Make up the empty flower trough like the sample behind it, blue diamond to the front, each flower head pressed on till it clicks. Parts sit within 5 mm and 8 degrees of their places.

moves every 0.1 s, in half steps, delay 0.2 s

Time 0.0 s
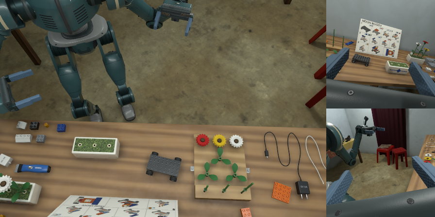C562 R386679373589506545546493411110e305721399 L498683432476506403403494524110e480742511

hold
R507510495499502504500
R516526488498506514500
R527544478496510523500
R535556472495512530500
R539564471494514534500
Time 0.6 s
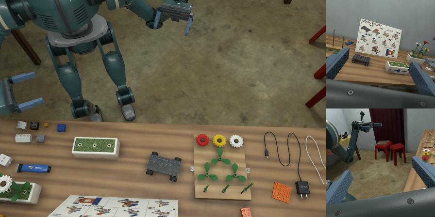C562 R388683371589513543544495410110e305720399 L498683432476507403403494524110e480742511

R541566469494516534500
R538564469494516534500
R538564469494516534500
R538564469494516534500
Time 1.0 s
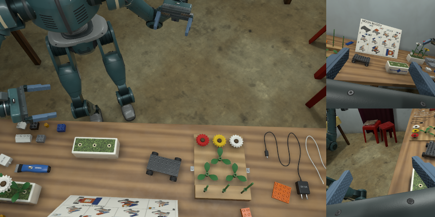C562 R397697365587536532534501406110e306717396 L498683432476507403403494524110e480742511

R536564468494516534500
R536562468494514534500
R535564469495516536500
R536562471495516533500
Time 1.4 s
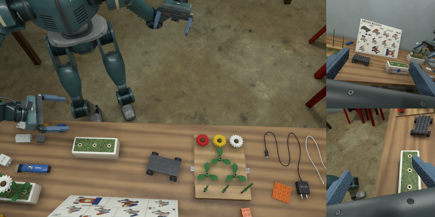C562 R404710358578559521523504403110e311713392 L498683432476507403403494524110e480742511

R535562469494516534500
R535562469494514534500
R534562471494514534500
R532562472494514534500
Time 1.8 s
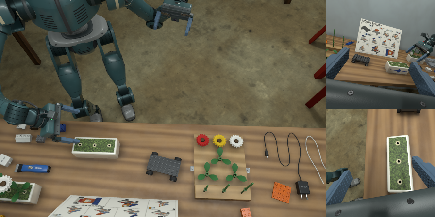C562 R413726350560579509510504401110e323708386 L498683432476507403403494524110e480742511

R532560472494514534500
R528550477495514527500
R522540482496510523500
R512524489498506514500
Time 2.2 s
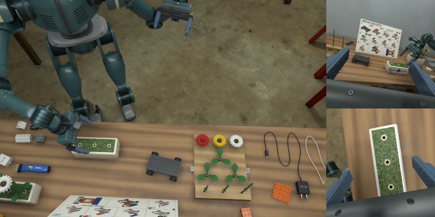C562 R419737345542591502500502400110e333705385 L498683432476507403403494524110e480742511

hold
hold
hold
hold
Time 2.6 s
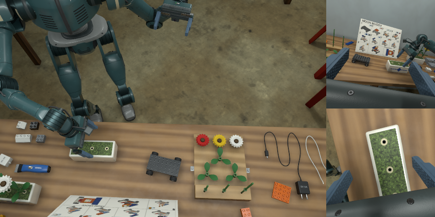C562 R421741343534594499496500400110e341703384 L498683432476507403403494524110e480742511

R489504479
R476510460500498500488
R470516449
R472524454500498500500
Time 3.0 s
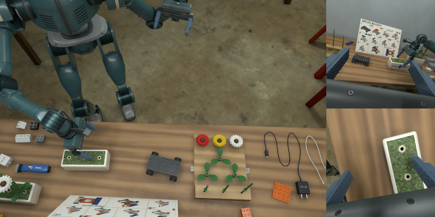C562 R418742339534594499496500400110e341702384 L498683432476507403403494524110e480742511

R481534467
R490544484
R497550495
R498558499
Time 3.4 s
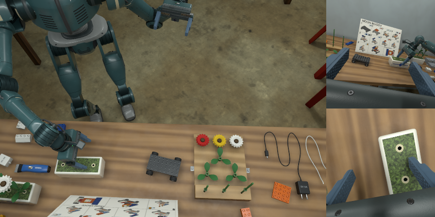C562 R414747332534594499497500400098e341702384 L498683432476507403403494524110e480742511

R498574499
R499584502509500502460
R499586502513498503460
R502510494506500502504
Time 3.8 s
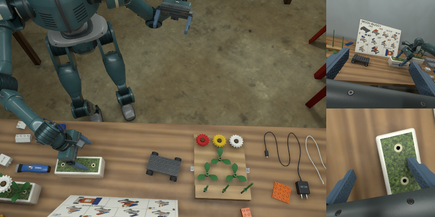C562 R414749331536593493497493400095e340704385 L497682433476506403403494524110e479742511

hold
R505510507511498499500
hold
hold
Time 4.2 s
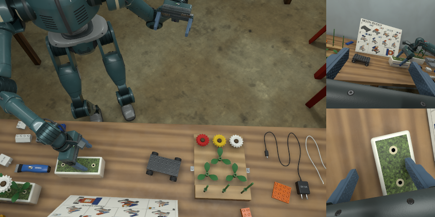C562 R415749330535593490496491401091e339704384 L498683432476507403403494524110e480743511

R500508503
R500506503
R500504503
R500502503
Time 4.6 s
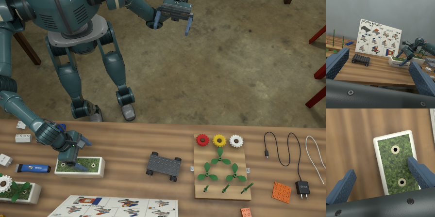C562 R415749330536593492497493400095e339704384 L498683432476506403403494524110e480742511

R499498504504500501515
R497482503511500502500
R494470498516500503500
R483474483511500502500
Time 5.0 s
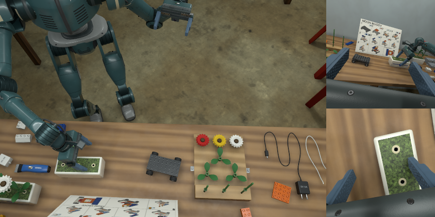C562 R414747330535594495497496400106e340702384 L498683432476507403403494524110e480742511

R472492468
R468502464502500501500
R475506470
R488504484
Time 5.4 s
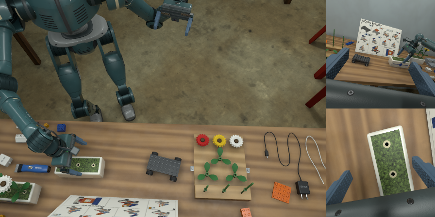C562 R409744325534594500496501400110e344697383 L498683432476507403403494524110e480742511

R495502493500500500500
hold
R500500500
R500504500500500500480
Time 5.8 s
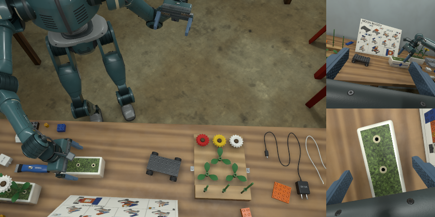C562 R407745322534594500496502400110e345696383 L498683432476507403403494524110e480742511

R500522497498500499500
R500540497
R501550498
R502548501
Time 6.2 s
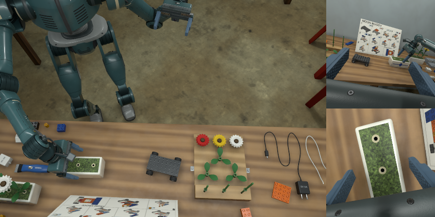C562 R407748322534594500496501400094e345697383 L498683432476507403403494524110e480742511

R500544500
R498534499
R500520500
hold
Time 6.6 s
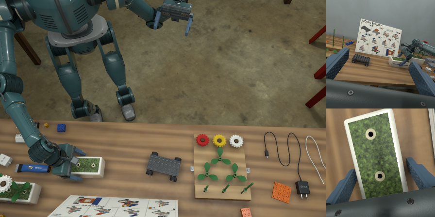C562 R407757322534594500496501400090e347701384 L498683432476507403403494524110e480742511

hold
R500500500500500500460
R500500500500500500460
R500500500500500500460
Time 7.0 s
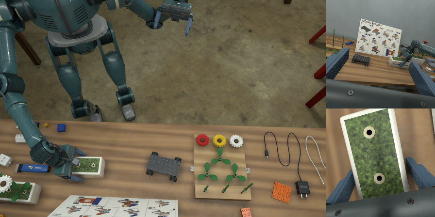C562 R408759322534594500496501400090e348701385 L498683432476507403403494524110e480742511

R500500500500500500460
R499500502500500500460
R499500502500500500490
R499500502500500500490
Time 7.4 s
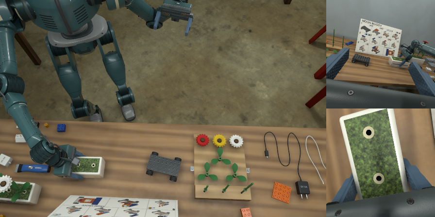C562 R407759322534594499496500400073e348701385 L498683432476507403403494524110e480742511

R500500500500500500490
hold
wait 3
R499492502
R499486502
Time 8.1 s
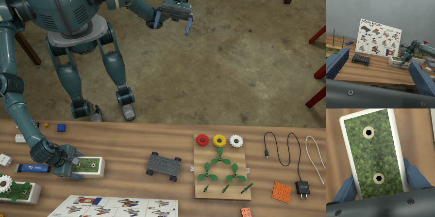C562 R408759322534594499496500400072e347702385 L498683432476507403403494524110e480742511

R500474500
R502458501503498500500
R503428505498490499500
R501400514498480499500
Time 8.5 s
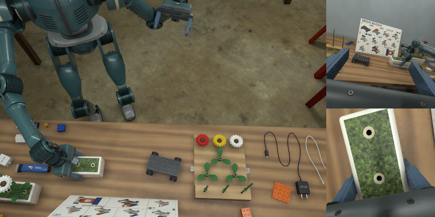C562 R407758322534594500496501400072e346702385 L498683431476507403403494524110e480742511

R496394529498478499500
R499404544500478497500
R498412554500474497500
R496412553500470497500e477488496
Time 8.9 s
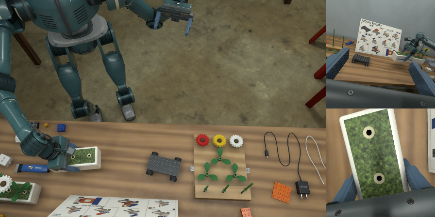C562 R407740326534594504510501400072e343696382 L498683431476507403403494524110e480742511

R496412553498470499500e486484495
R498414551500472500500e490478496
R498426541501478498500e491478498
R499444531500484497500e491482498
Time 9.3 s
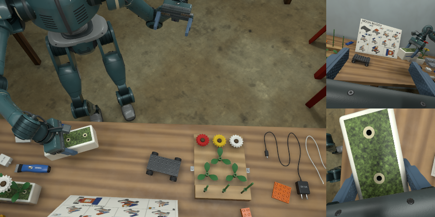C562 R407725338532594511530501405072e337694381 L498683431476507403403494524110e479742511

R498466517e494488498
Re498494499
R500490500500500500500
hold
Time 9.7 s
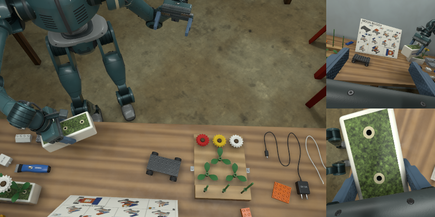C562 R407716344531594514539501408072e335691381 L498683431476507403403494524110e479742511

hold
B500501499
B500503498
B500506497
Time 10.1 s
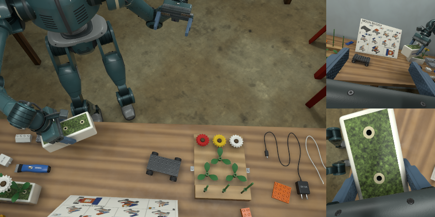C562 R407716343531594514540501408072e335691381 L498683431476507403403494524110e479742511

B500509496
B500511495
B500513494
B500516493
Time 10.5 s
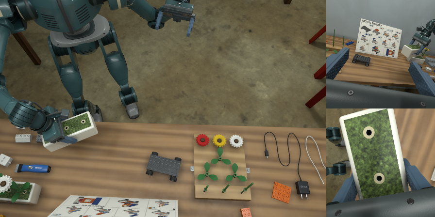C562 R408716344531594514539501408072e337691382 L500683431475507403403494525110e482742511

B500518492
B501520491
B501522490
B501524489
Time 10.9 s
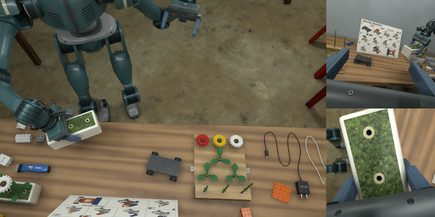C562 R412716346532594513537501407072e341691385 L506683430473507404404494527110e489742511

B500526488
R499490502 B500528487
B501530486
B501532486
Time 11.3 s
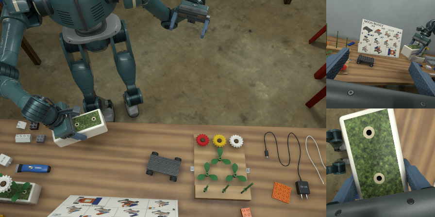C562 R417716347532594512533501406072e347691389 L514683429469507405405494530110e499742510

B501533485
B501535484
B501536484
B501537484
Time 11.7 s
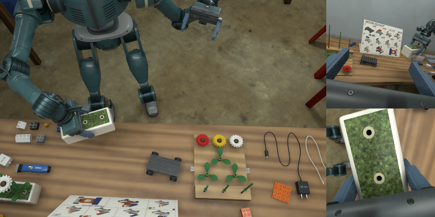C562 R425716350533594511529501404072e359691395 L526683427465507407407494535110e517742508

B501538483
B501539482
B501540481
B501540482
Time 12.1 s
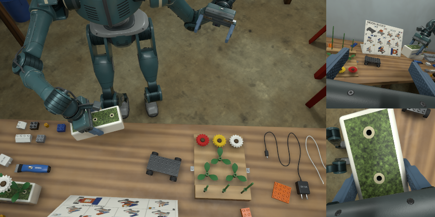C562 R434717352533594509524501403072e370691401 L538683424460507409408494540110e533742506

B502541482
B502541482
B501541481
B501541481
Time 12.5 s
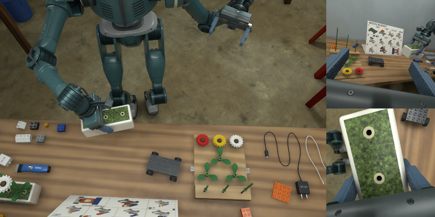C562 R444717354534594507518501402072e382691406 L552683420455507411411494545110e551742502

B501541481
B501540482
B501540482
B501540482
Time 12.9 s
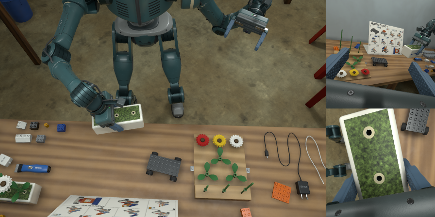C562 R452717355534594506514501401072e391691410 L563683416451507413413494549110e564742498

B501539482
B501538483
B502537483
B501536484
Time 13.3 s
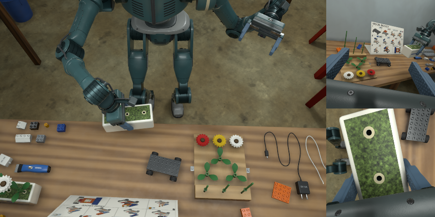C562 R461717356534594504508501400072e403691414 L575683411446507416416494553110e581742493

B501534485
B501532485
B501531486
B501530487
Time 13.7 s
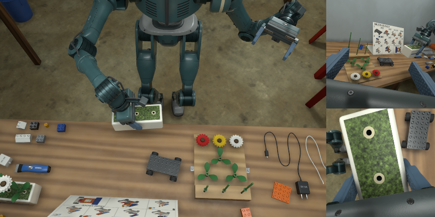C562 R469716357534594502504501400072e415691417 L586683406442507419418494557110e596742487

B501527488
B501525488
B500523489
B500522490
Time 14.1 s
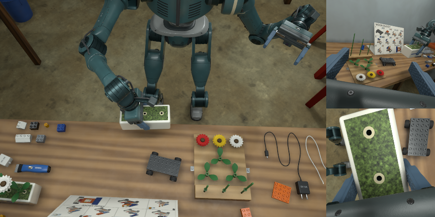C562 R477717356534594501499501400072e426691419 L595683400439507421421494561110e610742481

B500520491
B500517492
B500514494
B501512495
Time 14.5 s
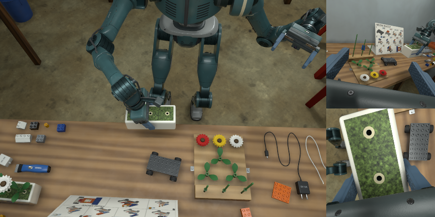C562 R481716356534594500497501400072e431691420 L601683397437507423422494563110e617742478

B501510495
B500508496
B500505498
hold
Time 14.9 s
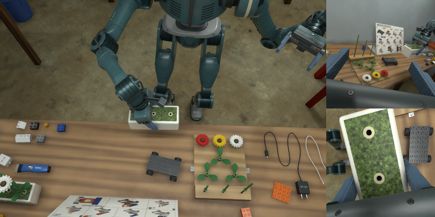C562 R484717356534594499495501400072e435691421 L604683395436507424423494564110e622742475

hold
hold
hold
hold
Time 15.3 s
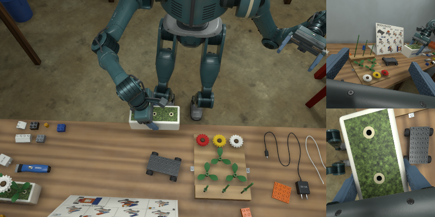C562 R484717356534594499495501400072e436691421 L604683395435507424424494564110e623742475

hold
L499498502
L496496502497502500500
L489490498494506500500
L480484496493510502500e508496488
L471476493490514502500e510492485
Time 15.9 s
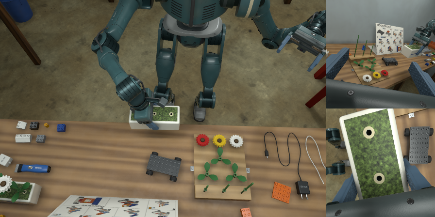C562 R484717356534594499495501400072e436691421 L604683395435506424424494565110e623742475

L464470492486518504500e512492481
L457464491483520504500e511490475
L451462492482522505500e514490469
L447456493479524506500e516486466
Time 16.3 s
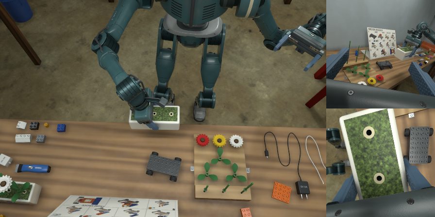C562 R484716356534594499495501400072e436691421 L598678393428500431431498572110e625741471

L442454494479528508500e518482465
L440452495481528510500e517478462
L439452497482526511500e519478461
L437452495484526512500e520474459
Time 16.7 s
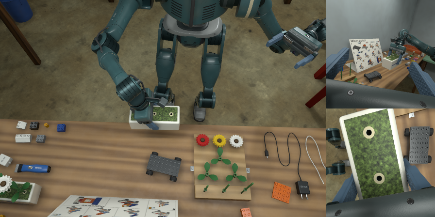C562 R484716356534594499495501400072e436691421 L587669391417488446445506583110e628738464

L437456493485526514500e520470459
L440460490487522515500e520466462
L442464487492518515500e522464463
L446472479498516514500e522460463
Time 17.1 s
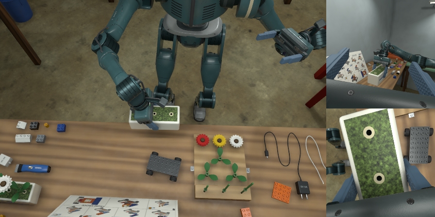C562 R484716356534594499495501400072e436691421 L573659390409475466462513592110e633732455

L450482472502512513500e522456466
L452492463506504511500e524454470
L460500454511498512500e522454474
L467506441515492516500e518458476
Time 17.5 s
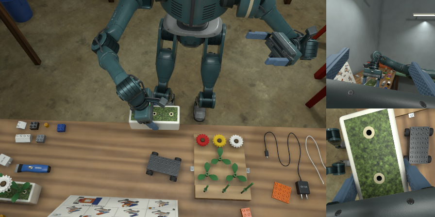C562 R484717356534594499495501400072e436691421 L561654385409465477472511595110e637723447

L474514429521484519500e511466478
L482526418527474518500e507470480
L494530410529466515500e504472480
L504530408530460511500e500474476
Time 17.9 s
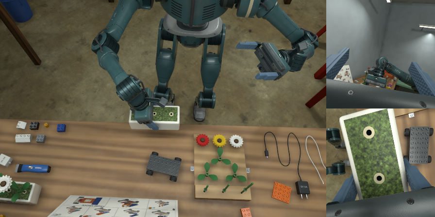C562 R484717356534594499495501400072e436691421 L553655372415459468466497594110e641715442

L511532411531458504500
L516542418534458495500e497476473
L518556428535458488500e497476476
L516574439538464481500e496478478
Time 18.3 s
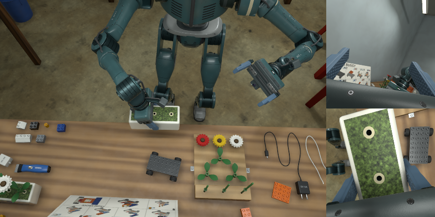C562 R484717356534594499495501400072e436691421 L554663350433465434440473575110e641708435

L517584454540468476500e497476479
L516594466541472469500e499476480
L520596480540476466500e499474483
L521592494540482466500e499476486
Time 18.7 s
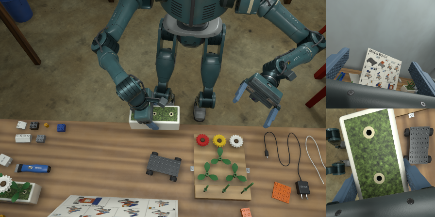C562 R484717356534594499495501400072e436691421 L557677338448491415422466552110e640705432

L523590504539486465500
L523584513536490465500
L524574518535494467500
L524564524532496470500
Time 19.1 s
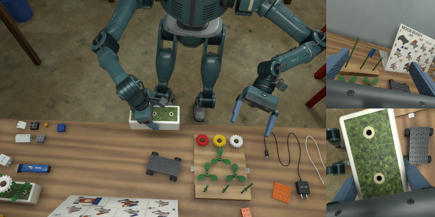C562 R484716356534594499495501400072e436691421 L561697336464528411408476530110e640700428

L523554525528498474500
L519546524523498477500e498488493
L516536522519500482500e500486494
L513524519515500486500e501488496
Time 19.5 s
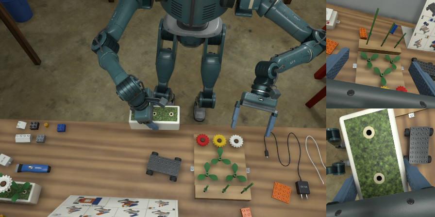C562 R484717356534594499495501400072e436691421 L566711340476554420403491523110e640697427

L511516515511500491500
L505508510507500495500
hold
hold
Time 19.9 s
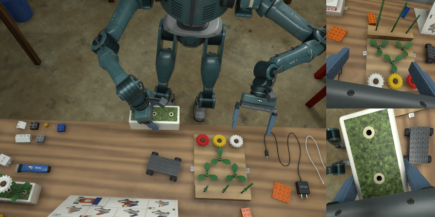C562 R484717356534594499495501400072e436691421 L569718344483565426402500522110e640694426

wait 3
L500496503
hold
hold
L502498501
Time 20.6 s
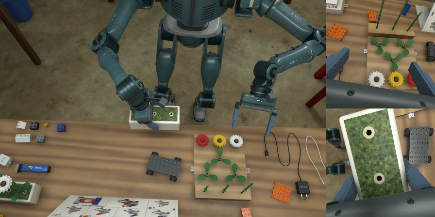C562 R484717356534594499495501400072e436691421 L569718344483567427402500522110e640694426

hold
R499496502
R497518503
R496544502
R493566502
R494576500
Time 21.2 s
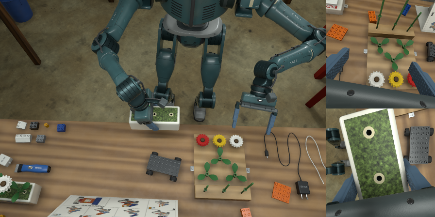C562 R484719356534594499495501400072e436692422 L569718344483566427402500522110e640694426

R495584503497500500500
R496584502
R496582502
R497572500
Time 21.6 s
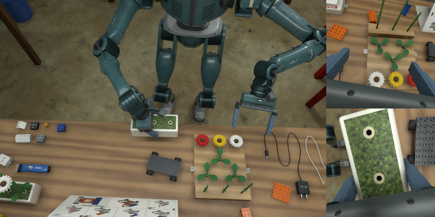C562 R483737356534594499495500400072e435700424 L569718344483566427402500522110e640694426

R500554503
R500534503
R499518502
R499508502
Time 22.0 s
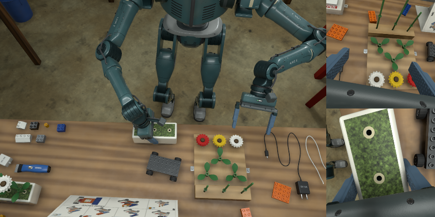C562 R482754356534594498495500400072e436707427 L569718344483567427402500522110e640694426

R500502500
R499500502500498500500
R502502501
R499494502500500500500
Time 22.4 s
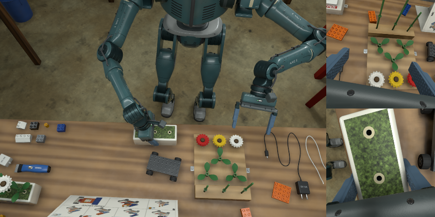C562 R482759356534594498495500400072e436709427 L569718344483566427402500522110e640694426

hold
hold
R502502501500500500524
hold
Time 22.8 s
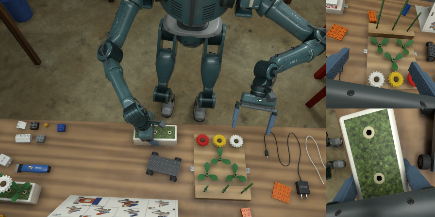C562 R482759356534594498496499400072e436709427 L569718344483566427402500522110e640694426

hold
hold
R497504503
hold
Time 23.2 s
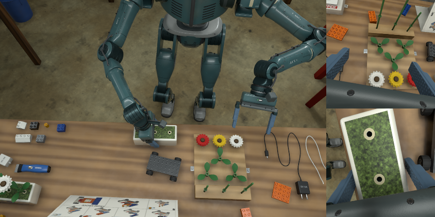C562 R483759356534594498496499400090e437709427 L569718344483566427402500522110e640694426

hold
hold
R500474500 L498504475497500500460
R498442499 L494508447497500500460
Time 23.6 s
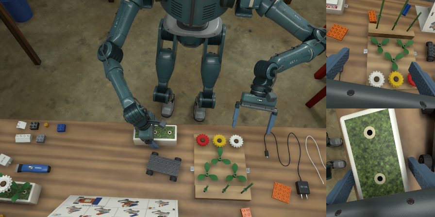C562 R483759356534594498496499400096e436709427 L569718344483566427402500522110e640694426

R496416499 L491514420497502500460
R489408506 L490516406494502500460
R466420521500500494500e464484514 L489518400493500502460
R440440535499500489500e443498535 L488518399493500502460
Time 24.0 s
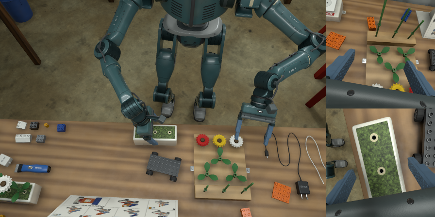C562 R482747357534594498496499400096e435705426 L568720331483565426403500523086e635696421

R421464545500500484500 L488516402494502500463
R415476548500500484500 L490516406496502502500
R415480551500500484500 L492514424496500502500
R415480551500498484500 L494510447
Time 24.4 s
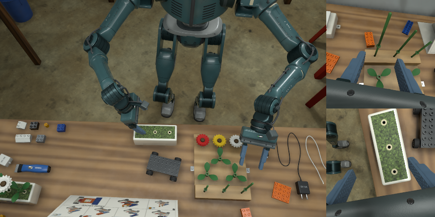C562 R467734366543590497495499400096e419704436 L565724308481562423403500524045e620699410

R415480551500498484500 L497504470497500500500
R414480549500500484500
R415480551500500484500
R414480552499500483500
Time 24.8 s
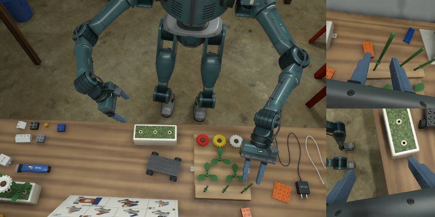C562 R451731375552585497496499400096e410704446 L564725300481560422403500524035e614698407

R414480552500500482500
R414478549502500483500
R418478548500498484500
R421480547501500487500
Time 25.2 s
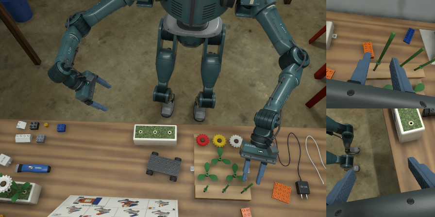C562 R432726386563578496495499400096e401702460 L564725300481560422403500524035e614699407

R433484540499500489500
R451490529501500490500
R477496514
R493498505
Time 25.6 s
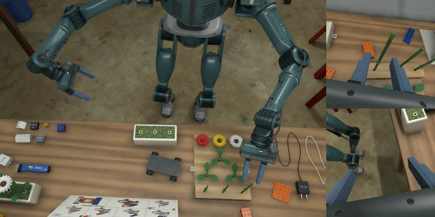C562 R417722395570571496495499400096e396698468 L564725300481560422403500524035e614699407

hold
hold
hold
hold
L498500499
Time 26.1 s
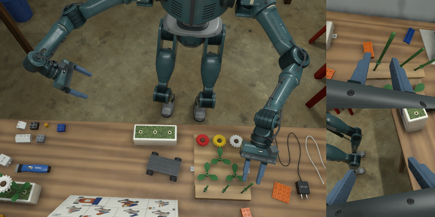C562 R415722396571571496495500400096e396698469 L564725300481560422403500524035e614699407

L500502497
hold
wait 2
L498522496500500500493
L497548492500500497500
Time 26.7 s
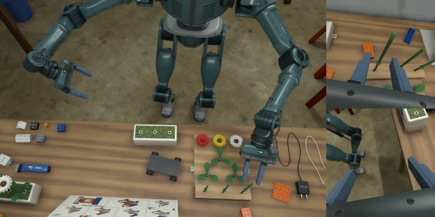C562 R415722396571571496495500400096e396698469 L564725300481560422403500524035e614699406

L495568488500500497493
L495570485500500497500
L495568485500500497494
L495556485
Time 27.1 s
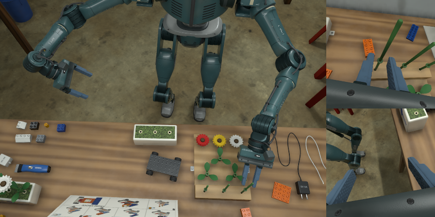C562 R415722396571571496495500400096e396698469 L564733298482560422403501524023e611702406

L495544485498500499500
L496530483
L498514490
hold
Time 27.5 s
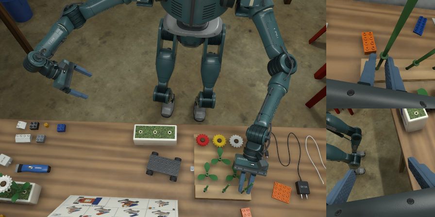C562 R415722396571571496495500400096e396698469 L563746295483560422403503524017e604705405

hold
L500500500500498500493
hold
L500500500500500500500
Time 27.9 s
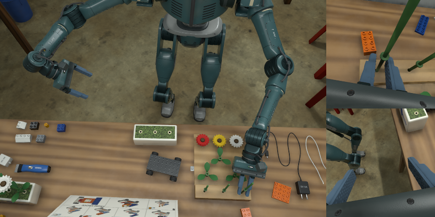C562 R415722396571571496495500400096e396698469 L562748293483560422403503524017e602706405

L500500500500500500497
hold
L500500500500500500497
hold
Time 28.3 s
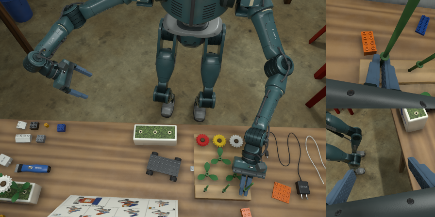C562 R415722396571571496495500400096e396698469 L562748293483560422403503523005e602706405

hold
L500500500500500500504
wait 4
L500486500
L498470499
L498452499
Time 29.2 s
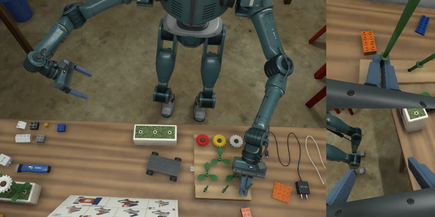C562 R415722396571571496495500400096e396698469 L562748293483560422403503523005e602706405

L496440505
L486432525
L469430547
L447440563
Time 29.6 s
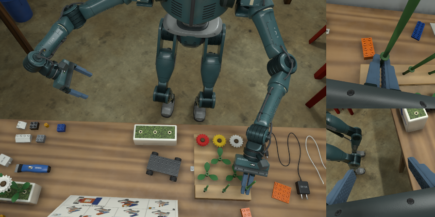C562 R415722396571571496495500400096e396698469 L562739294483560422403503523005e605703404

L429452568502498501500
L419464567
L414468568
L414472568500498500500
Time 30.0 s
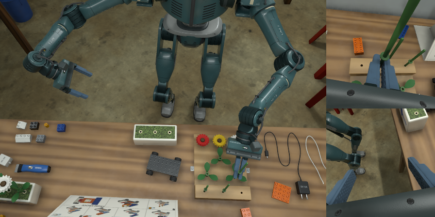C562 R415722396571571496495500400096e396698469 L552726306484560422403503523005e610701405

L411474568
L411482568502498501500
L411490568
L411502571
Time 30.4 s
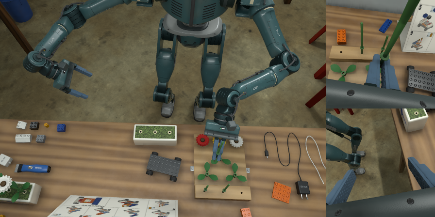C562 R415722396571571496495500400096e396698469 L534720320484560422402503521005e605701403

L411510571500498500500
L414520568
L414528568502498501500
L415532566
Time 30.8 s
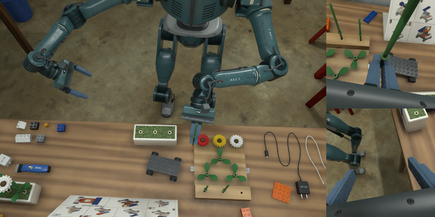C562 R415722396571571496495500400096e396698469 L515719335485560422402502520005e593703401

L414534568
L416534568
L422530562499498502500
L437524551
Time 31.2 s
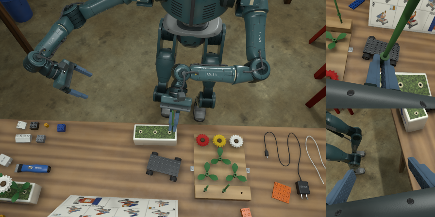C562 R415722396571571496495500400096e396698469 L496726350485560422402501519005e578707402

L455518535
L477510517502500501500
hold
L500500500
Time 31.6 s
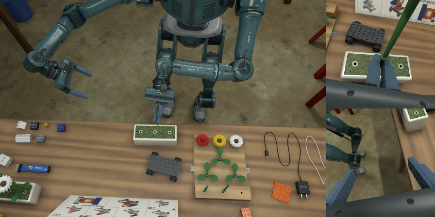C562 R415722396571571496495500400096e396698469 L483731360486560421402501518005e565710405

hold
L501500498
L499500486
L497500473
L497500468
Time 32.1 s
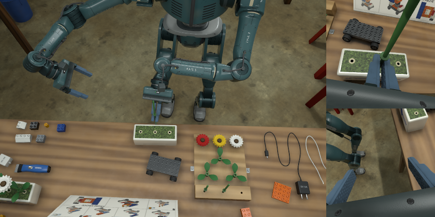C562 R415722396571571496495500400096e396698469 L482732361485560421402500518005e564710405

L495502469
L497502476
L498504487
L500506494
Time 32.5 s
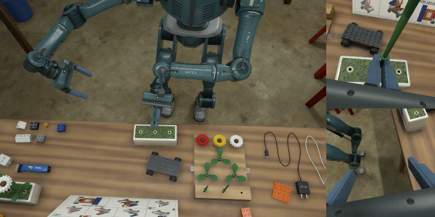C562 R415722396571571496495500400096e396698469 L481732355486560421402500518005e563709405

L500508500
L500512500
L500516500
L500512500
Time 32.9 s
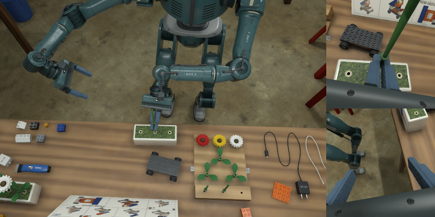C562 R415722396571571496495500400096e396698469 L481733353485560421402500518005e563709405

hold
hold
L500512500
L500524500
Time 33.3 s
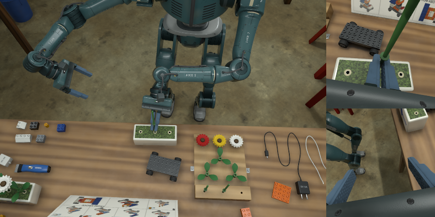C562 R415722396571571496495500400096e396698469 L481735353485560421402500518005e563710405

L500530500
L502530501
L502526501
L500522500
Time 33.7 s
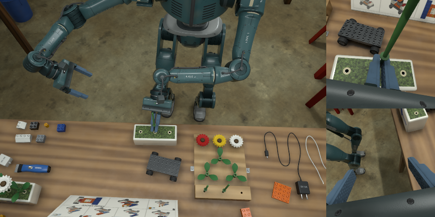C562 R415722396571571496495500400096e396698469 L481739353485560421402500518005e563712406

L500514500
hold
L500504500501500498500
hold
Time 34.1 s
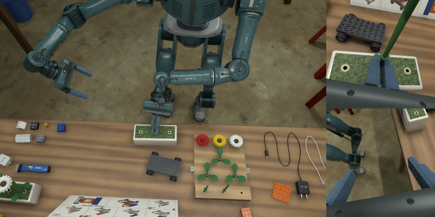C562 R415722396571571496495500400096e396698469 L481743353485560421402500518005e563713407

L500504500501500498512
hold
hold
hold
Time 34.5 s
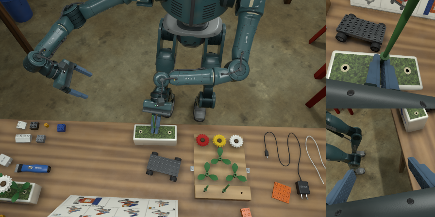C562 R415722396571571496495500400096e396698469 L481744353486560421402500518007e563713407

hold
hold
L510488522
L524476542500502500519
L555472538500504500500
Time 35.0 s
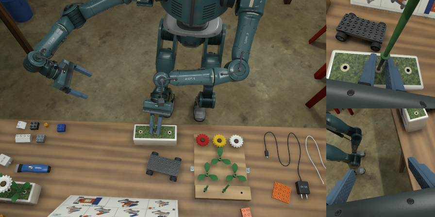C562 R415722396571571496495500400096e396698469 L481744353486560422402501518017e563713407

R500500500 L582474519500506500500
L599480497
L602488478500504500500
L597492460500504500500
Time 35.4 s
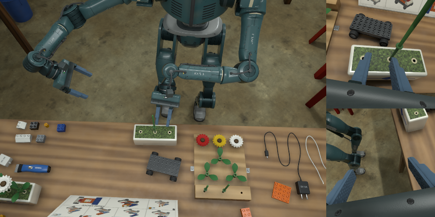C562 R415722396571571496495500400096e396698469 L491739360483560422402500521036e575714405

L593492446500504500500
L584492435500504500500
L576494426500504500500
L568496416500504500500
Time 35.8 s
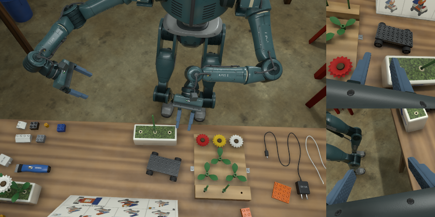C562 R415722396571571496495500400096e396698469 L512737353481560423403500524036e596712405

L561496413500506500500
L557496409
L552496410500504500500
L551496409500504500500
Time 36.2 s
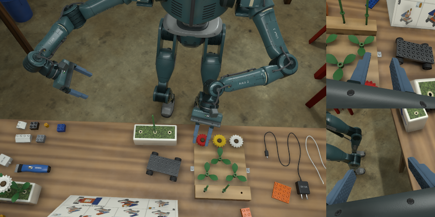C562 R415722396571571496495500400096e396698469 L528735333478561424404500528036e609705407

L554496409497504500500
L552496410497504500500
L548496415500504500500
L538496430500504500500
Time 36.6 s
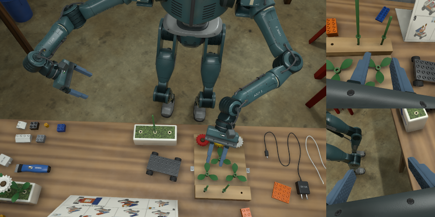C562 R415722396571571496495500400096e396698469 L538735316476560424405500530036e609702406

L527498452
L516500476
hold
hold
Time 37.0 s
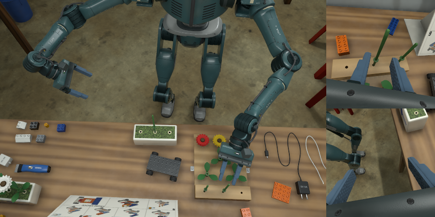C562 R415722396571571496495500400096e396698469 L547734301474560424406500533036e606698403

hold
hold
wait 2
L497502500
hold
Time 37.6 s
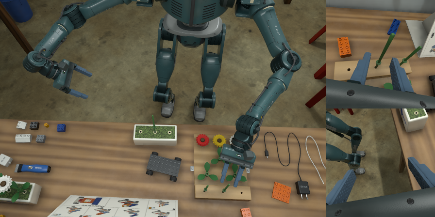C562 R415722396571571496495500400096e396698469 L547734300474560424406500533036e605698403

L500502500
hold
hold
L495520488500500497493
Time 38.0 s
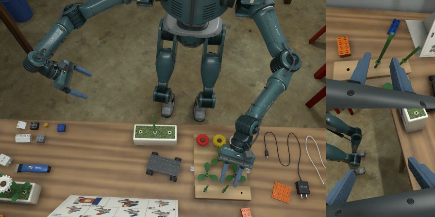C562 R415722396571571496495500400096e396698469 L547734300474560424406500533036e605698403

L490542475
L487546472500500497500
L491536476500500497493
L495518488
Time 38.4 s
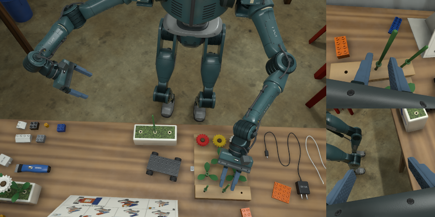C562 R415722396571571496495500400096e396698469 L546739297475560424406502533029e601699402

L498506496500500500495
hold
L500498500500500500493
hold
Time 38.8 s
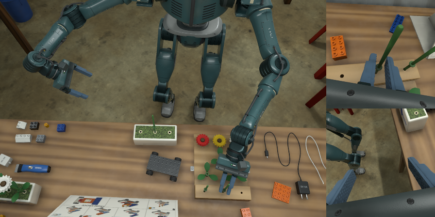C562 R415722396571571496495500400096e396698469 L545743294475561424406503533017e595701401

L500500500500500500497
hold
L500500500500500500497
hold
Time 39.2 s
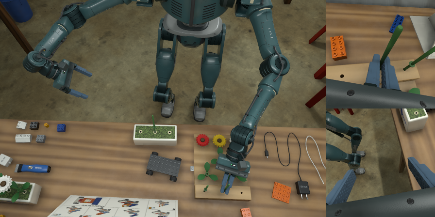C562 R415722396571571496495500400096e396698469 L545743294475561424406503533005e595701401

hold
L500500500500500500504
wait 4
L500486500
L500470500
L500452500
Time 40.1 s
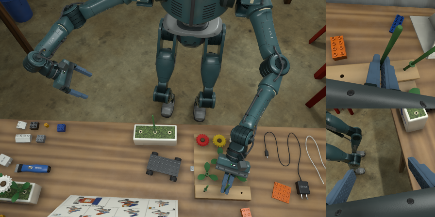C562 R415722396571571496495500400096e396698469 L545742294475561424406503533005e596700401

L498442506
L490436529
L484444555500498500500
L468458576499496502500
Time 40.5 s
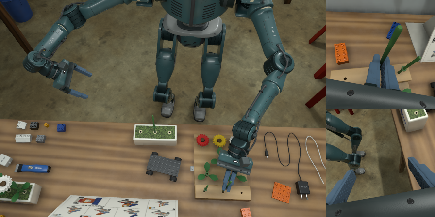C562 R415722396571571496495500400096e396698469 L544732296475561424406503533005e598697400

L453476587502494501500
L443490591
L442496590500496500500
L441500592500496500500
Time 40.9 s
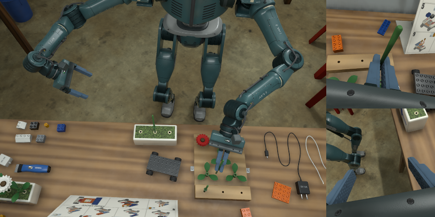C562 R415722396571571496495500400096e396698469 L537724312477560424405502530005e606696402

L441500592502496501500
L438498592502496501500
L439498590500496500500
L436498588500496500500
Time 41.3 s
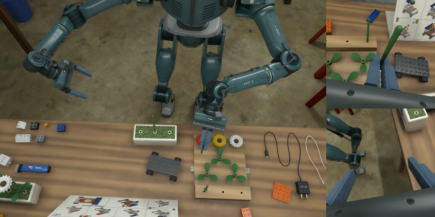C562 R415722396571571496495500400096e396698469 L524724332479560423404501527005e605698403

L431498581502496501500
L424498574502496501500
L416498568501496498500e416516493
L412496558501496498500
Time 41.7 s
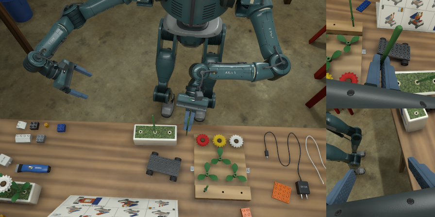C562 R415722396571571496495500400096e396698469 L510723350481560423403501524005e597701401

L405496550502496501500
L401496540
L399500533500496500500
L399504521500496500500
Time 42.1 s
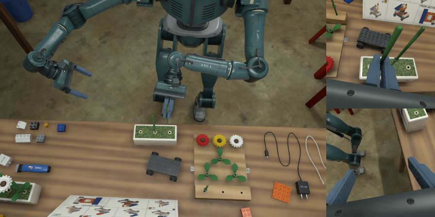C562 R415722396571571496495500400096e396698469 L491723362483561422402500521005e577703400

L404508509502496501500
L431514490
L463518478499498502500
L487514478
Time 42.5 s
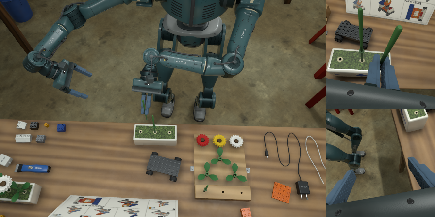C562 R415722396571571496495500400096e396698469 L470724365486561422402500518005e555701404

hold
L501500498
hold
hold
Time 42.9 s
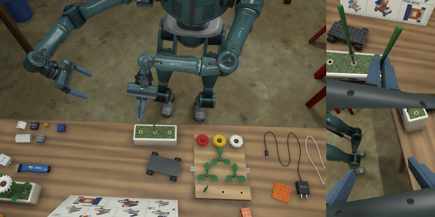C562 R415722396571571496495500400096e396698469 L467726362486560422402500517005e550701406

hold
hold
L501498498
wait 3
L496502486
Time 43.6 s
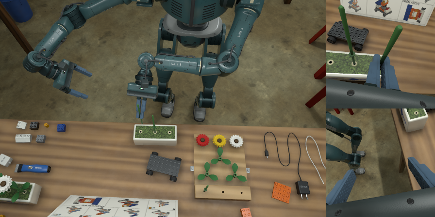C562 R415722396571571496495500400096e396698469 L468726362486560422402500518005e550701406

L495502472
L492504466
L492506469
L496506478
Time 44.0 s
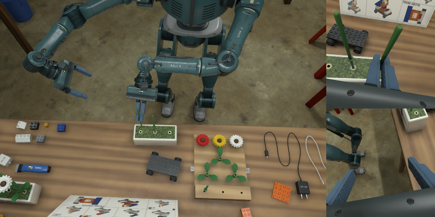C562 R415722396571571496495500400096e396698469 L467726358486561422402500517005e549700406

L498506487
L500506494
L498506499
L500512500
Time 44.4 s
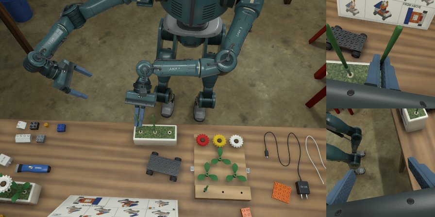C562 R415722396571571496495500400096e396698469 L466727354486560422402500517005e548700407

L502518501
L502514501
hold
hold
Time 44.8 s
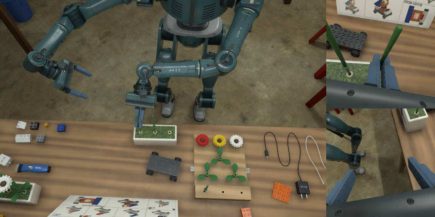C562 R415722396571571496495500400096e396698469 L466730354486560421402500517005e548701407

hold
L500512500
L500522500
L500530500
L500530500
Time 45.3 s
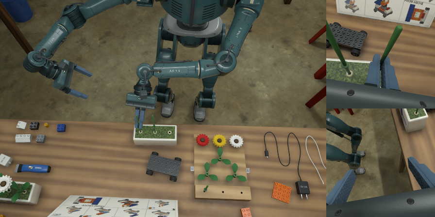C562 R415722396571571496495500400096e396698469 L466732354486560422402500518005e548702407

L500526500
L500520500
L500512500
hold
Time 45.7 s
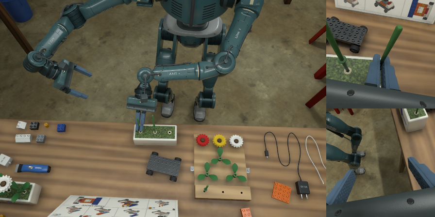C562 R415722396571571496495500400096e396698469 L466738354486560422402500518005e548704408

L500502500501500498500
hold
hold
L500502500500500500512
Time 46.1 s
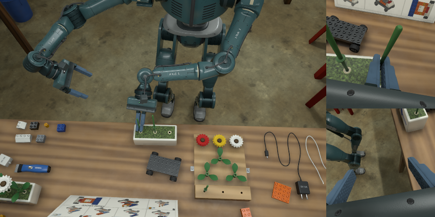C562 R415722396571571496495500400096e396698469 L466738354486560422402500518005e548705409

hold
hold
hold
hold
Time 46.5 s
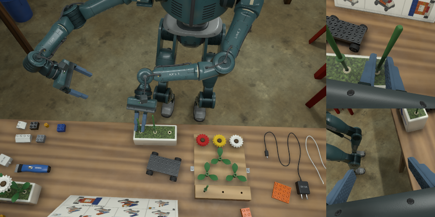C562 R415722396571571496495500400096e396698469 L466739354486560421402500518017e548705409

hold
hold
L507488525500502500500
L519476551500504500519
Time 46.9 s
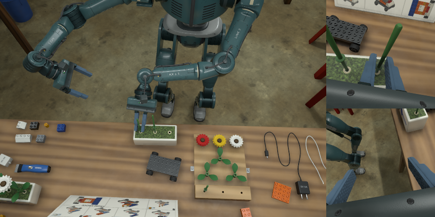C562 R415722396571571496495500400096e396698469 L466739354486560422402500518017e548705409

L545472561500506500500
L570476551500506500500
L592490520500508500500
L603506486500508500500
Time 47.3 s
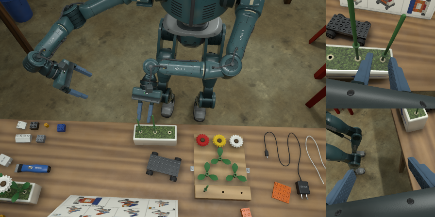C562 R415722396571571496495500400096e396698469 L472734364483560422402500521033e554706406

L601514458500506500500
L594516442500504500500
L583514430500506500500
L576514420500506500500
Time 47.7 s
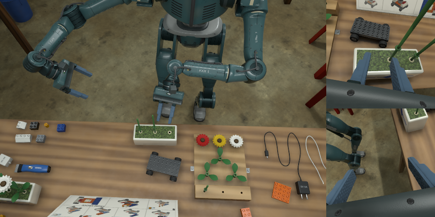C562 R415722396571571496495500400096e396698469 L493735360479560423403500526036e577708402

L568512411500506500500
L558510407500506500500
L555510402500506500500
L552510402500506500500
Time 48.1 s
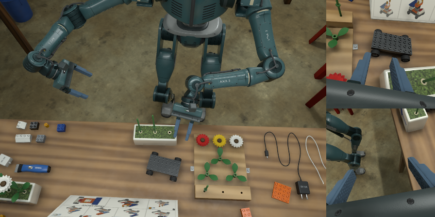C562 R415722396571571496495500400096e396698469 L509738342476560424405500530036e594706402

L550510400500506500500
L549508402500506500500
L549510405500506500500
L547510408500506500500
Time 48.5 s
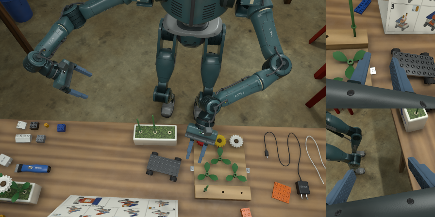C562 R415722396571571496495500400096e396698469 L520740321473561425406500535036e598702402

L539510425
L526506446499504502500
L514502472
hold
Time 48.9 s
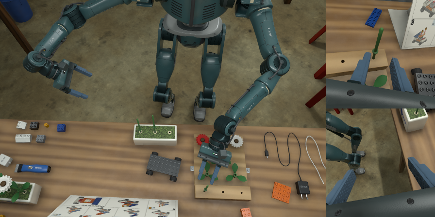C562 R415722396571571496495500400096e396698469 L529742303470561426407500538036e595699400

hold
L500502500
hold
L495500493501500498493
L489496479
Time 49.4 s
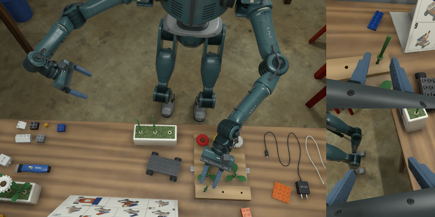C562 R415722396571571496495500400096e396698469 L530742301469560426408500539036e593699400

L487498472498498499493
L490508475498498499493
L495512485500500500493
L495506493500500500495
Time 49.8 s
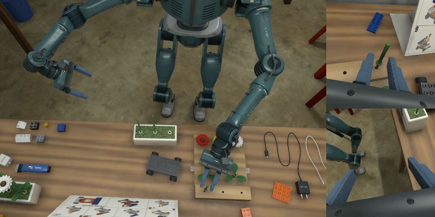C562 R415722396571571496495500400096e396698469 L528741297470560426408500538025e588698399

L498502499
hold
L502500501500500500493
L500500500
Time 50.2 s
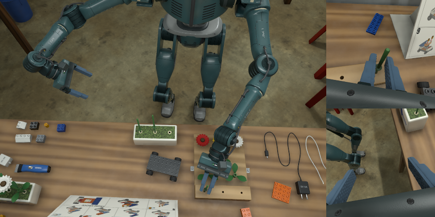C562 R415722396571571496495500400096e396698469 L527743295470560426408501538017e584698399

L500500500500500500497
hold
L500500500500500500497
hold
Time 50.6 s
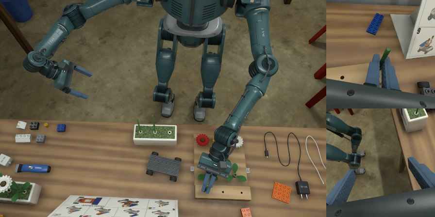C562 R415722396571571496495500400096e396698469 L527743295470560426408501538005e584698399

hold
L500500500500500500504
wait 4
L500486500
L500470500
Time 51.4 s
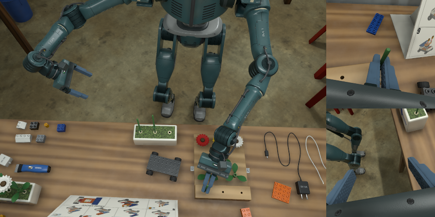C562 R415722396571571496495500400096e396698469 L528743295470560426408501538005e584698399

L500452500
L499442504
L496432529500498500500
L488434559500494500500
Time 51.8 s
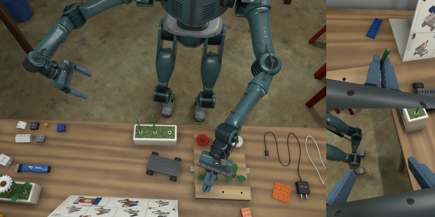C562 R415722396571571496495500400096e396698469 L527736295470560426407501538005e585696398

L475444579500490500500
L462460592502490501500
L451474598502490501500
L448484598501490498500
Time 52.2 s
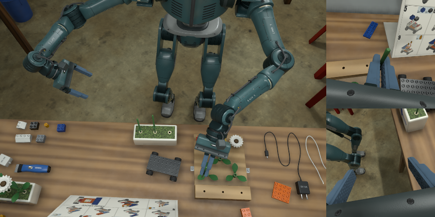C562 R415722396571571496495500400096e396698469 L524723309474560425406501533005e595691398

L447492600501490498500
L445500601501492498500
L445510601502492501500
L448518601502490501500
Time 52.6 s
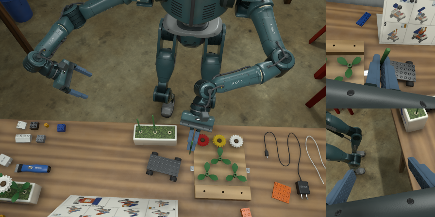C562 R415722396571571496495500400096e396698469 L513720330479561423404500527005e595691398

L448522598501490498500
L451524592501492498500
L461520575500494500500
L473514551502494501500
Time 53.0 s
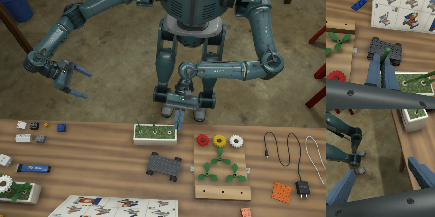C562 R415722396571571496495500400096e396698469 L502723351484561422402500520005e587694398

L486508528
hold
hold
hold
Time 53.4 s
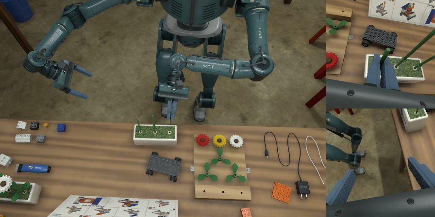C562 R415722396571571496495500400096e396698469 L497726360486561422401500517005e580697398

L496502486
L495504472
L494504468
L494506471498500499500
L497506479
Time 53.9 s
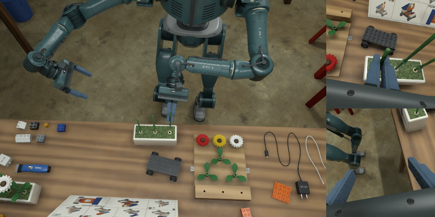C562 R415722396571571496495500400096e396698469 L497727357487561422401500517005e579697398

L498508487
L500506494
L500508500
L500512500
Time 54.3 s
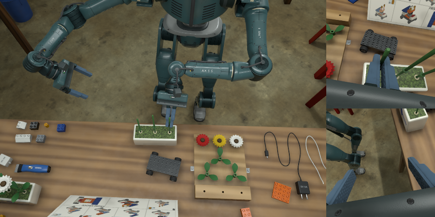C562 R415722396571571496495500400096e396698469 L496728353487561422401500517005e578697398

L500518500
L500514500
hold
hold
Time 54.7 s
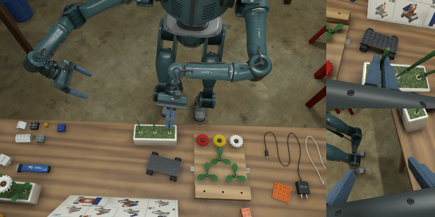C562 R415722396571571496495500400096e396698469 L496730353487561422401500517004e578698399

L500510500
L500522500
L500530500
L502530501
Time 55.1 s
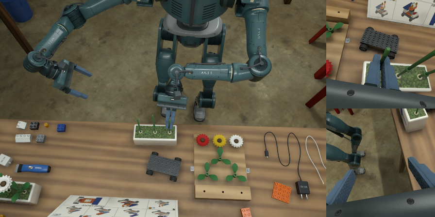C562 R415722396571571496495500400096e396698469 L496732353487561422401500517005e578699399

L502526501
L500522500
hold
L500504500
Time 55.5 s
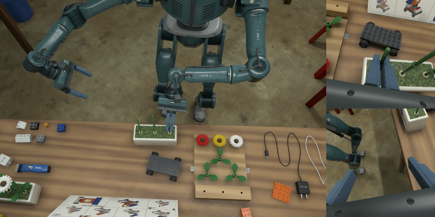C562 R415722396571571496495500400096e396698469 L496738353487561422401500517005e578702400

hold
hold
hold
L500504500500500500512
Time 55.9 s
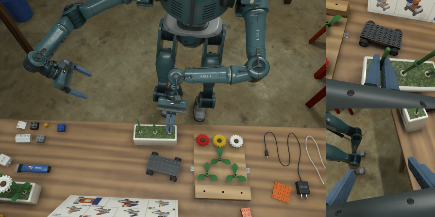C562 R415722396571571496495500400096e396698469 L496739353487561422401500517005e578702400

hold
hold
hold
hold
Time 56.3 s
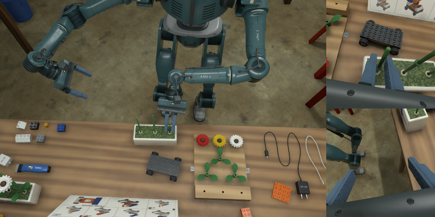C562 R415722396571571496495500400096e396698469 L496739353487561422401501517017e578703400

hold
hold
hold
hold
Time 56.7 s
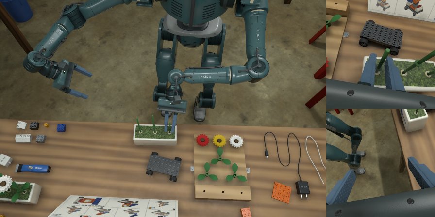C562 R415722396571571496495500400096e396698469 L496739353487561422401500517017e578703400

L510490522
L524480545503498500517
L553482546503494500500
L581492532
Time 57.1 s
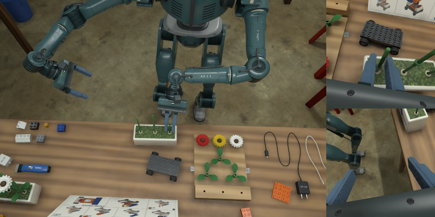C562 R415722396571571496495500400096e396698469 L497738356487561422401500517017e581702400

L600504508500494500500
L604512482501494498500
L600516463501494498500e589486517
L596514449503494500500
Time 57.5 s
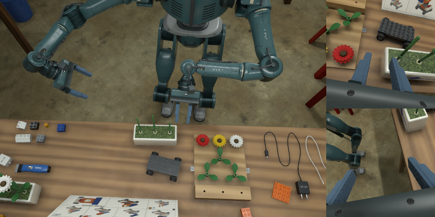C562 R415722396571571496495500400096e396698469 L512737361489562422401500514034e593702401

L590514438502494501500
L582516431500494500500
L578522430501494498500
L568526435501494498500
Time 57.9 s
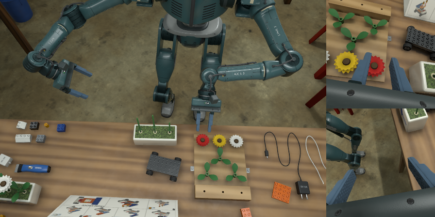C562 R415722396571571496495500400096e396698469 L532740351493563422400500509034e610700405

L549534453
L529538473500496500500
L512524489
hold
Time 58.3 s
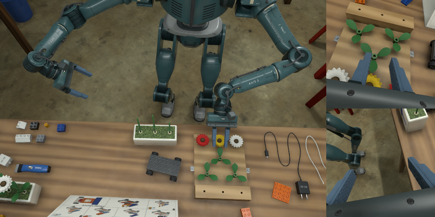C562 R415722396571571496495500400096e396698469 L546745338496563423400501506034e617699408

L500500500
hold
hold
L498516499
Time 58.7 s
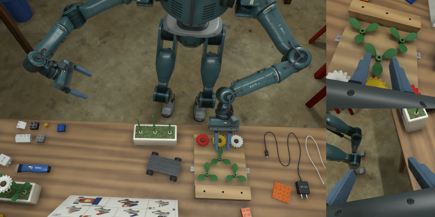C562 R415722396571571496495500400096e396698469 L548748336497563423400501504034e617700409

L498532496502500501500
L500536497
L501532498
L500526500
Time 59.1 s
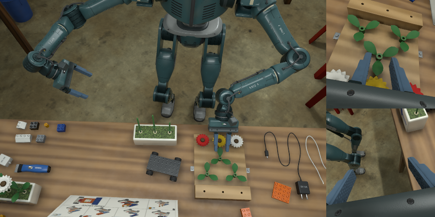C562 R415722396571571496495500400096e396698469 L548752336497564423400500504034e616702409

L500522500
hold
L500504500
hold
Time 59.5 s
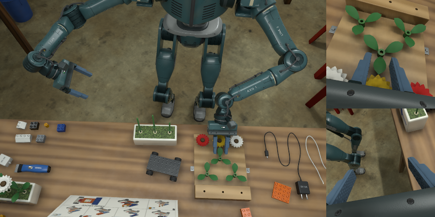C562 R415722396571571496495500400096e396698469 L548758336497564423400500504034e615704409

L500500500500500500496
hold
L500500500500500500496
L500500500500500500496
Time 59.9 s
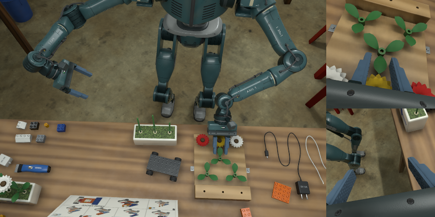C562 R415722396571571496495500400096e396698469 L548758336497564423400500504031e615705409

L500500500500500500496
L500500500500500500496
L500500500500500500496
hold
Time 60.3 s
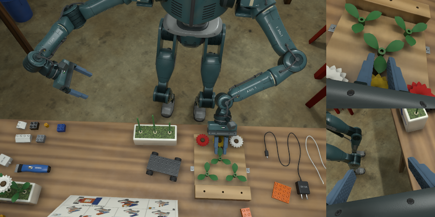C562 R415722396571571496495500400096e396698469 L548758336497564423400500504023e615705409

L500500500500500500496
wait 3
L500486500
L497470503
L487446521
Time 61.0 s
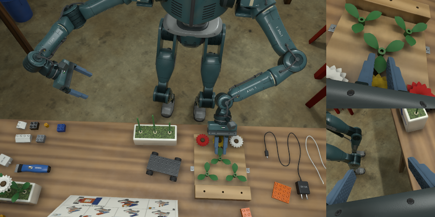C562 R415722396571571496495500400096e396698469 L548758336497564423400500504021e615705410

L474430538
L455422551
L440428556
L431432554
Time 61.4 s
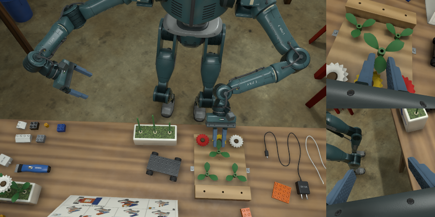C562 R415722396571571496495500400096e396698469 L544746341496564423400500504021e616701409

L427436556e444478470
L425438554
L424438556
L423440554
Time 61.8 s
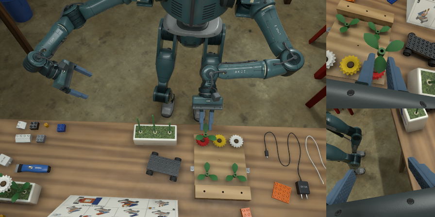C562 R415722396571571496495500400096e396698469 L529731353497563423400500504021e608697403

L420444552
L414452547
L408458544
L402466542
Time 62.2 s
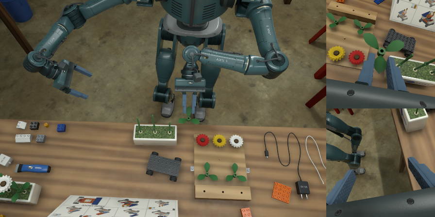C562 R415722396571571496495500400096e396698469 L510718366497563423400500504021e586692397

L399474536502500501500
L393482531
L391488524
L393490512500500500500
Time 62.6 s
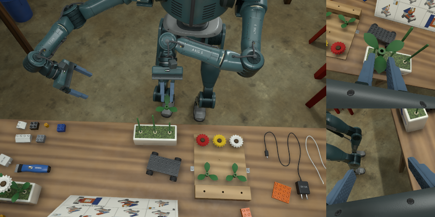C562 R415722396571571496495500400096e396698469 L491712373497564423400500504021e568689398

L401492498
L431496479
L464498465
L488500471
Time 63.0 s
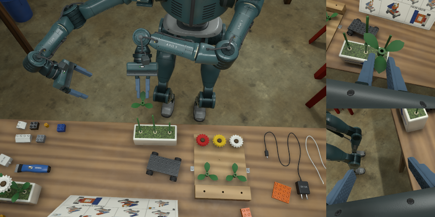C562 R415722396571571496495500400096e396698469 L470710375498564423400500503021e546686404

hold
L500500497
hold
L501500496
L500498484
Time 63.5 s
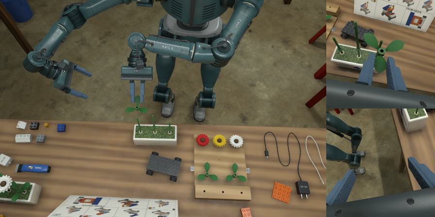C562 R415722396571571496495500400096e396698469 L467710371497564423400500504021e543685406

L500496470
L501498463
L501500466500498500500
L500502476
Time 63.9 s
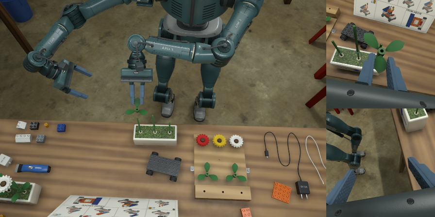C562 R415722396571571496495500400096e396698469 L467710367497564423400500504021e543684406

L499502486500500500500
L498504493
L500506497
L500512500
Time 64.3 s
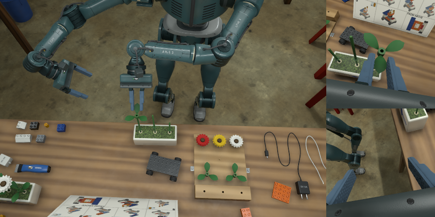C562 R415722396571571496495500400096e396698469 L467710362498564423400500503021e543684406

L502516501
L502512501
hold
hold
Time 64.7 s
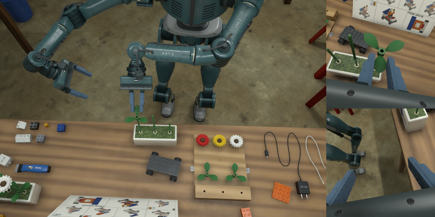C562 R415722396571571496495500400096e396698469 L467712361498564423400500503021e543685406

L500514500
L498530499
L498544499
L500550500
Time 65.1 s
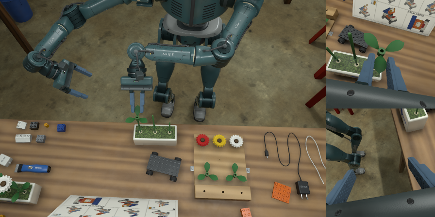C562 R415722396571571496495500400096e396698469 L467714362498564423400500503021e543686406

L500554500
L501556498
L498556499
L500552500
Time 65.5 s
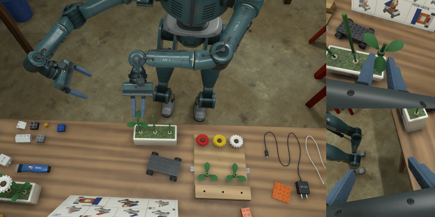C562 R415722396571571496495500400096e396698469 L467724361498564423400500503021e543691407

L500540500
L500530500
L500516500
hold
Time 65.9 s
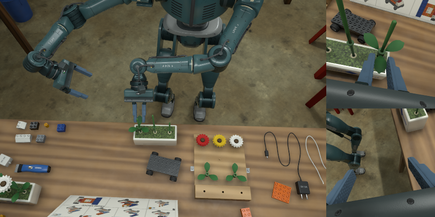C562 R415722396571571496495500400096e396698469 L467735361498564423400500503021e543697409

hold
L500500500502500501510
L500500500502500501506
L500500500500500500500
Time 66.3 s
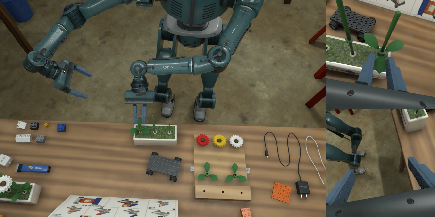C562 R415722396571571496495500400096e396698469 L467737361498564423400500503021e543697409

hold
hold
hold
L504488522
L515476543500500500506
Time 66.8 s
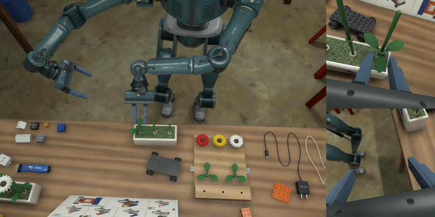C562 R415722396571571496495500400096e396698469 L467737361497564424400500503027e543697409

L545468542
L577470525
L598478501
L602486481498500499500
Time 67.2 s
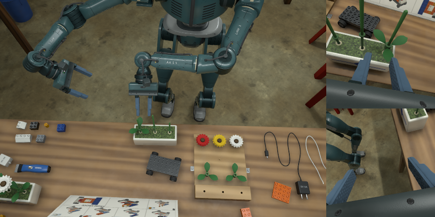C562 R415722396571571496495500400096e396698469 L473732368497564423400499503033e547697406

L605488472
L603488471
L604490469
L604494467498500499500
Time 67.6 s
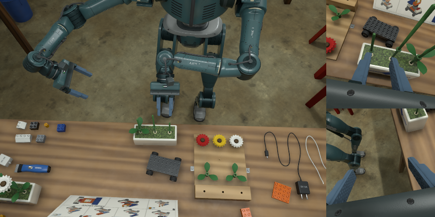C562 R415722396571571496495500400096e396698469 L494729365497564423400500504033e568697399

L598500461
L596504454
L593510449499500502500
L590516443e583490520
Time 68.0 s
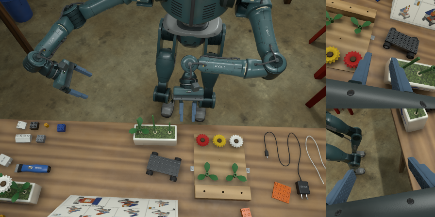C562 R415722396571571496495500400096e396698469 L516728357497563423400500504033e590695398

L587520441498500499500
L585518439498500499500
L587520441
L587518441
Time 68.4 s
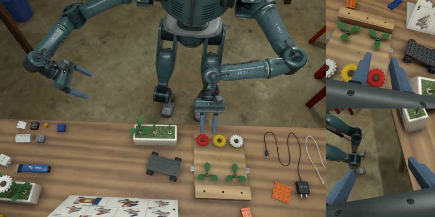C562 R415722396571571496495500400096e396698469 L535731345497563422400500504033e608694403

L584522438498500499500
L577530437
L561548439
L543560442499500502500
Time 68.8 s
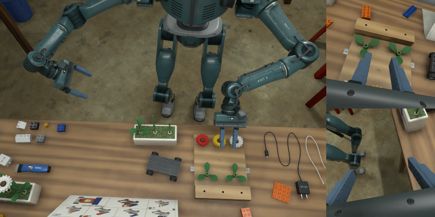C562 R415722396571571496495500400096e396698469 L553735332497562422400500504033e620693408

L521558455
L507546468
L499526483
L498510496
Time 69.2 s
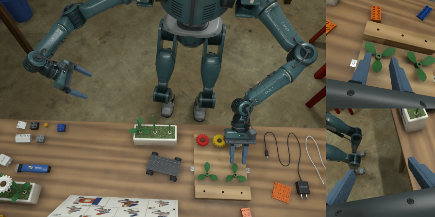C562 R415722396571571496495500400096e396698469 L561747321497562422400500504033e621697410

hold
hold
L500520497
L500540494
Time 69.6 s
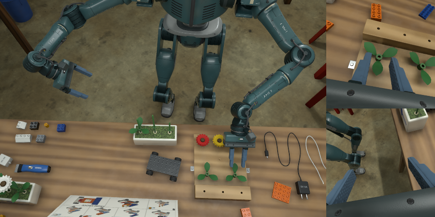C562 R415722396571571496495500400096e396698469 L561749320497562421400500504033e619698409

L498546496
L498536499
L500520500
hold
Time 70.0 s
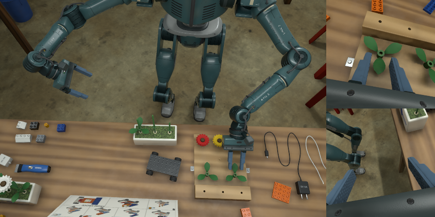C562 R415722396571571496495500400096e396698469 L561756319497562422400500504033e618701409

hold
L500498500500500500496
hold
L500500500500500500496
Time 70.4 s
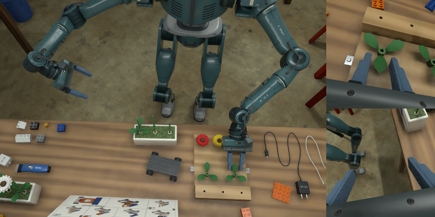C562 R415722396571571496495500400096e396698469 L561758319497562422400500504032e617702409

hold
L498500499500500500496
hold
L500500500500500500496
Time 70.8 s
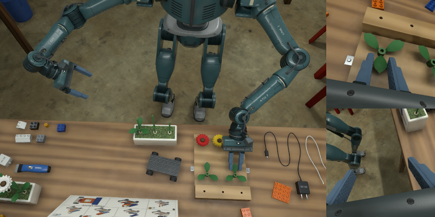C562 R415722396571571496495500400096e396698469 L561758319497562422400500504022e617702409

hold
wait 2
L500486500
L497468503500500500506
L488446519
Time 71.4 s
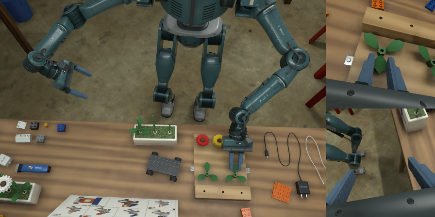C562 R415722396571571496495500400096e396698469 L561758319497562422400500504021e617702409

L475432537
L459424547
L445426550e495468488
L438432549
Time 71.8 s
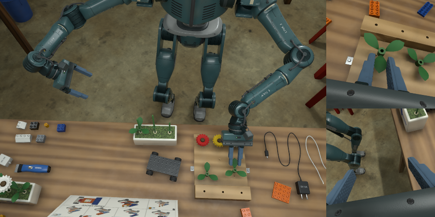C562 R415722396571571496495500400096e396698469 L558748323497562421400500504021e620698409

L432436550
L429438550
L427440550
L425448551
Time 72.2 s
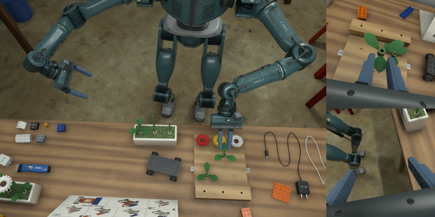C562 R415722396571571496495500400096e396698469 L544731335497562421400500504021e614692405

L421456556503500500500
L419466559
L415474561
L415486561500498500500
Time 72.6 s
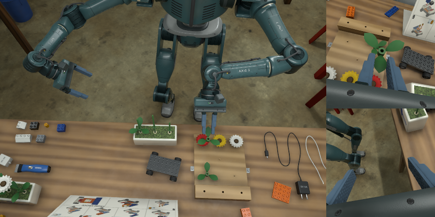C562 R415722396571571496495500400096e396698469 L530722345497562422400500504021e606690401

L413494562
L417500560
L421502556
L436502545
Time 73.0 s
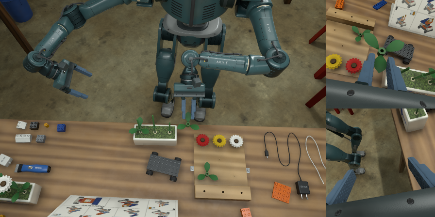C562 R415722396571571496495500400096e396698469 L511718358497562422400500503021e588689397

L455500533
L477500517
hold
hold
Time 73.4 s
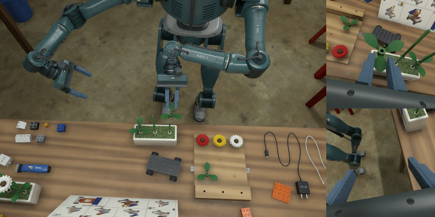C562 R415722396571571496495500400096e396698469 L498718368498562422400500503021e573690397

hold
L499500486
L501500472503500500500
L501502463
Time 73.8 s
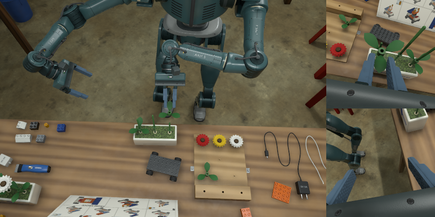C562 R415722396571571496495500400096e396698469 L497718369497562422400500503021e572690397

L499504467502500501500
L499504477
L501504487
L501506496
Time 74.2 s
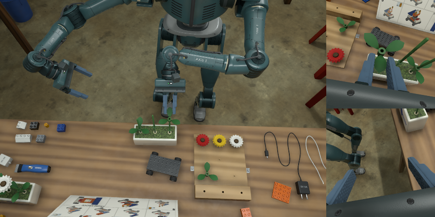C562 R415722396571571496495500400096e396698469 L497719362497564423400500503021e573690397

L501508498
L500512500
L500516500
hold
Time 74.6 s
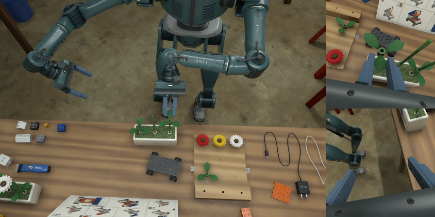C562 R415722396571571496495500400096e396698469 L497720361497563423400500503021e573691397

L500504500
hold
hold
L500518500
L500538500500498500500
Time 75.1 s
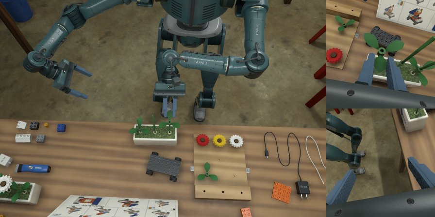C562 R415722396571571496495500400096e396698469 L497722361497563423400500503021e573691397

L500554497
L498558499
L500552500
L500538500
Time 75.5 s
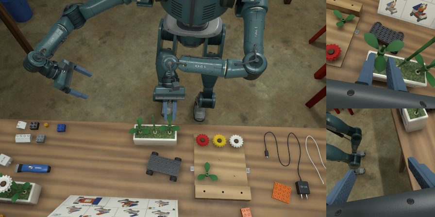C562 R415722396571571496495500400096e396698469 L497730360498563423400500502021e573695398

L500520500
hold
hold
L500502500500500500510
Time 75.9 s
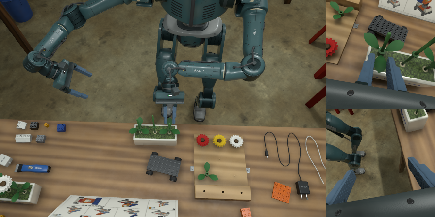C562 R415722396571571496495500400096e396698469 L497737360498563423400499502021e573699399

L500502500500500500506
hold
hold
hold
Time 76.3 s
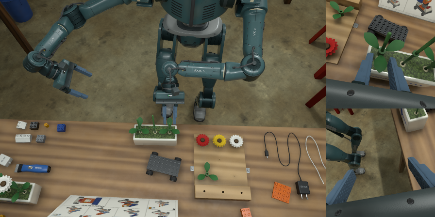C562 R415722396571571496495500400096e396698469 L497737360498563423400500502027e573699399

hold
L507484522
L518468537498500499506
L544460507498502499500
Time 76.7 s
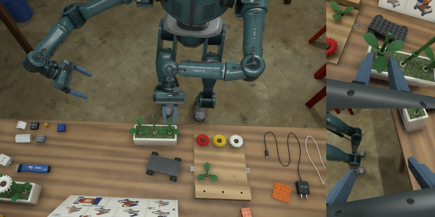C562 R415722396571571496495500400096e396698469 L497737361498563423400500502027e573699399

L568464462
L579478428
L577490416499500502500
L574504413497502500500
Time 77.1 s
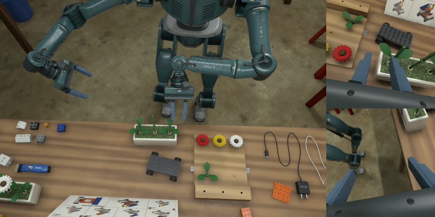C562 R415722396571571496495500400096e396698469 L507730359497563422400500503033e582695398

L573518415
L570534415
L563544417
L550558422
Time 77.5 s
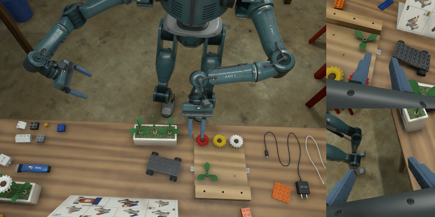C562 R415722396571571496495500400096e396698469 L523731341497562422400500504033e597693399

L538570430497500500500
L521566446
L508552464
L497528482500502500500
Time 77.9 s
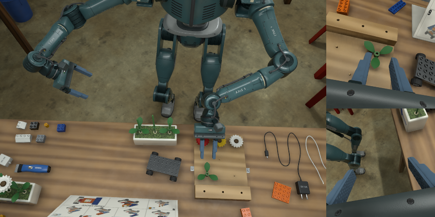C562 R415722396571571496495500400096e396698469 L534745323497562421400500504033e601699401

L498512496
hold
hold
L500520497
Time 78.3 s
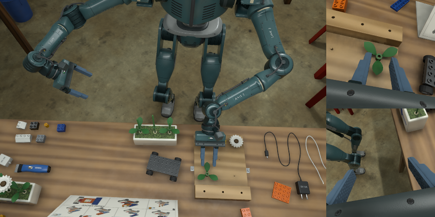C562 R415722396571571496495500400096e396698469 L533749321496562421400500505033e599700401

L500538494
L500544494
L500534497
L500520500
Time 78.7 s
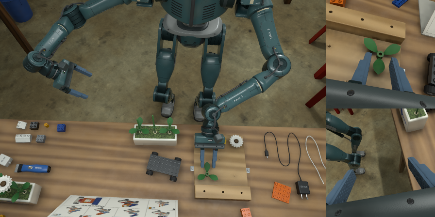C562 R415722396571571496495500400096e396698469 L533754320496562421400500505033e598702402

hold
hold
L500500500500500500496
hold
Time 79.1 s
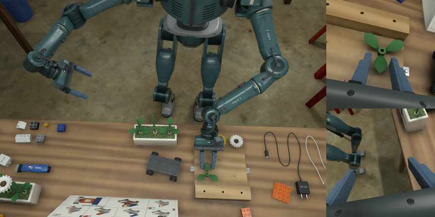C562 R415722396571571496495500400096e396698469 L533758320496562421400500505033e597704402

L500500500500500500496
hold
L498500499500500500496
hold
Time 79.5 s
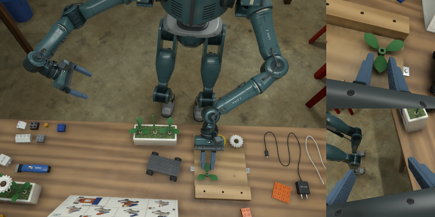C562 R415722396571571496495500400096e396698469 L534758320496562421400500505025e597704402

L500500500500500500496
hold
hold
L500500500500500500506
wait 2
L500486500
L500468503e508478494
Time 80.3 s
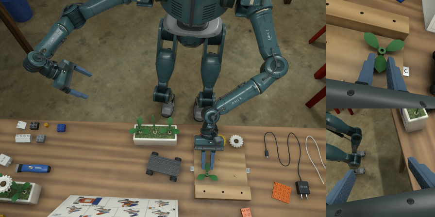C562 R415722396571571496495500400096e396698469 L533758320496562421400500505021e597704402

L497442516
L495424530500502500500
L486412541500504500500
L477406544500504500500
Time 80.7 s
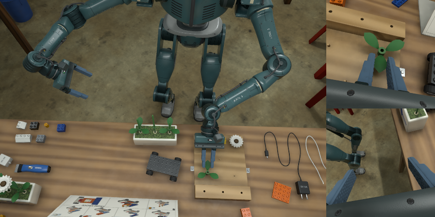C562 R415722396571571496495500400096e396698469 L533749322496561421400500505021e600699401

L465408546500504500500
L458414548500504500500
L449418549500506500500
L444422549
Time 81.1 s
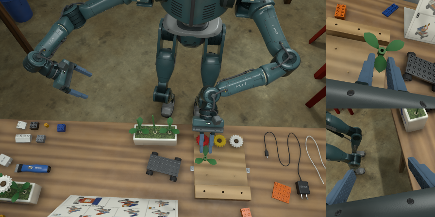C562 R415722396571571496495500400096e396698469 L529733331494561421400500508021e602693400

L438426549501504498500
L435432552501504498500
L431438557500504500500
L427448561500504500500
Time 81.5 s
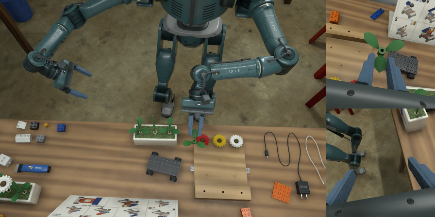C562 R415722396571571496495500400096e396698469 L517716342492562422401500511021e596686398

L422460564502506501500
L421470566
L422480564500504500500
L426486563500504500500
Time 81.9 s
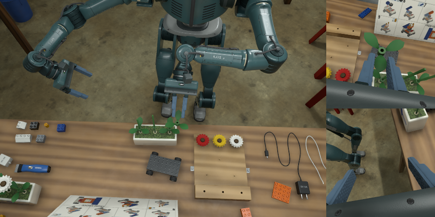C562 R415722396571571496495500400096e396698469 L502705354489562422401500515021e583680396

L441494549
L458496535500502500500
L478498518
hold
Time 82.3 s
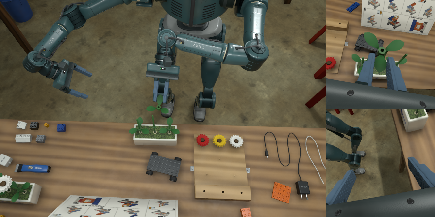C562 R415722396571571496495500400096e396698469 L487702367487562423401500517021e567678397

L500500500
hold
L500500497
L496500483
L494498468
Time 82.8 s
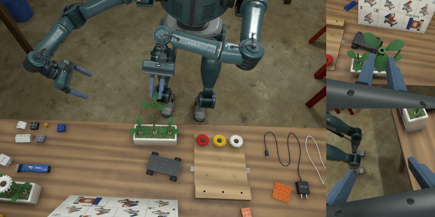C562 R415722396571571496495500400096e396698469 L484701370487562423402500517021e564678397

L493500462503498500500
L495502463
L496504475
L498504485500500500500
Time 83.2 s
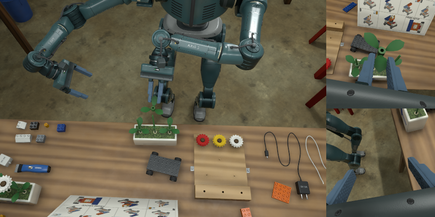C562 R415722396571571496495500400096e396698469 L483701364487563423401500517021e564677398

L498504493
L500506497
L500512500
L500516500
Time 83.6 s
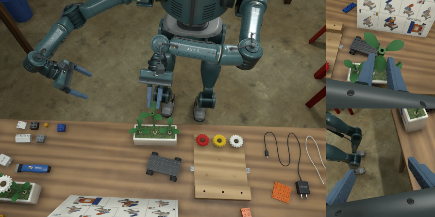C562 R415722396571571496495500400096e396698469 L482702360487563423401500516021e563678398

L500512500
hold
hold
L503510500500510500500
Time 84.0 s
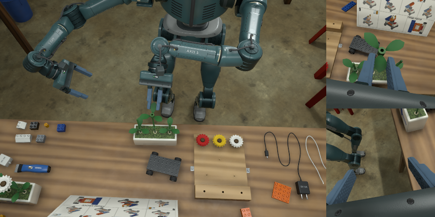C562 R415722396571571496495500400096e396698469 L482704360487563423401500516021e563679398

L504520501500522500500
L506530500500532500500
L507534498500536500500
L507536498499540502500
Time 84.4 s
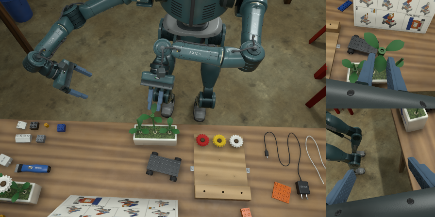C562 R415722396571571496495500400096e396698469 L483707360482563424403500524021e567680397

L507536498499540502500
L507536498500540500500
L505536497500540500500
L505536497502540501500
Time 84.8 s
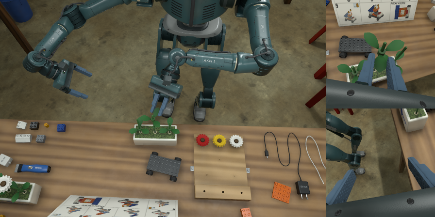C562 R415722396571571496495500400096e396698469 L484714360462563432413501550021e580685396

L505536497502540501500
L505536494500538500500
L504536495500536500500
L503532497499526502500
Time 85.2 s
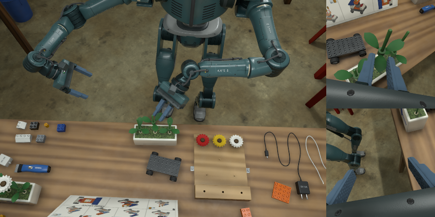C562 R415722396571571496495500400096e396698469 L485723359442563449434500575021e593689397

L501528498499514502500
L500518500500506500500
hold
hold
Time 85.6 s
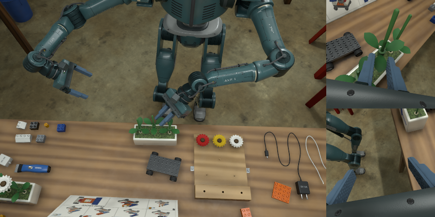C562 R415722396571571496495500400096e396698469 L486729358434563459447500585021e595690398

hold
L500500500500500500510
L500500500500500500506
hold
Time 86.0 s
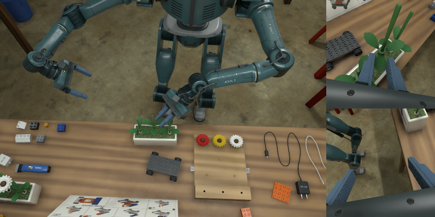C562 R415722396571571496495500400096e396698469 L486730358434563459447500585026e595690398

hold
hold
hold
L502482501
L506462502
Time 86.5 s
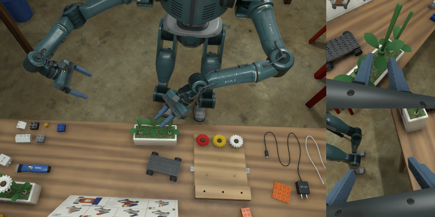C562 R415722396571571496495500400096e396698469 L486730358434563459447500585027e595690398

L515444508
L526444513500500500536e530460502
L550474504500498500500
L572516491501494498500
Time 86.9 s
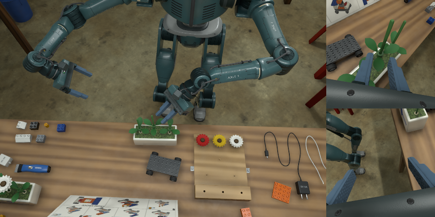C562 R415722396571571496495500400096e396698469 L488721360434563459447500585027e597687398

L587538483501492498500
L592540480501492498500
L592540483501492498500
L592542483501492498500
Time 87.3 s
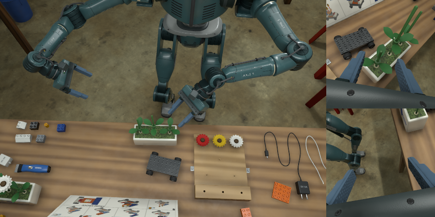C562 R415722396571571496495500400096e396698469 L504724358436563456444500583060e609685401

L592540483501492498500
L594540481501490498500
L592540483501490498500
L590544483501492498500
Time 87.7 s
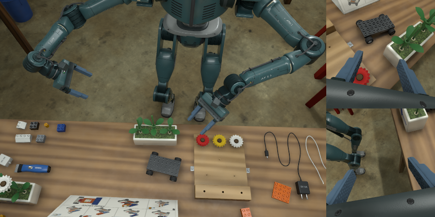C562 R415722396571571496495500400096e396698469 L524732354440564453439500579063e623687409

L587548483501492498500
L578552484501490498500
L555548489
L528542495498496499500
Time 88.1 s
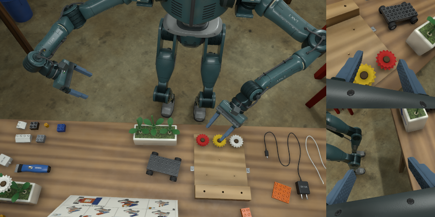C562 R415722396571571496495500400096e396698469 L542742351443565450434499575063e634688417

L513526498
hold
hold
hold
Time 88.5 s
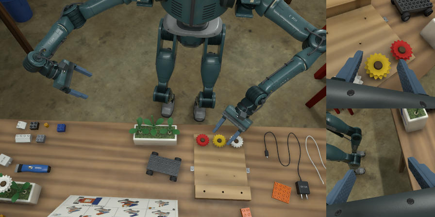C562 R415722396571571496495500400096e396698469 L548749349445565448431500573063e636691421

hold
L497500500
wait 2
L500498500
hold
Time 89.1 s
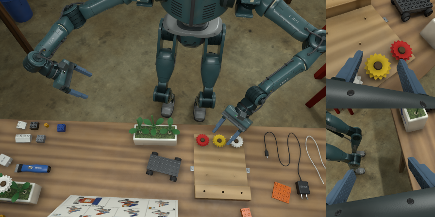C562 R415722396571571496495500400096e396698469 L548749349445565448431500573063e636691420

hold
L497522497
L493542496
L493546496503498500500
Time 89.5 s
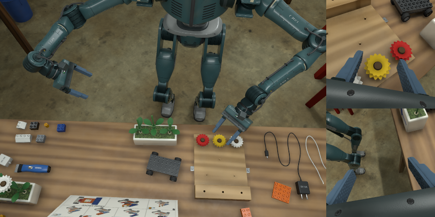C562 R415722396571571496495500400096e396698469 L548749349445565448431500573063e636691420

L497536497
L500520500500500500500
hold
hold
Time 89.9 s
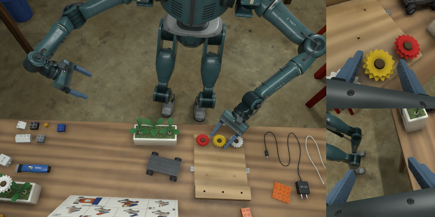C562 R415722396571571496495500400096e396698469 L547758348446566448431500572063e633695419

L500500500500500500497
hold
L500500500500500500497
hold
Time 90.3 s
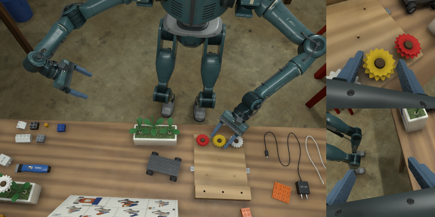C562 R415722396571571496495500400096e396698469 L547758348445566448431500573060e633695419

L500500500500500500497
hold
L500500500500500500497
hold
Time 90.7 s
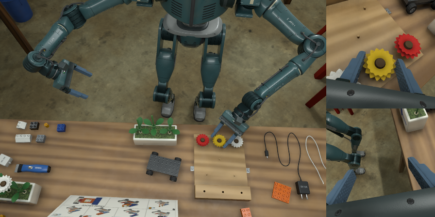C562 R415722396571571496495500400096e396698469 L547758348445566448431500573054e633695419

L500500500500500500497
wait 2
L500488500500500500497
L497470503500498500500
L491448513500488500500
L480432523500478500497
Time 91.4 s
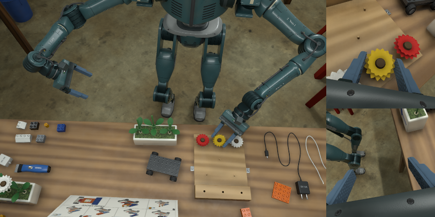C562 R415722396571571496495500400096e396698469 L547756349445566448431500572051e633695419

L462434525501470498500
L443444525501464498500
L428450524500462500497
L417450525499464502500
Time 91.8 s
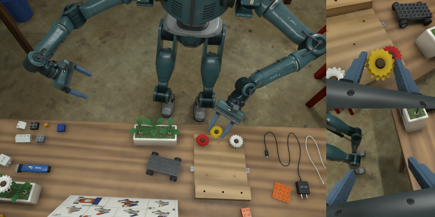C562 R415722396571571496495500400096e396698469 L541743353456566440420500559049e633695419

L412452527500466500500
L412454527501466498500
L414454528501466498497
L414454528500466500500
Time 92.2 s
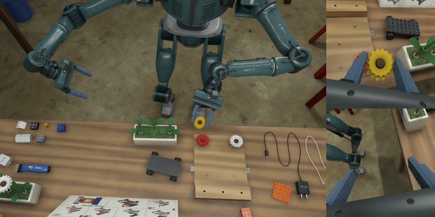C562 R415722396571571496495500400096e396698469 L523733359472566430407500537047e616699408

L415456529500466500500
L420458528501468498500
L435466523501476498500
L454476516500484500500
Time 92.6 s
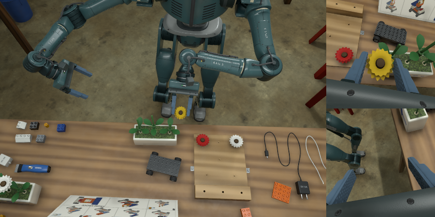C562 R415722396571571496495500400096e396698469 L505723365490566425401500512046e588699399

L478488510500492500500
L492494503
L500500500500500500497
hold
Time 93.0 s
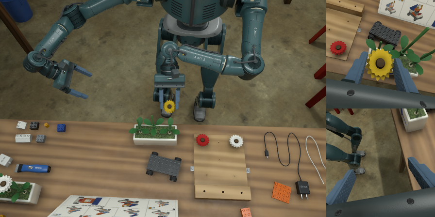C562 R415722396571571496495500400096e396698469 L496719368499566425400500502046e571696399

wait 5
L501500498
hold
hold
hold
L500500473
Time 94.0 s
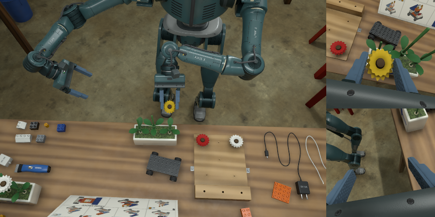C562 R415722396571571496495500400096e396698469 L497719368498566425400500502045e571696399

L501498448
L502500438
L502502443498502499500
L500502457
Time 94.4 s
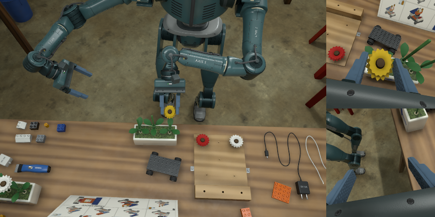C562 R415722396571571496495500400096e396698469 L497718361499566425400500502045e571695398

L500504476
L499504492500500500500
L500506497
L500512500500500500497
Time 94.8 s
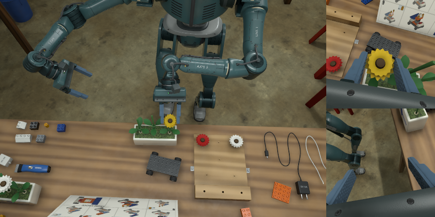C562 R415722396571571496495500400096e396698469 L497719353499566425400501502048e572694398

L499516502
L500514503
L502514501503500500497
hold
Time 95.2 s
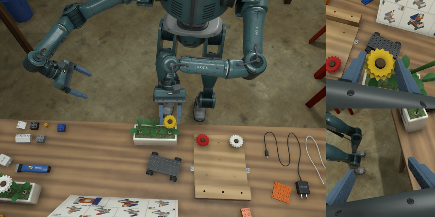C562 R415721396571571496495500400096e396698469 L497720353498565424400500502052e572695398

L500514500503500500507
hold
hold
L503514500503500497507
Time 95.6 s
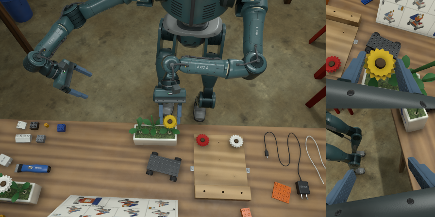C562 R415722396571571496495500400096e396698469 L497720353498565424400500502053e572695398

hold
hold
L501500511
L500490524500500500500
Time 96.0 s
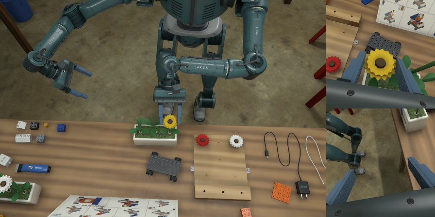C562 R415722396571571496495500400096e396698469 L497720353499565424400500502053e572695398

L500486545497500500500
L502490561494500500500
L502498558496500499500
L501500541
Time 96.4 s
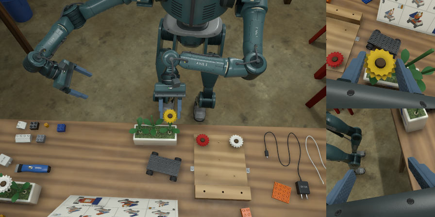C562 R415722396571571496495500400096e396698469 L497718360498564423400500502053e572695398

L499500523498500499500
hold
hold
hold
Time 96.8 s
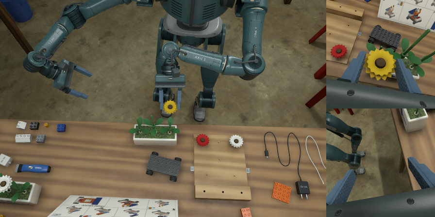C562 R415722396571571496495500400096e396698469 L497718367499562422400501503053e571696399

L500500479499500502500
L500500455496500502500
L501500445494500500500
L498502451494500500500
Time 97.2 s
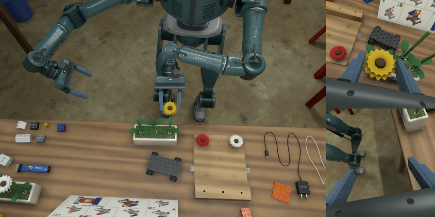C562 R415722396571571496495500400096e396698469 L497718364499562421400501502053e571696398

L499504465496502499500
L500506479
L499504492
L500506497
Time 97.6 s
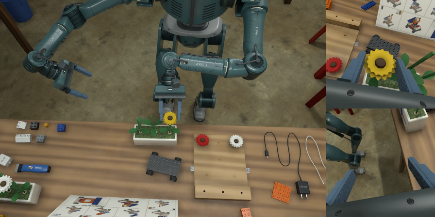C562 R415722396571571496495500400096e396698469 L497719355498559419400501503053e572695398

L500512500
L500516500
L500512500
L500508500500500500500
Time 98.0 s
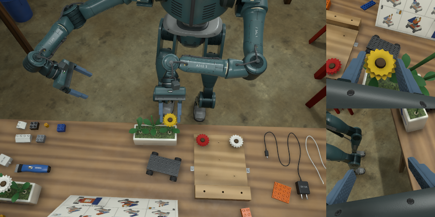C562 R415722396571571496495500400096e396698469 L497721354498559419400501503053e573695398

hold
hold
L498508496500500500504
L499510492
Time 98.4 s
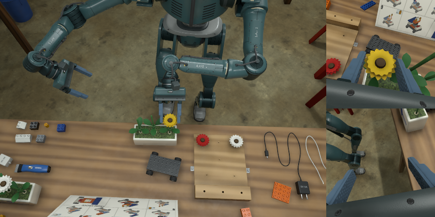C562 R415722396571571496495500400096e396698469 L497721354498558419400501503053e573696398

L498514493
L500518497
L500520500
L501520498
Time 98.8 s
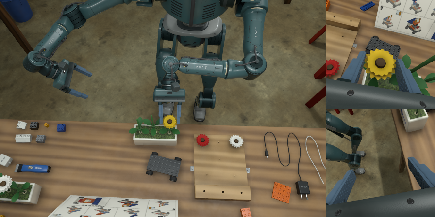C562 R415721396571571496495500400096e396698469 L496722353498557418400501503053e573696398

L500518500
hold
hold
L501510498
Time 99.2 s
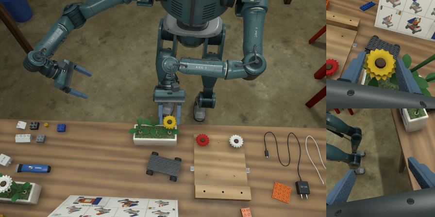C562 R415721397571571496495500400096e396698469 L496723353498557418400501503053e572697399

L501502498506500500511
hold
L501498498
hold
hold
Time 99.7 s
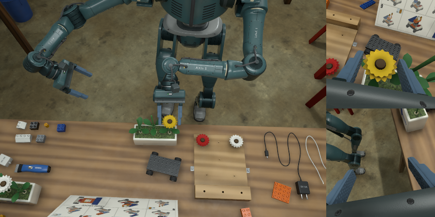C562 R415722396571571496495500400096e396698469 L497723353498559419400501503064e573697399

hold
L502472504
L509446508
L536440508500502500500
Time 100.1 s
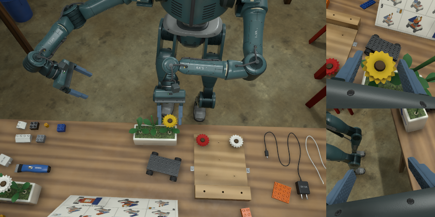C562 R415722396571571496495500400096e396698469 L497723353498559419400501503064e573696399

L568454504501506498500
L591484497503508500500
L599514491503508500500
L600532489506508500500
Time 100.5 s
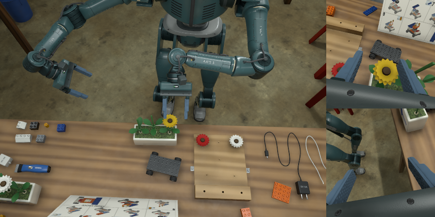C562 R415722396571571496495500400096e396698469 L504712355496559419400501505064e580692397

L603536489506508500500
L600540489503508500500
L597550490503508500500
L590556491503508500500
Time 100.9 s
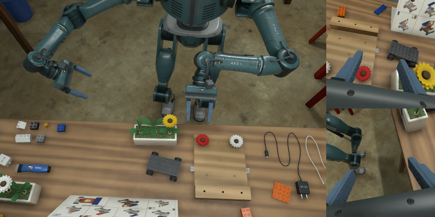C562 R415722396571571496495500400096e396698469 L528718353491562422401501512064e610695404

L587560492503510500500
L587564492504510498500
L585564492504508498500
L582568492504508501500
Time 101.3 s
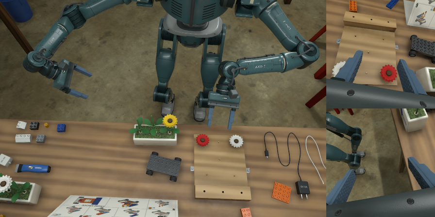C562 R415722396571571496495500400096e396698469 L545728351486563424402500518064e625696413

L573570493504508501500
L551564497
L525552498
L508530499
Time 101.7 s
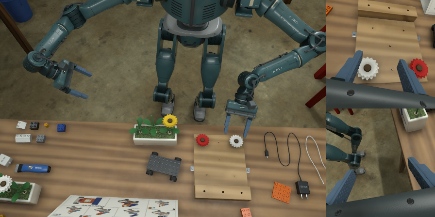C562 R415722396571571496495500400096e396698469 L564744349481566427403500524064e639697426

hold
L500500500
hold
L498502499
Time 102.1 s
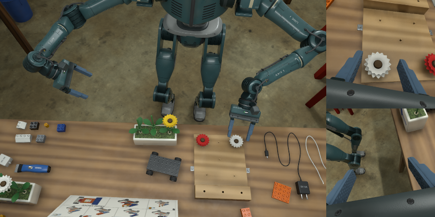C562 R415722396571571496495500400096e396698469 L566750349481566427403500525064e639698427

L498520493
L498538490
L498544493
L498536496
L500522500
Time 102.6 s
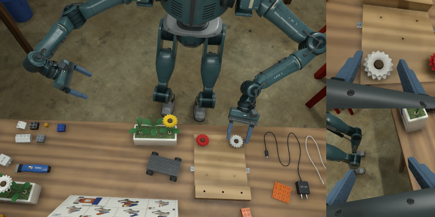C562 R415722396571571496495500400096e396698469 L565755347481566427403500525064e638700426

hold
L500500500
L500500500498502499497
hold
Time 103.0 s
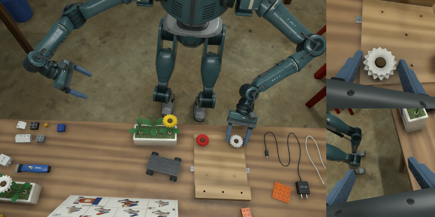C562 R415722396571571496495500400096e396698469 L565759347481566427403500525064e637702426

L500500500500500500497
hold
L500498500500500500497
L500500500
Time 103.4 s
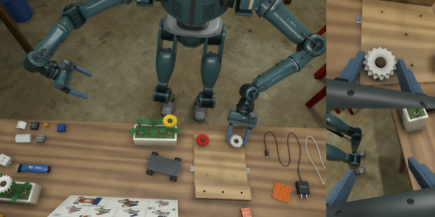C562 R415722396571571496495500400096e396698469 L565759347481566427403500525058e637702426

L500500500500500500497
hold
hold
L500500500500500500497
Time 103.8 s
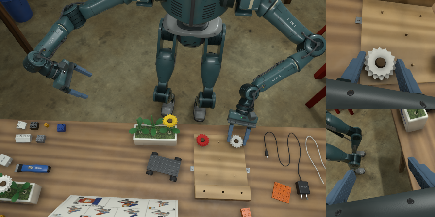C562 R415722396571571496495500400096e396698469 L565758347481566427403500525053e637702426

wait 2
L500500500500500500497
L500498500
L500488500
L499472502500500500497
L488448516
L478432531
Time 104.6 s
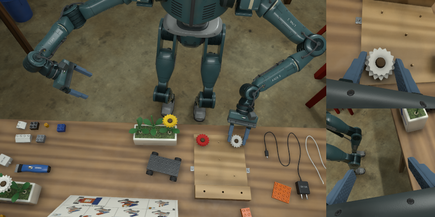C562 R415722396571571496495500400096e396698469 L565757347481566427403500525050e637702426

L453432538
L431440535500500500497
L417448536e454498452
L414452534e446498447
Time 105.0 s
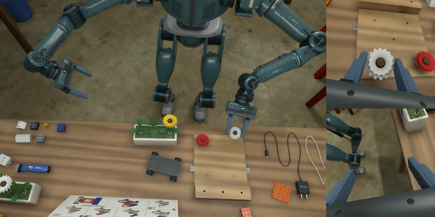C562 R415722396571571496495500400096e396698469 L560745353481566427403500525048e638698425

L414454534e437504447
L411454534
L411452534500500500497
L413452532
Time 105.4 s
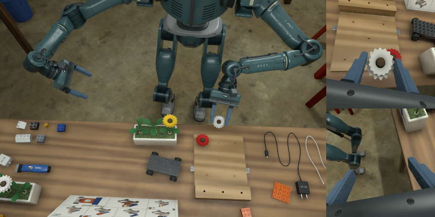C562 R415722396571571496495500400096e396698469 L542734360481566427403500525047e627699414

L411456528
L406460521502498501500
L403466516
L401470509
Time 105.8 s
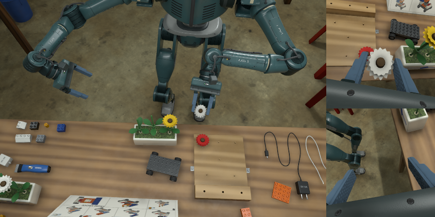C562 R415722396571571496495500400096e396698469 L524724367481566427403500525046e608698404

L401474503
L399476499
L398476498
L398476498
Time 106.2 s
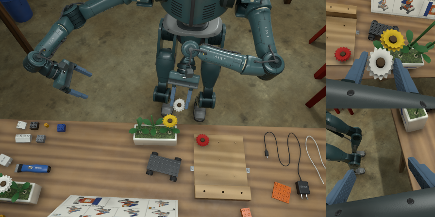C562 R415722396571571496495500400096e396698469 L503718369482566427403500524046e586696398

L402478499500502500500
L408480499
L428482497
L449488498
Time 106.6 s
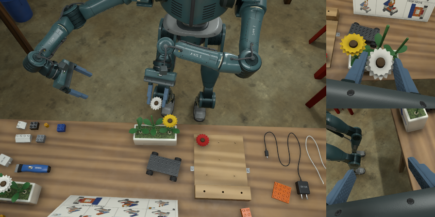C562 R415722396571571496495500400096e396698469 L481713369482566427403500524046e564691399

L474494499
L493498499500500500500
hold
L500500500
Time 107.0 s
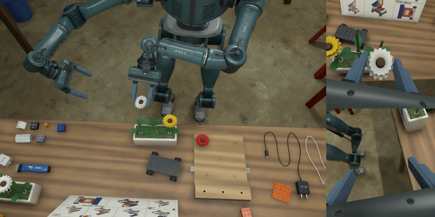C562 R415722396571571496495500400096e396698469 L470710369482566427403500524046e553688402

L498500496
L494500473
L488498450500500497500
L486500440
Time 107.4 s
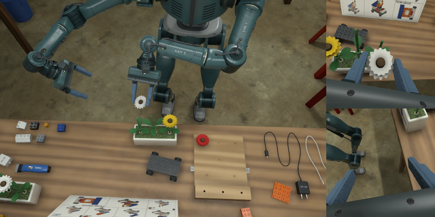C562 R415722396571571496495500400096e396698469 L470710368482566427403501524046e553688402

L486502443500500497500
L492502458
L494504476
L498506490500500500500
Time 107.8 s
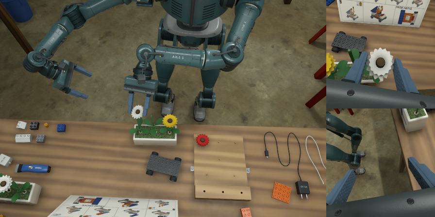C562 R415722396571571496495500400096e396698469 L467710356484567427403503524046e549686403

L498506496
L498510499
L500516500500500500497
L502514501
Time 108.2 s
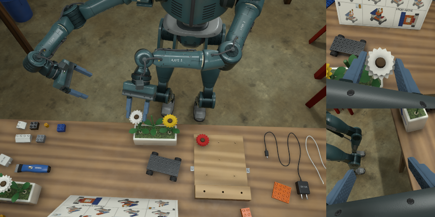C562 R415722396571571496495500400096e396698469 L466711354484567427403503524050e549686403

hold
L501514498501500498507
hold
hold
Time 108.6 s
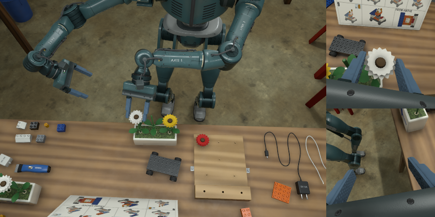C562 R415721396571571496495500400096e396698469 L466711354483566427403502524052e549686403

L501508498501500498507
hold
hold
hold
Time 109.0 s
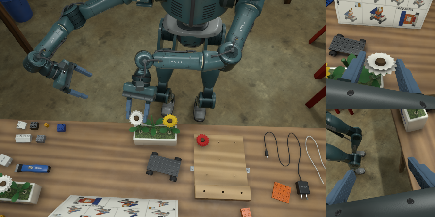C562 R415722396571571496495500400096e396698469 L466713354484566427403503524053e549687403

L502494504494500500500
L502486510489500501500
L504486517480498501500
L506490524472498502500
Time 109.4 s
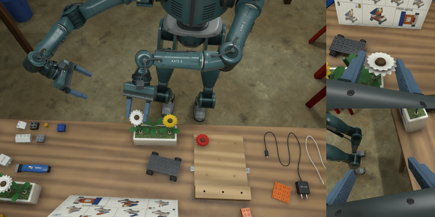C562 R415722396571571496495500400096e396698469 L466713354484565425403504524053e549687403

L507496525469500502500
L507496525467500501500
L507496525467500501500
L507494528467500501500
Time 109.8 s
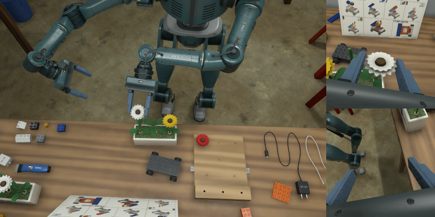C562 R415722396571571496495500400096e396698469 L468711359483548414403507523053e551688402

L506494527470498500500
L506496527472498502500
L504496520477500501500
L504496514483500501500
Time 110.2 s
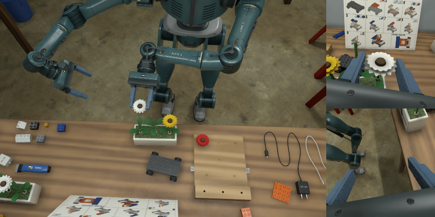C562 R415722396571571496495500400096e396698469 L469710365484527405403512520053e552690402

L502498507490500499500
L500500503
hold
hold
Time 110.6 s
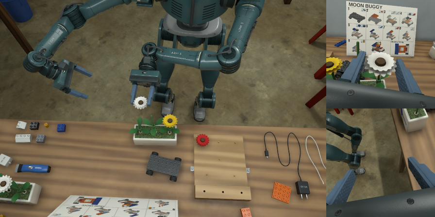C562 R415722396571571496495500400096e396698469 L470709368483516403403513519053e551690403

L496498483503502500506
L492498466506504500500
L490498457508506499500
L489498458508508499500
L491500465506506500500
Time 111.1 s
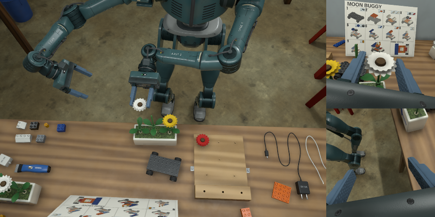C562 R415722396571571496495500400096e396698469 L469709364482518403403513520053e551690403

L494502471503504500500
L494504476
L495506482
L496504489
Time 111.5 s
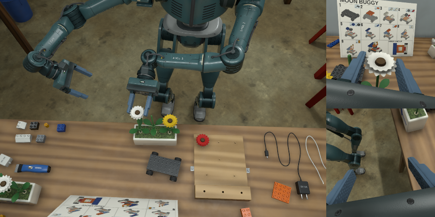C562 R415722396571571496495500400096e396698469 L467709356478523405404513525053e553689402

hold
L500500500
hold
hold
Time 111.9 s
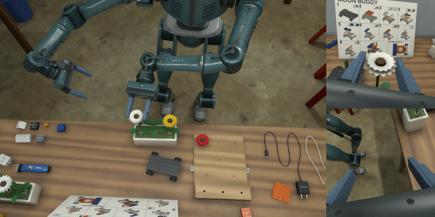C562 R415722396571571496495500400096e396698469 L466709354478523405404513525053e553689402

hold
L502502501503500500500
L503504503
L502506501
L500506500
L500508500
L500508500
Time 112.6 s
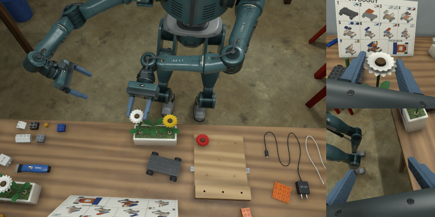C562 R415722396571571496495500400096e396698469 L466710354478524405404512525053e553689402

L500506500
hold
hold
L500502500500500500504
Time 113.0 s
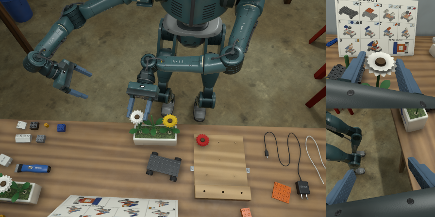C562 R415722396571571496495500400096e396698469 L466711354478524405404512525053e553690402

L500504500
L499504504
L498504506500500500500
L498506506
L499508502
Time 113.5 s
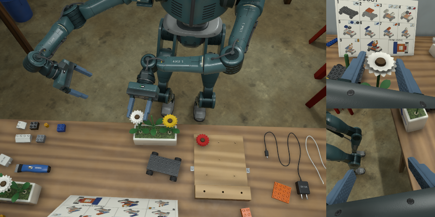C562 R415722396571571496495500400096e396698469 L466712354478523405404512525053e553690402

L500510500
L500514500
L500516500
L501514498
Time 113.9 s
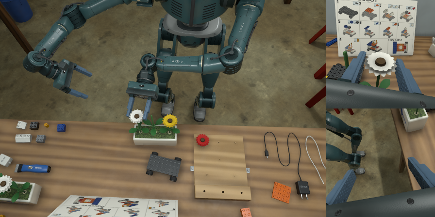C562 R415722396571571496495500400096e396698469 L466712355478523405404512525053e552691402

L501512498
hold
hold
L500506500
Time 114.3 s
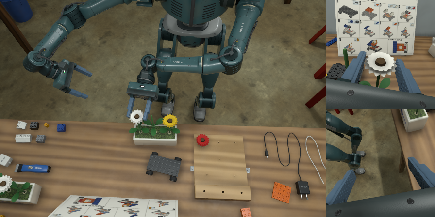C562 R415721396571571496495500400096e396698469 L466713355478522405404512525053e552691402

L500502500503500500511
hold
L501500498501500498500
hold
hold
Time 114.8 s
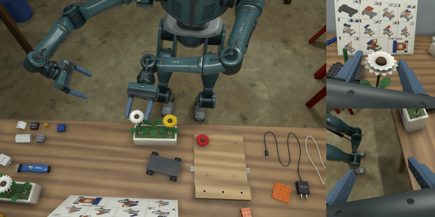C562 R415722396571571496495500400096e396698469 L466714355478523405404512525064e552691402

hold
hold
L504494517
L509490535
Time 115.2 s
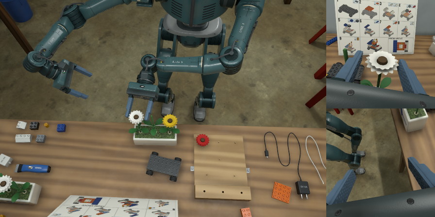C562 R415722396571571496495500400096e396698469 L466713355478523405404513525064e553691402

L513484554
L522482560
L547496541506502500500
L573514517513504498500
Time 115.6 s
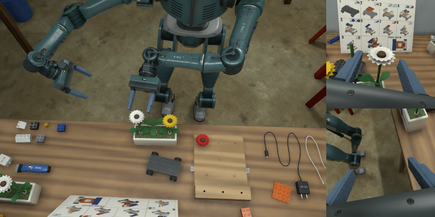C562 R415722396571571496495500400096e396698469 L468711364478523405404512526064e554691402

L592528501515506498500
L595532498517508499500
L594536493518508497500
L591538487518506497500
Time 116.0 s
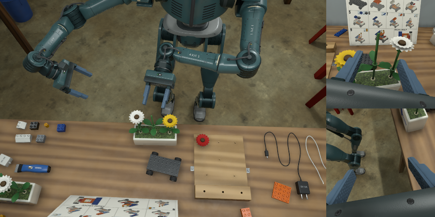C562 R415722396571571496495500400096e396698469 L484714368474532409405511530064e567691398

L589544480518506497500
L586548475518508497500
L582552468518508497500e599496521
L577556464518508497500e588492524
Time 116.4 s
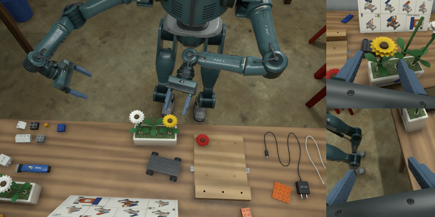C562 R415722396571571496495500400096e396698469 L503723364470544415407508537064e591693398

L573558460518508497500
L571560459518508497500
L566564462518508497500
L556564467518506497500
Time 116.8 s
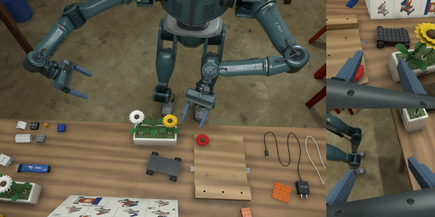C562 R415722396571571496495500400096e396698469 L522736356466557425410504544064e614692404

L538556478514504499500
L523546489508504499500
L510528495
hold
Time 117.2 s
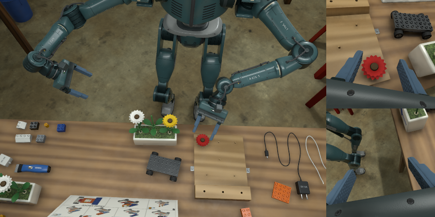C562 R415722396571571496495500400096e396698469 L530747351464564432412500547064e619692407

hold
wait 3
L499498502
hold
hold
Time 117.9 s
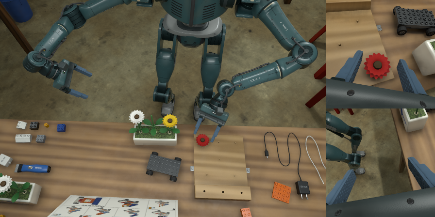C562 R415722396571571496495500400096e396698469 L531749350464565433412500548064e620693408

hold
L497520495
L495540490
L498546493501500498500
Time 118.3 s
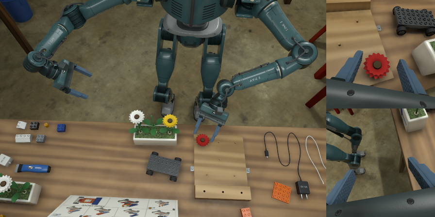C562 R415722396571571496495500400096e396698469 L531749350464565433412500548064e620693408

L500536497
L500520500
hold
hold
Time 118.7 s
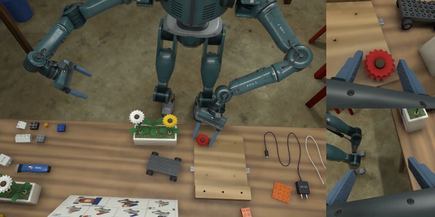C562 R415722396571571496495500400096e396698469 L530758349464565433412500548064e617697408

L500500500500500500497
hold
L500500500500500500497
hold
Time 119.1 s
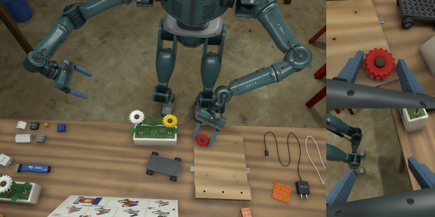C562 R415722396571571496495500400096e396698469 L530758349464565433412500548061e617698408

L500500500500500500497
hold
L501500498500500500497
hold
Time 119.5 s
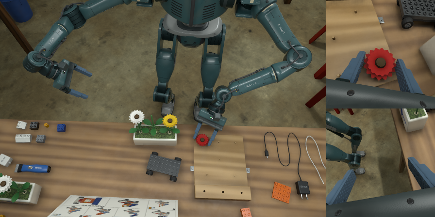C562 R415722396571571496495500400096e396698469 L530758349464565433412500548055e617698408

hold
L500500500500500500497
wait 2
L500486500500500500497
L499468504
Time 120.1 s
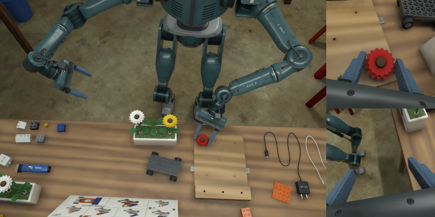C562 R415722396571571496495500400096e396698469 L530758349464565434412500548052e617698408

L495444517500496500500
L489428530500490500497
L476420540500486500500
L460420542500484500500
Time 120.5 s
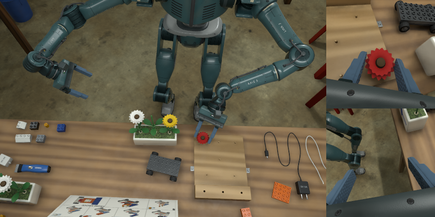C562 R415722396571571496495500400096e396698469 L530752350465565433412500547050e618695407

L449422543500484500500
L443426543500484500497
L440428541500484500500
L437430535498484499500
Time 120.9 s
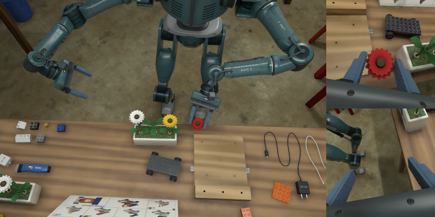C562 R415722396571571496495500400096e396698469 L522735359472565429407500537049e612689403

L431430530498486499500
L426432523500486500500
L424436516500484500497
L421440511500484500500
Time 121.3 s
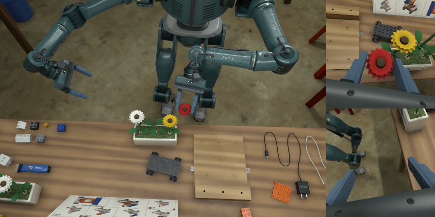C562 R415722396571571496495500400096e396698469 L509720367481565426403501526048e594684397

L419444504500486500500
L422450498500488500500
L439462497500490500500
L456474499500494500500
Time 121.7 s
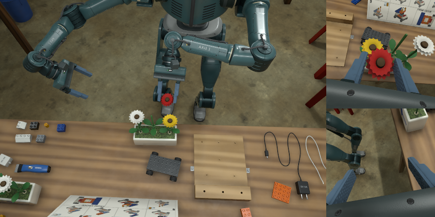C562 R415722396571571496495500400096e396698469 L492707369489565425401501515047e572677396

L477486499
L493496499499500502500
hold
hold
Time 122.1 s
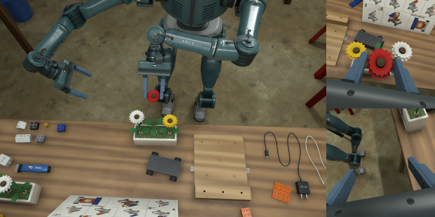C562 R415722396571571496495500400096e396698469 L482701369493565424400501510047e560674399

hold
hold
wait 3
L498500475500498500496
L495502451502498501500
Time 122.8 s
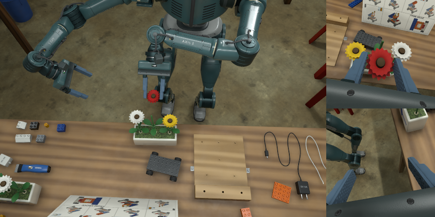C562 R415722396571571496495500400096e396698469 L482701369493564424400500510047e560674399

L493502441
L492502445502500501500
L492504455502500501506
L494506468
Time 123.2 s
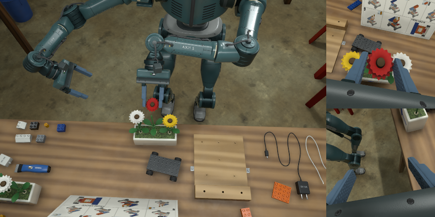C562 R415722396571571496495500400096e396698469 L481701358493565425400500508046e559674399

L499504483
hold
L501500498500500500506
L500500500500500500506
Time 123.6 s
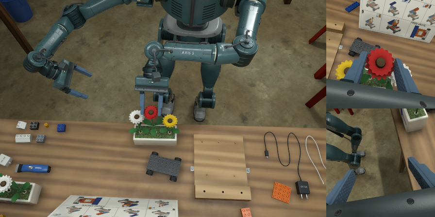C562 R415722396571571496495500400096e396698469 L480702353493566425400499509049e559674399

L500500500500500500506
L500500500500500500506
hold
L500500500500500500506
hold
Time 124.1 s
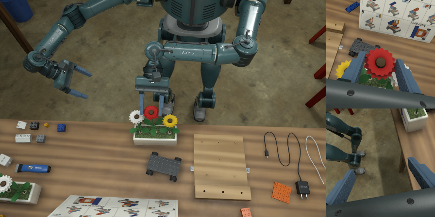C562 R415722396571571496495500400096e396698469 L480702353493566425400499509054e559674399

hold
L499500502
L499504502
L500508500
L500510500500500500506
L500506500
hold
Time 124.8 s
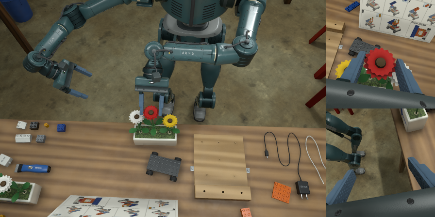C562 R415722396571571496495500400096e396698469 L480703353493566425400499509054e559675399

hold
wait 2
L500504500499500502504
hold
L505504504
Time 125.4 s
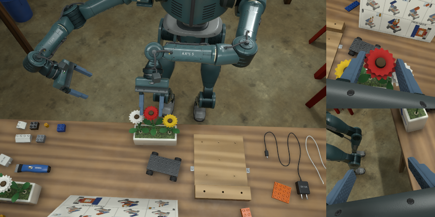C562 R415722396571571496495500400096e396698469 L480703353493565425400499509055e559675399

L506504508
L506506505
L503508503
L500512500
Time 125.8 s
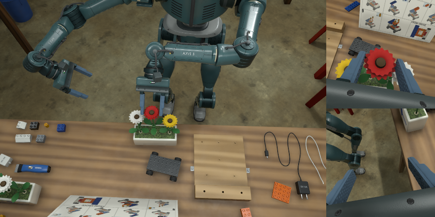C562 R415722396571571496495500400096e396698469 L481704354492565424400499509054e560676399

L501514498
L501518498
L501518498
hold
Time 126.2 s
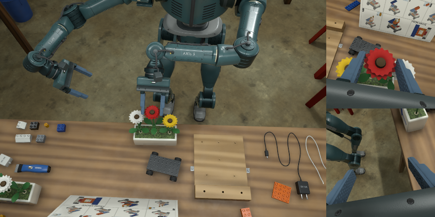C562 R415722396571571496495500400096e396698469 L481705355492564424400498509054e560676398

hold
hold
L500508497
L500502497503500500511
L500500497
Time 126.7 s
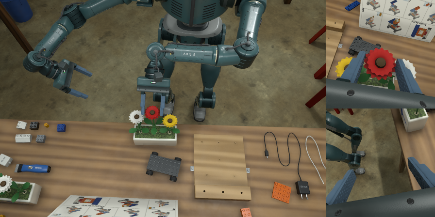C562 R415722396571571496495500400096e396698469 L481705355492564424400498509054e560677398

hold
hold
hold
hold
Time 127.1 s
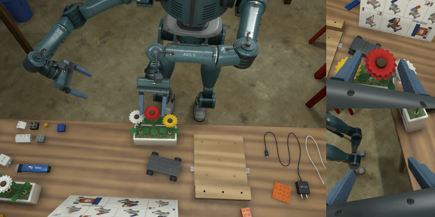C562 R415722396571571496495500400096e396698469 L481705355492565424400498509065e560677398

hold
L503488521
L504476544498500499519
L504460562e499472502
L501446568
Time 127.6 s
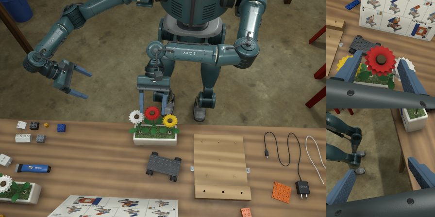C562 R415722396571571496495500400096e396698469 L481704357492565424400498509065e560676398

L500438567
L500438561500500497500e486454509
L499448547e489442512
L499462534e494442513
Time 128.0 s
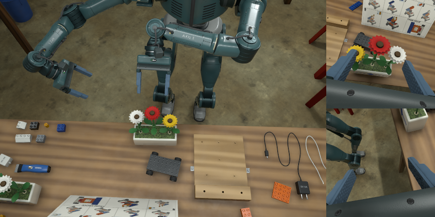C562 R415722396571571496495500400096e396698469 L482692371492564424400499509084e559670399

L501480517
hold
L498500499
hold
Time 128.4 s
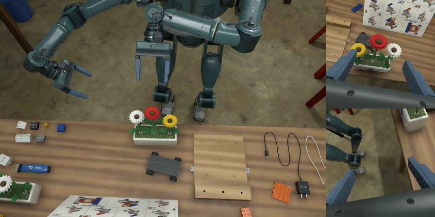C562 R415722396571571496495500400096e396698469 L482685377493564424400500509084e558659401

hold
hold
hold
hold
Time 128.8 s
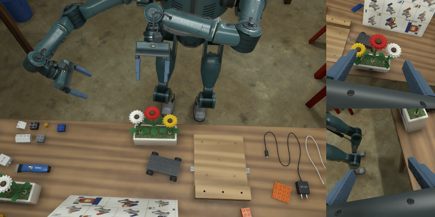C562 R415722396571571496495500400096e396698469 L482685377493564424400500509084e558659401

hold
hold
hold
hold
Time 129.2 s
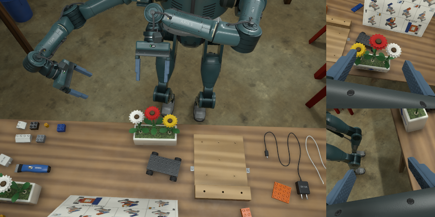C562 R415722396571571496495500400096e396698469 L482686377493564424400500509084e558660401

done
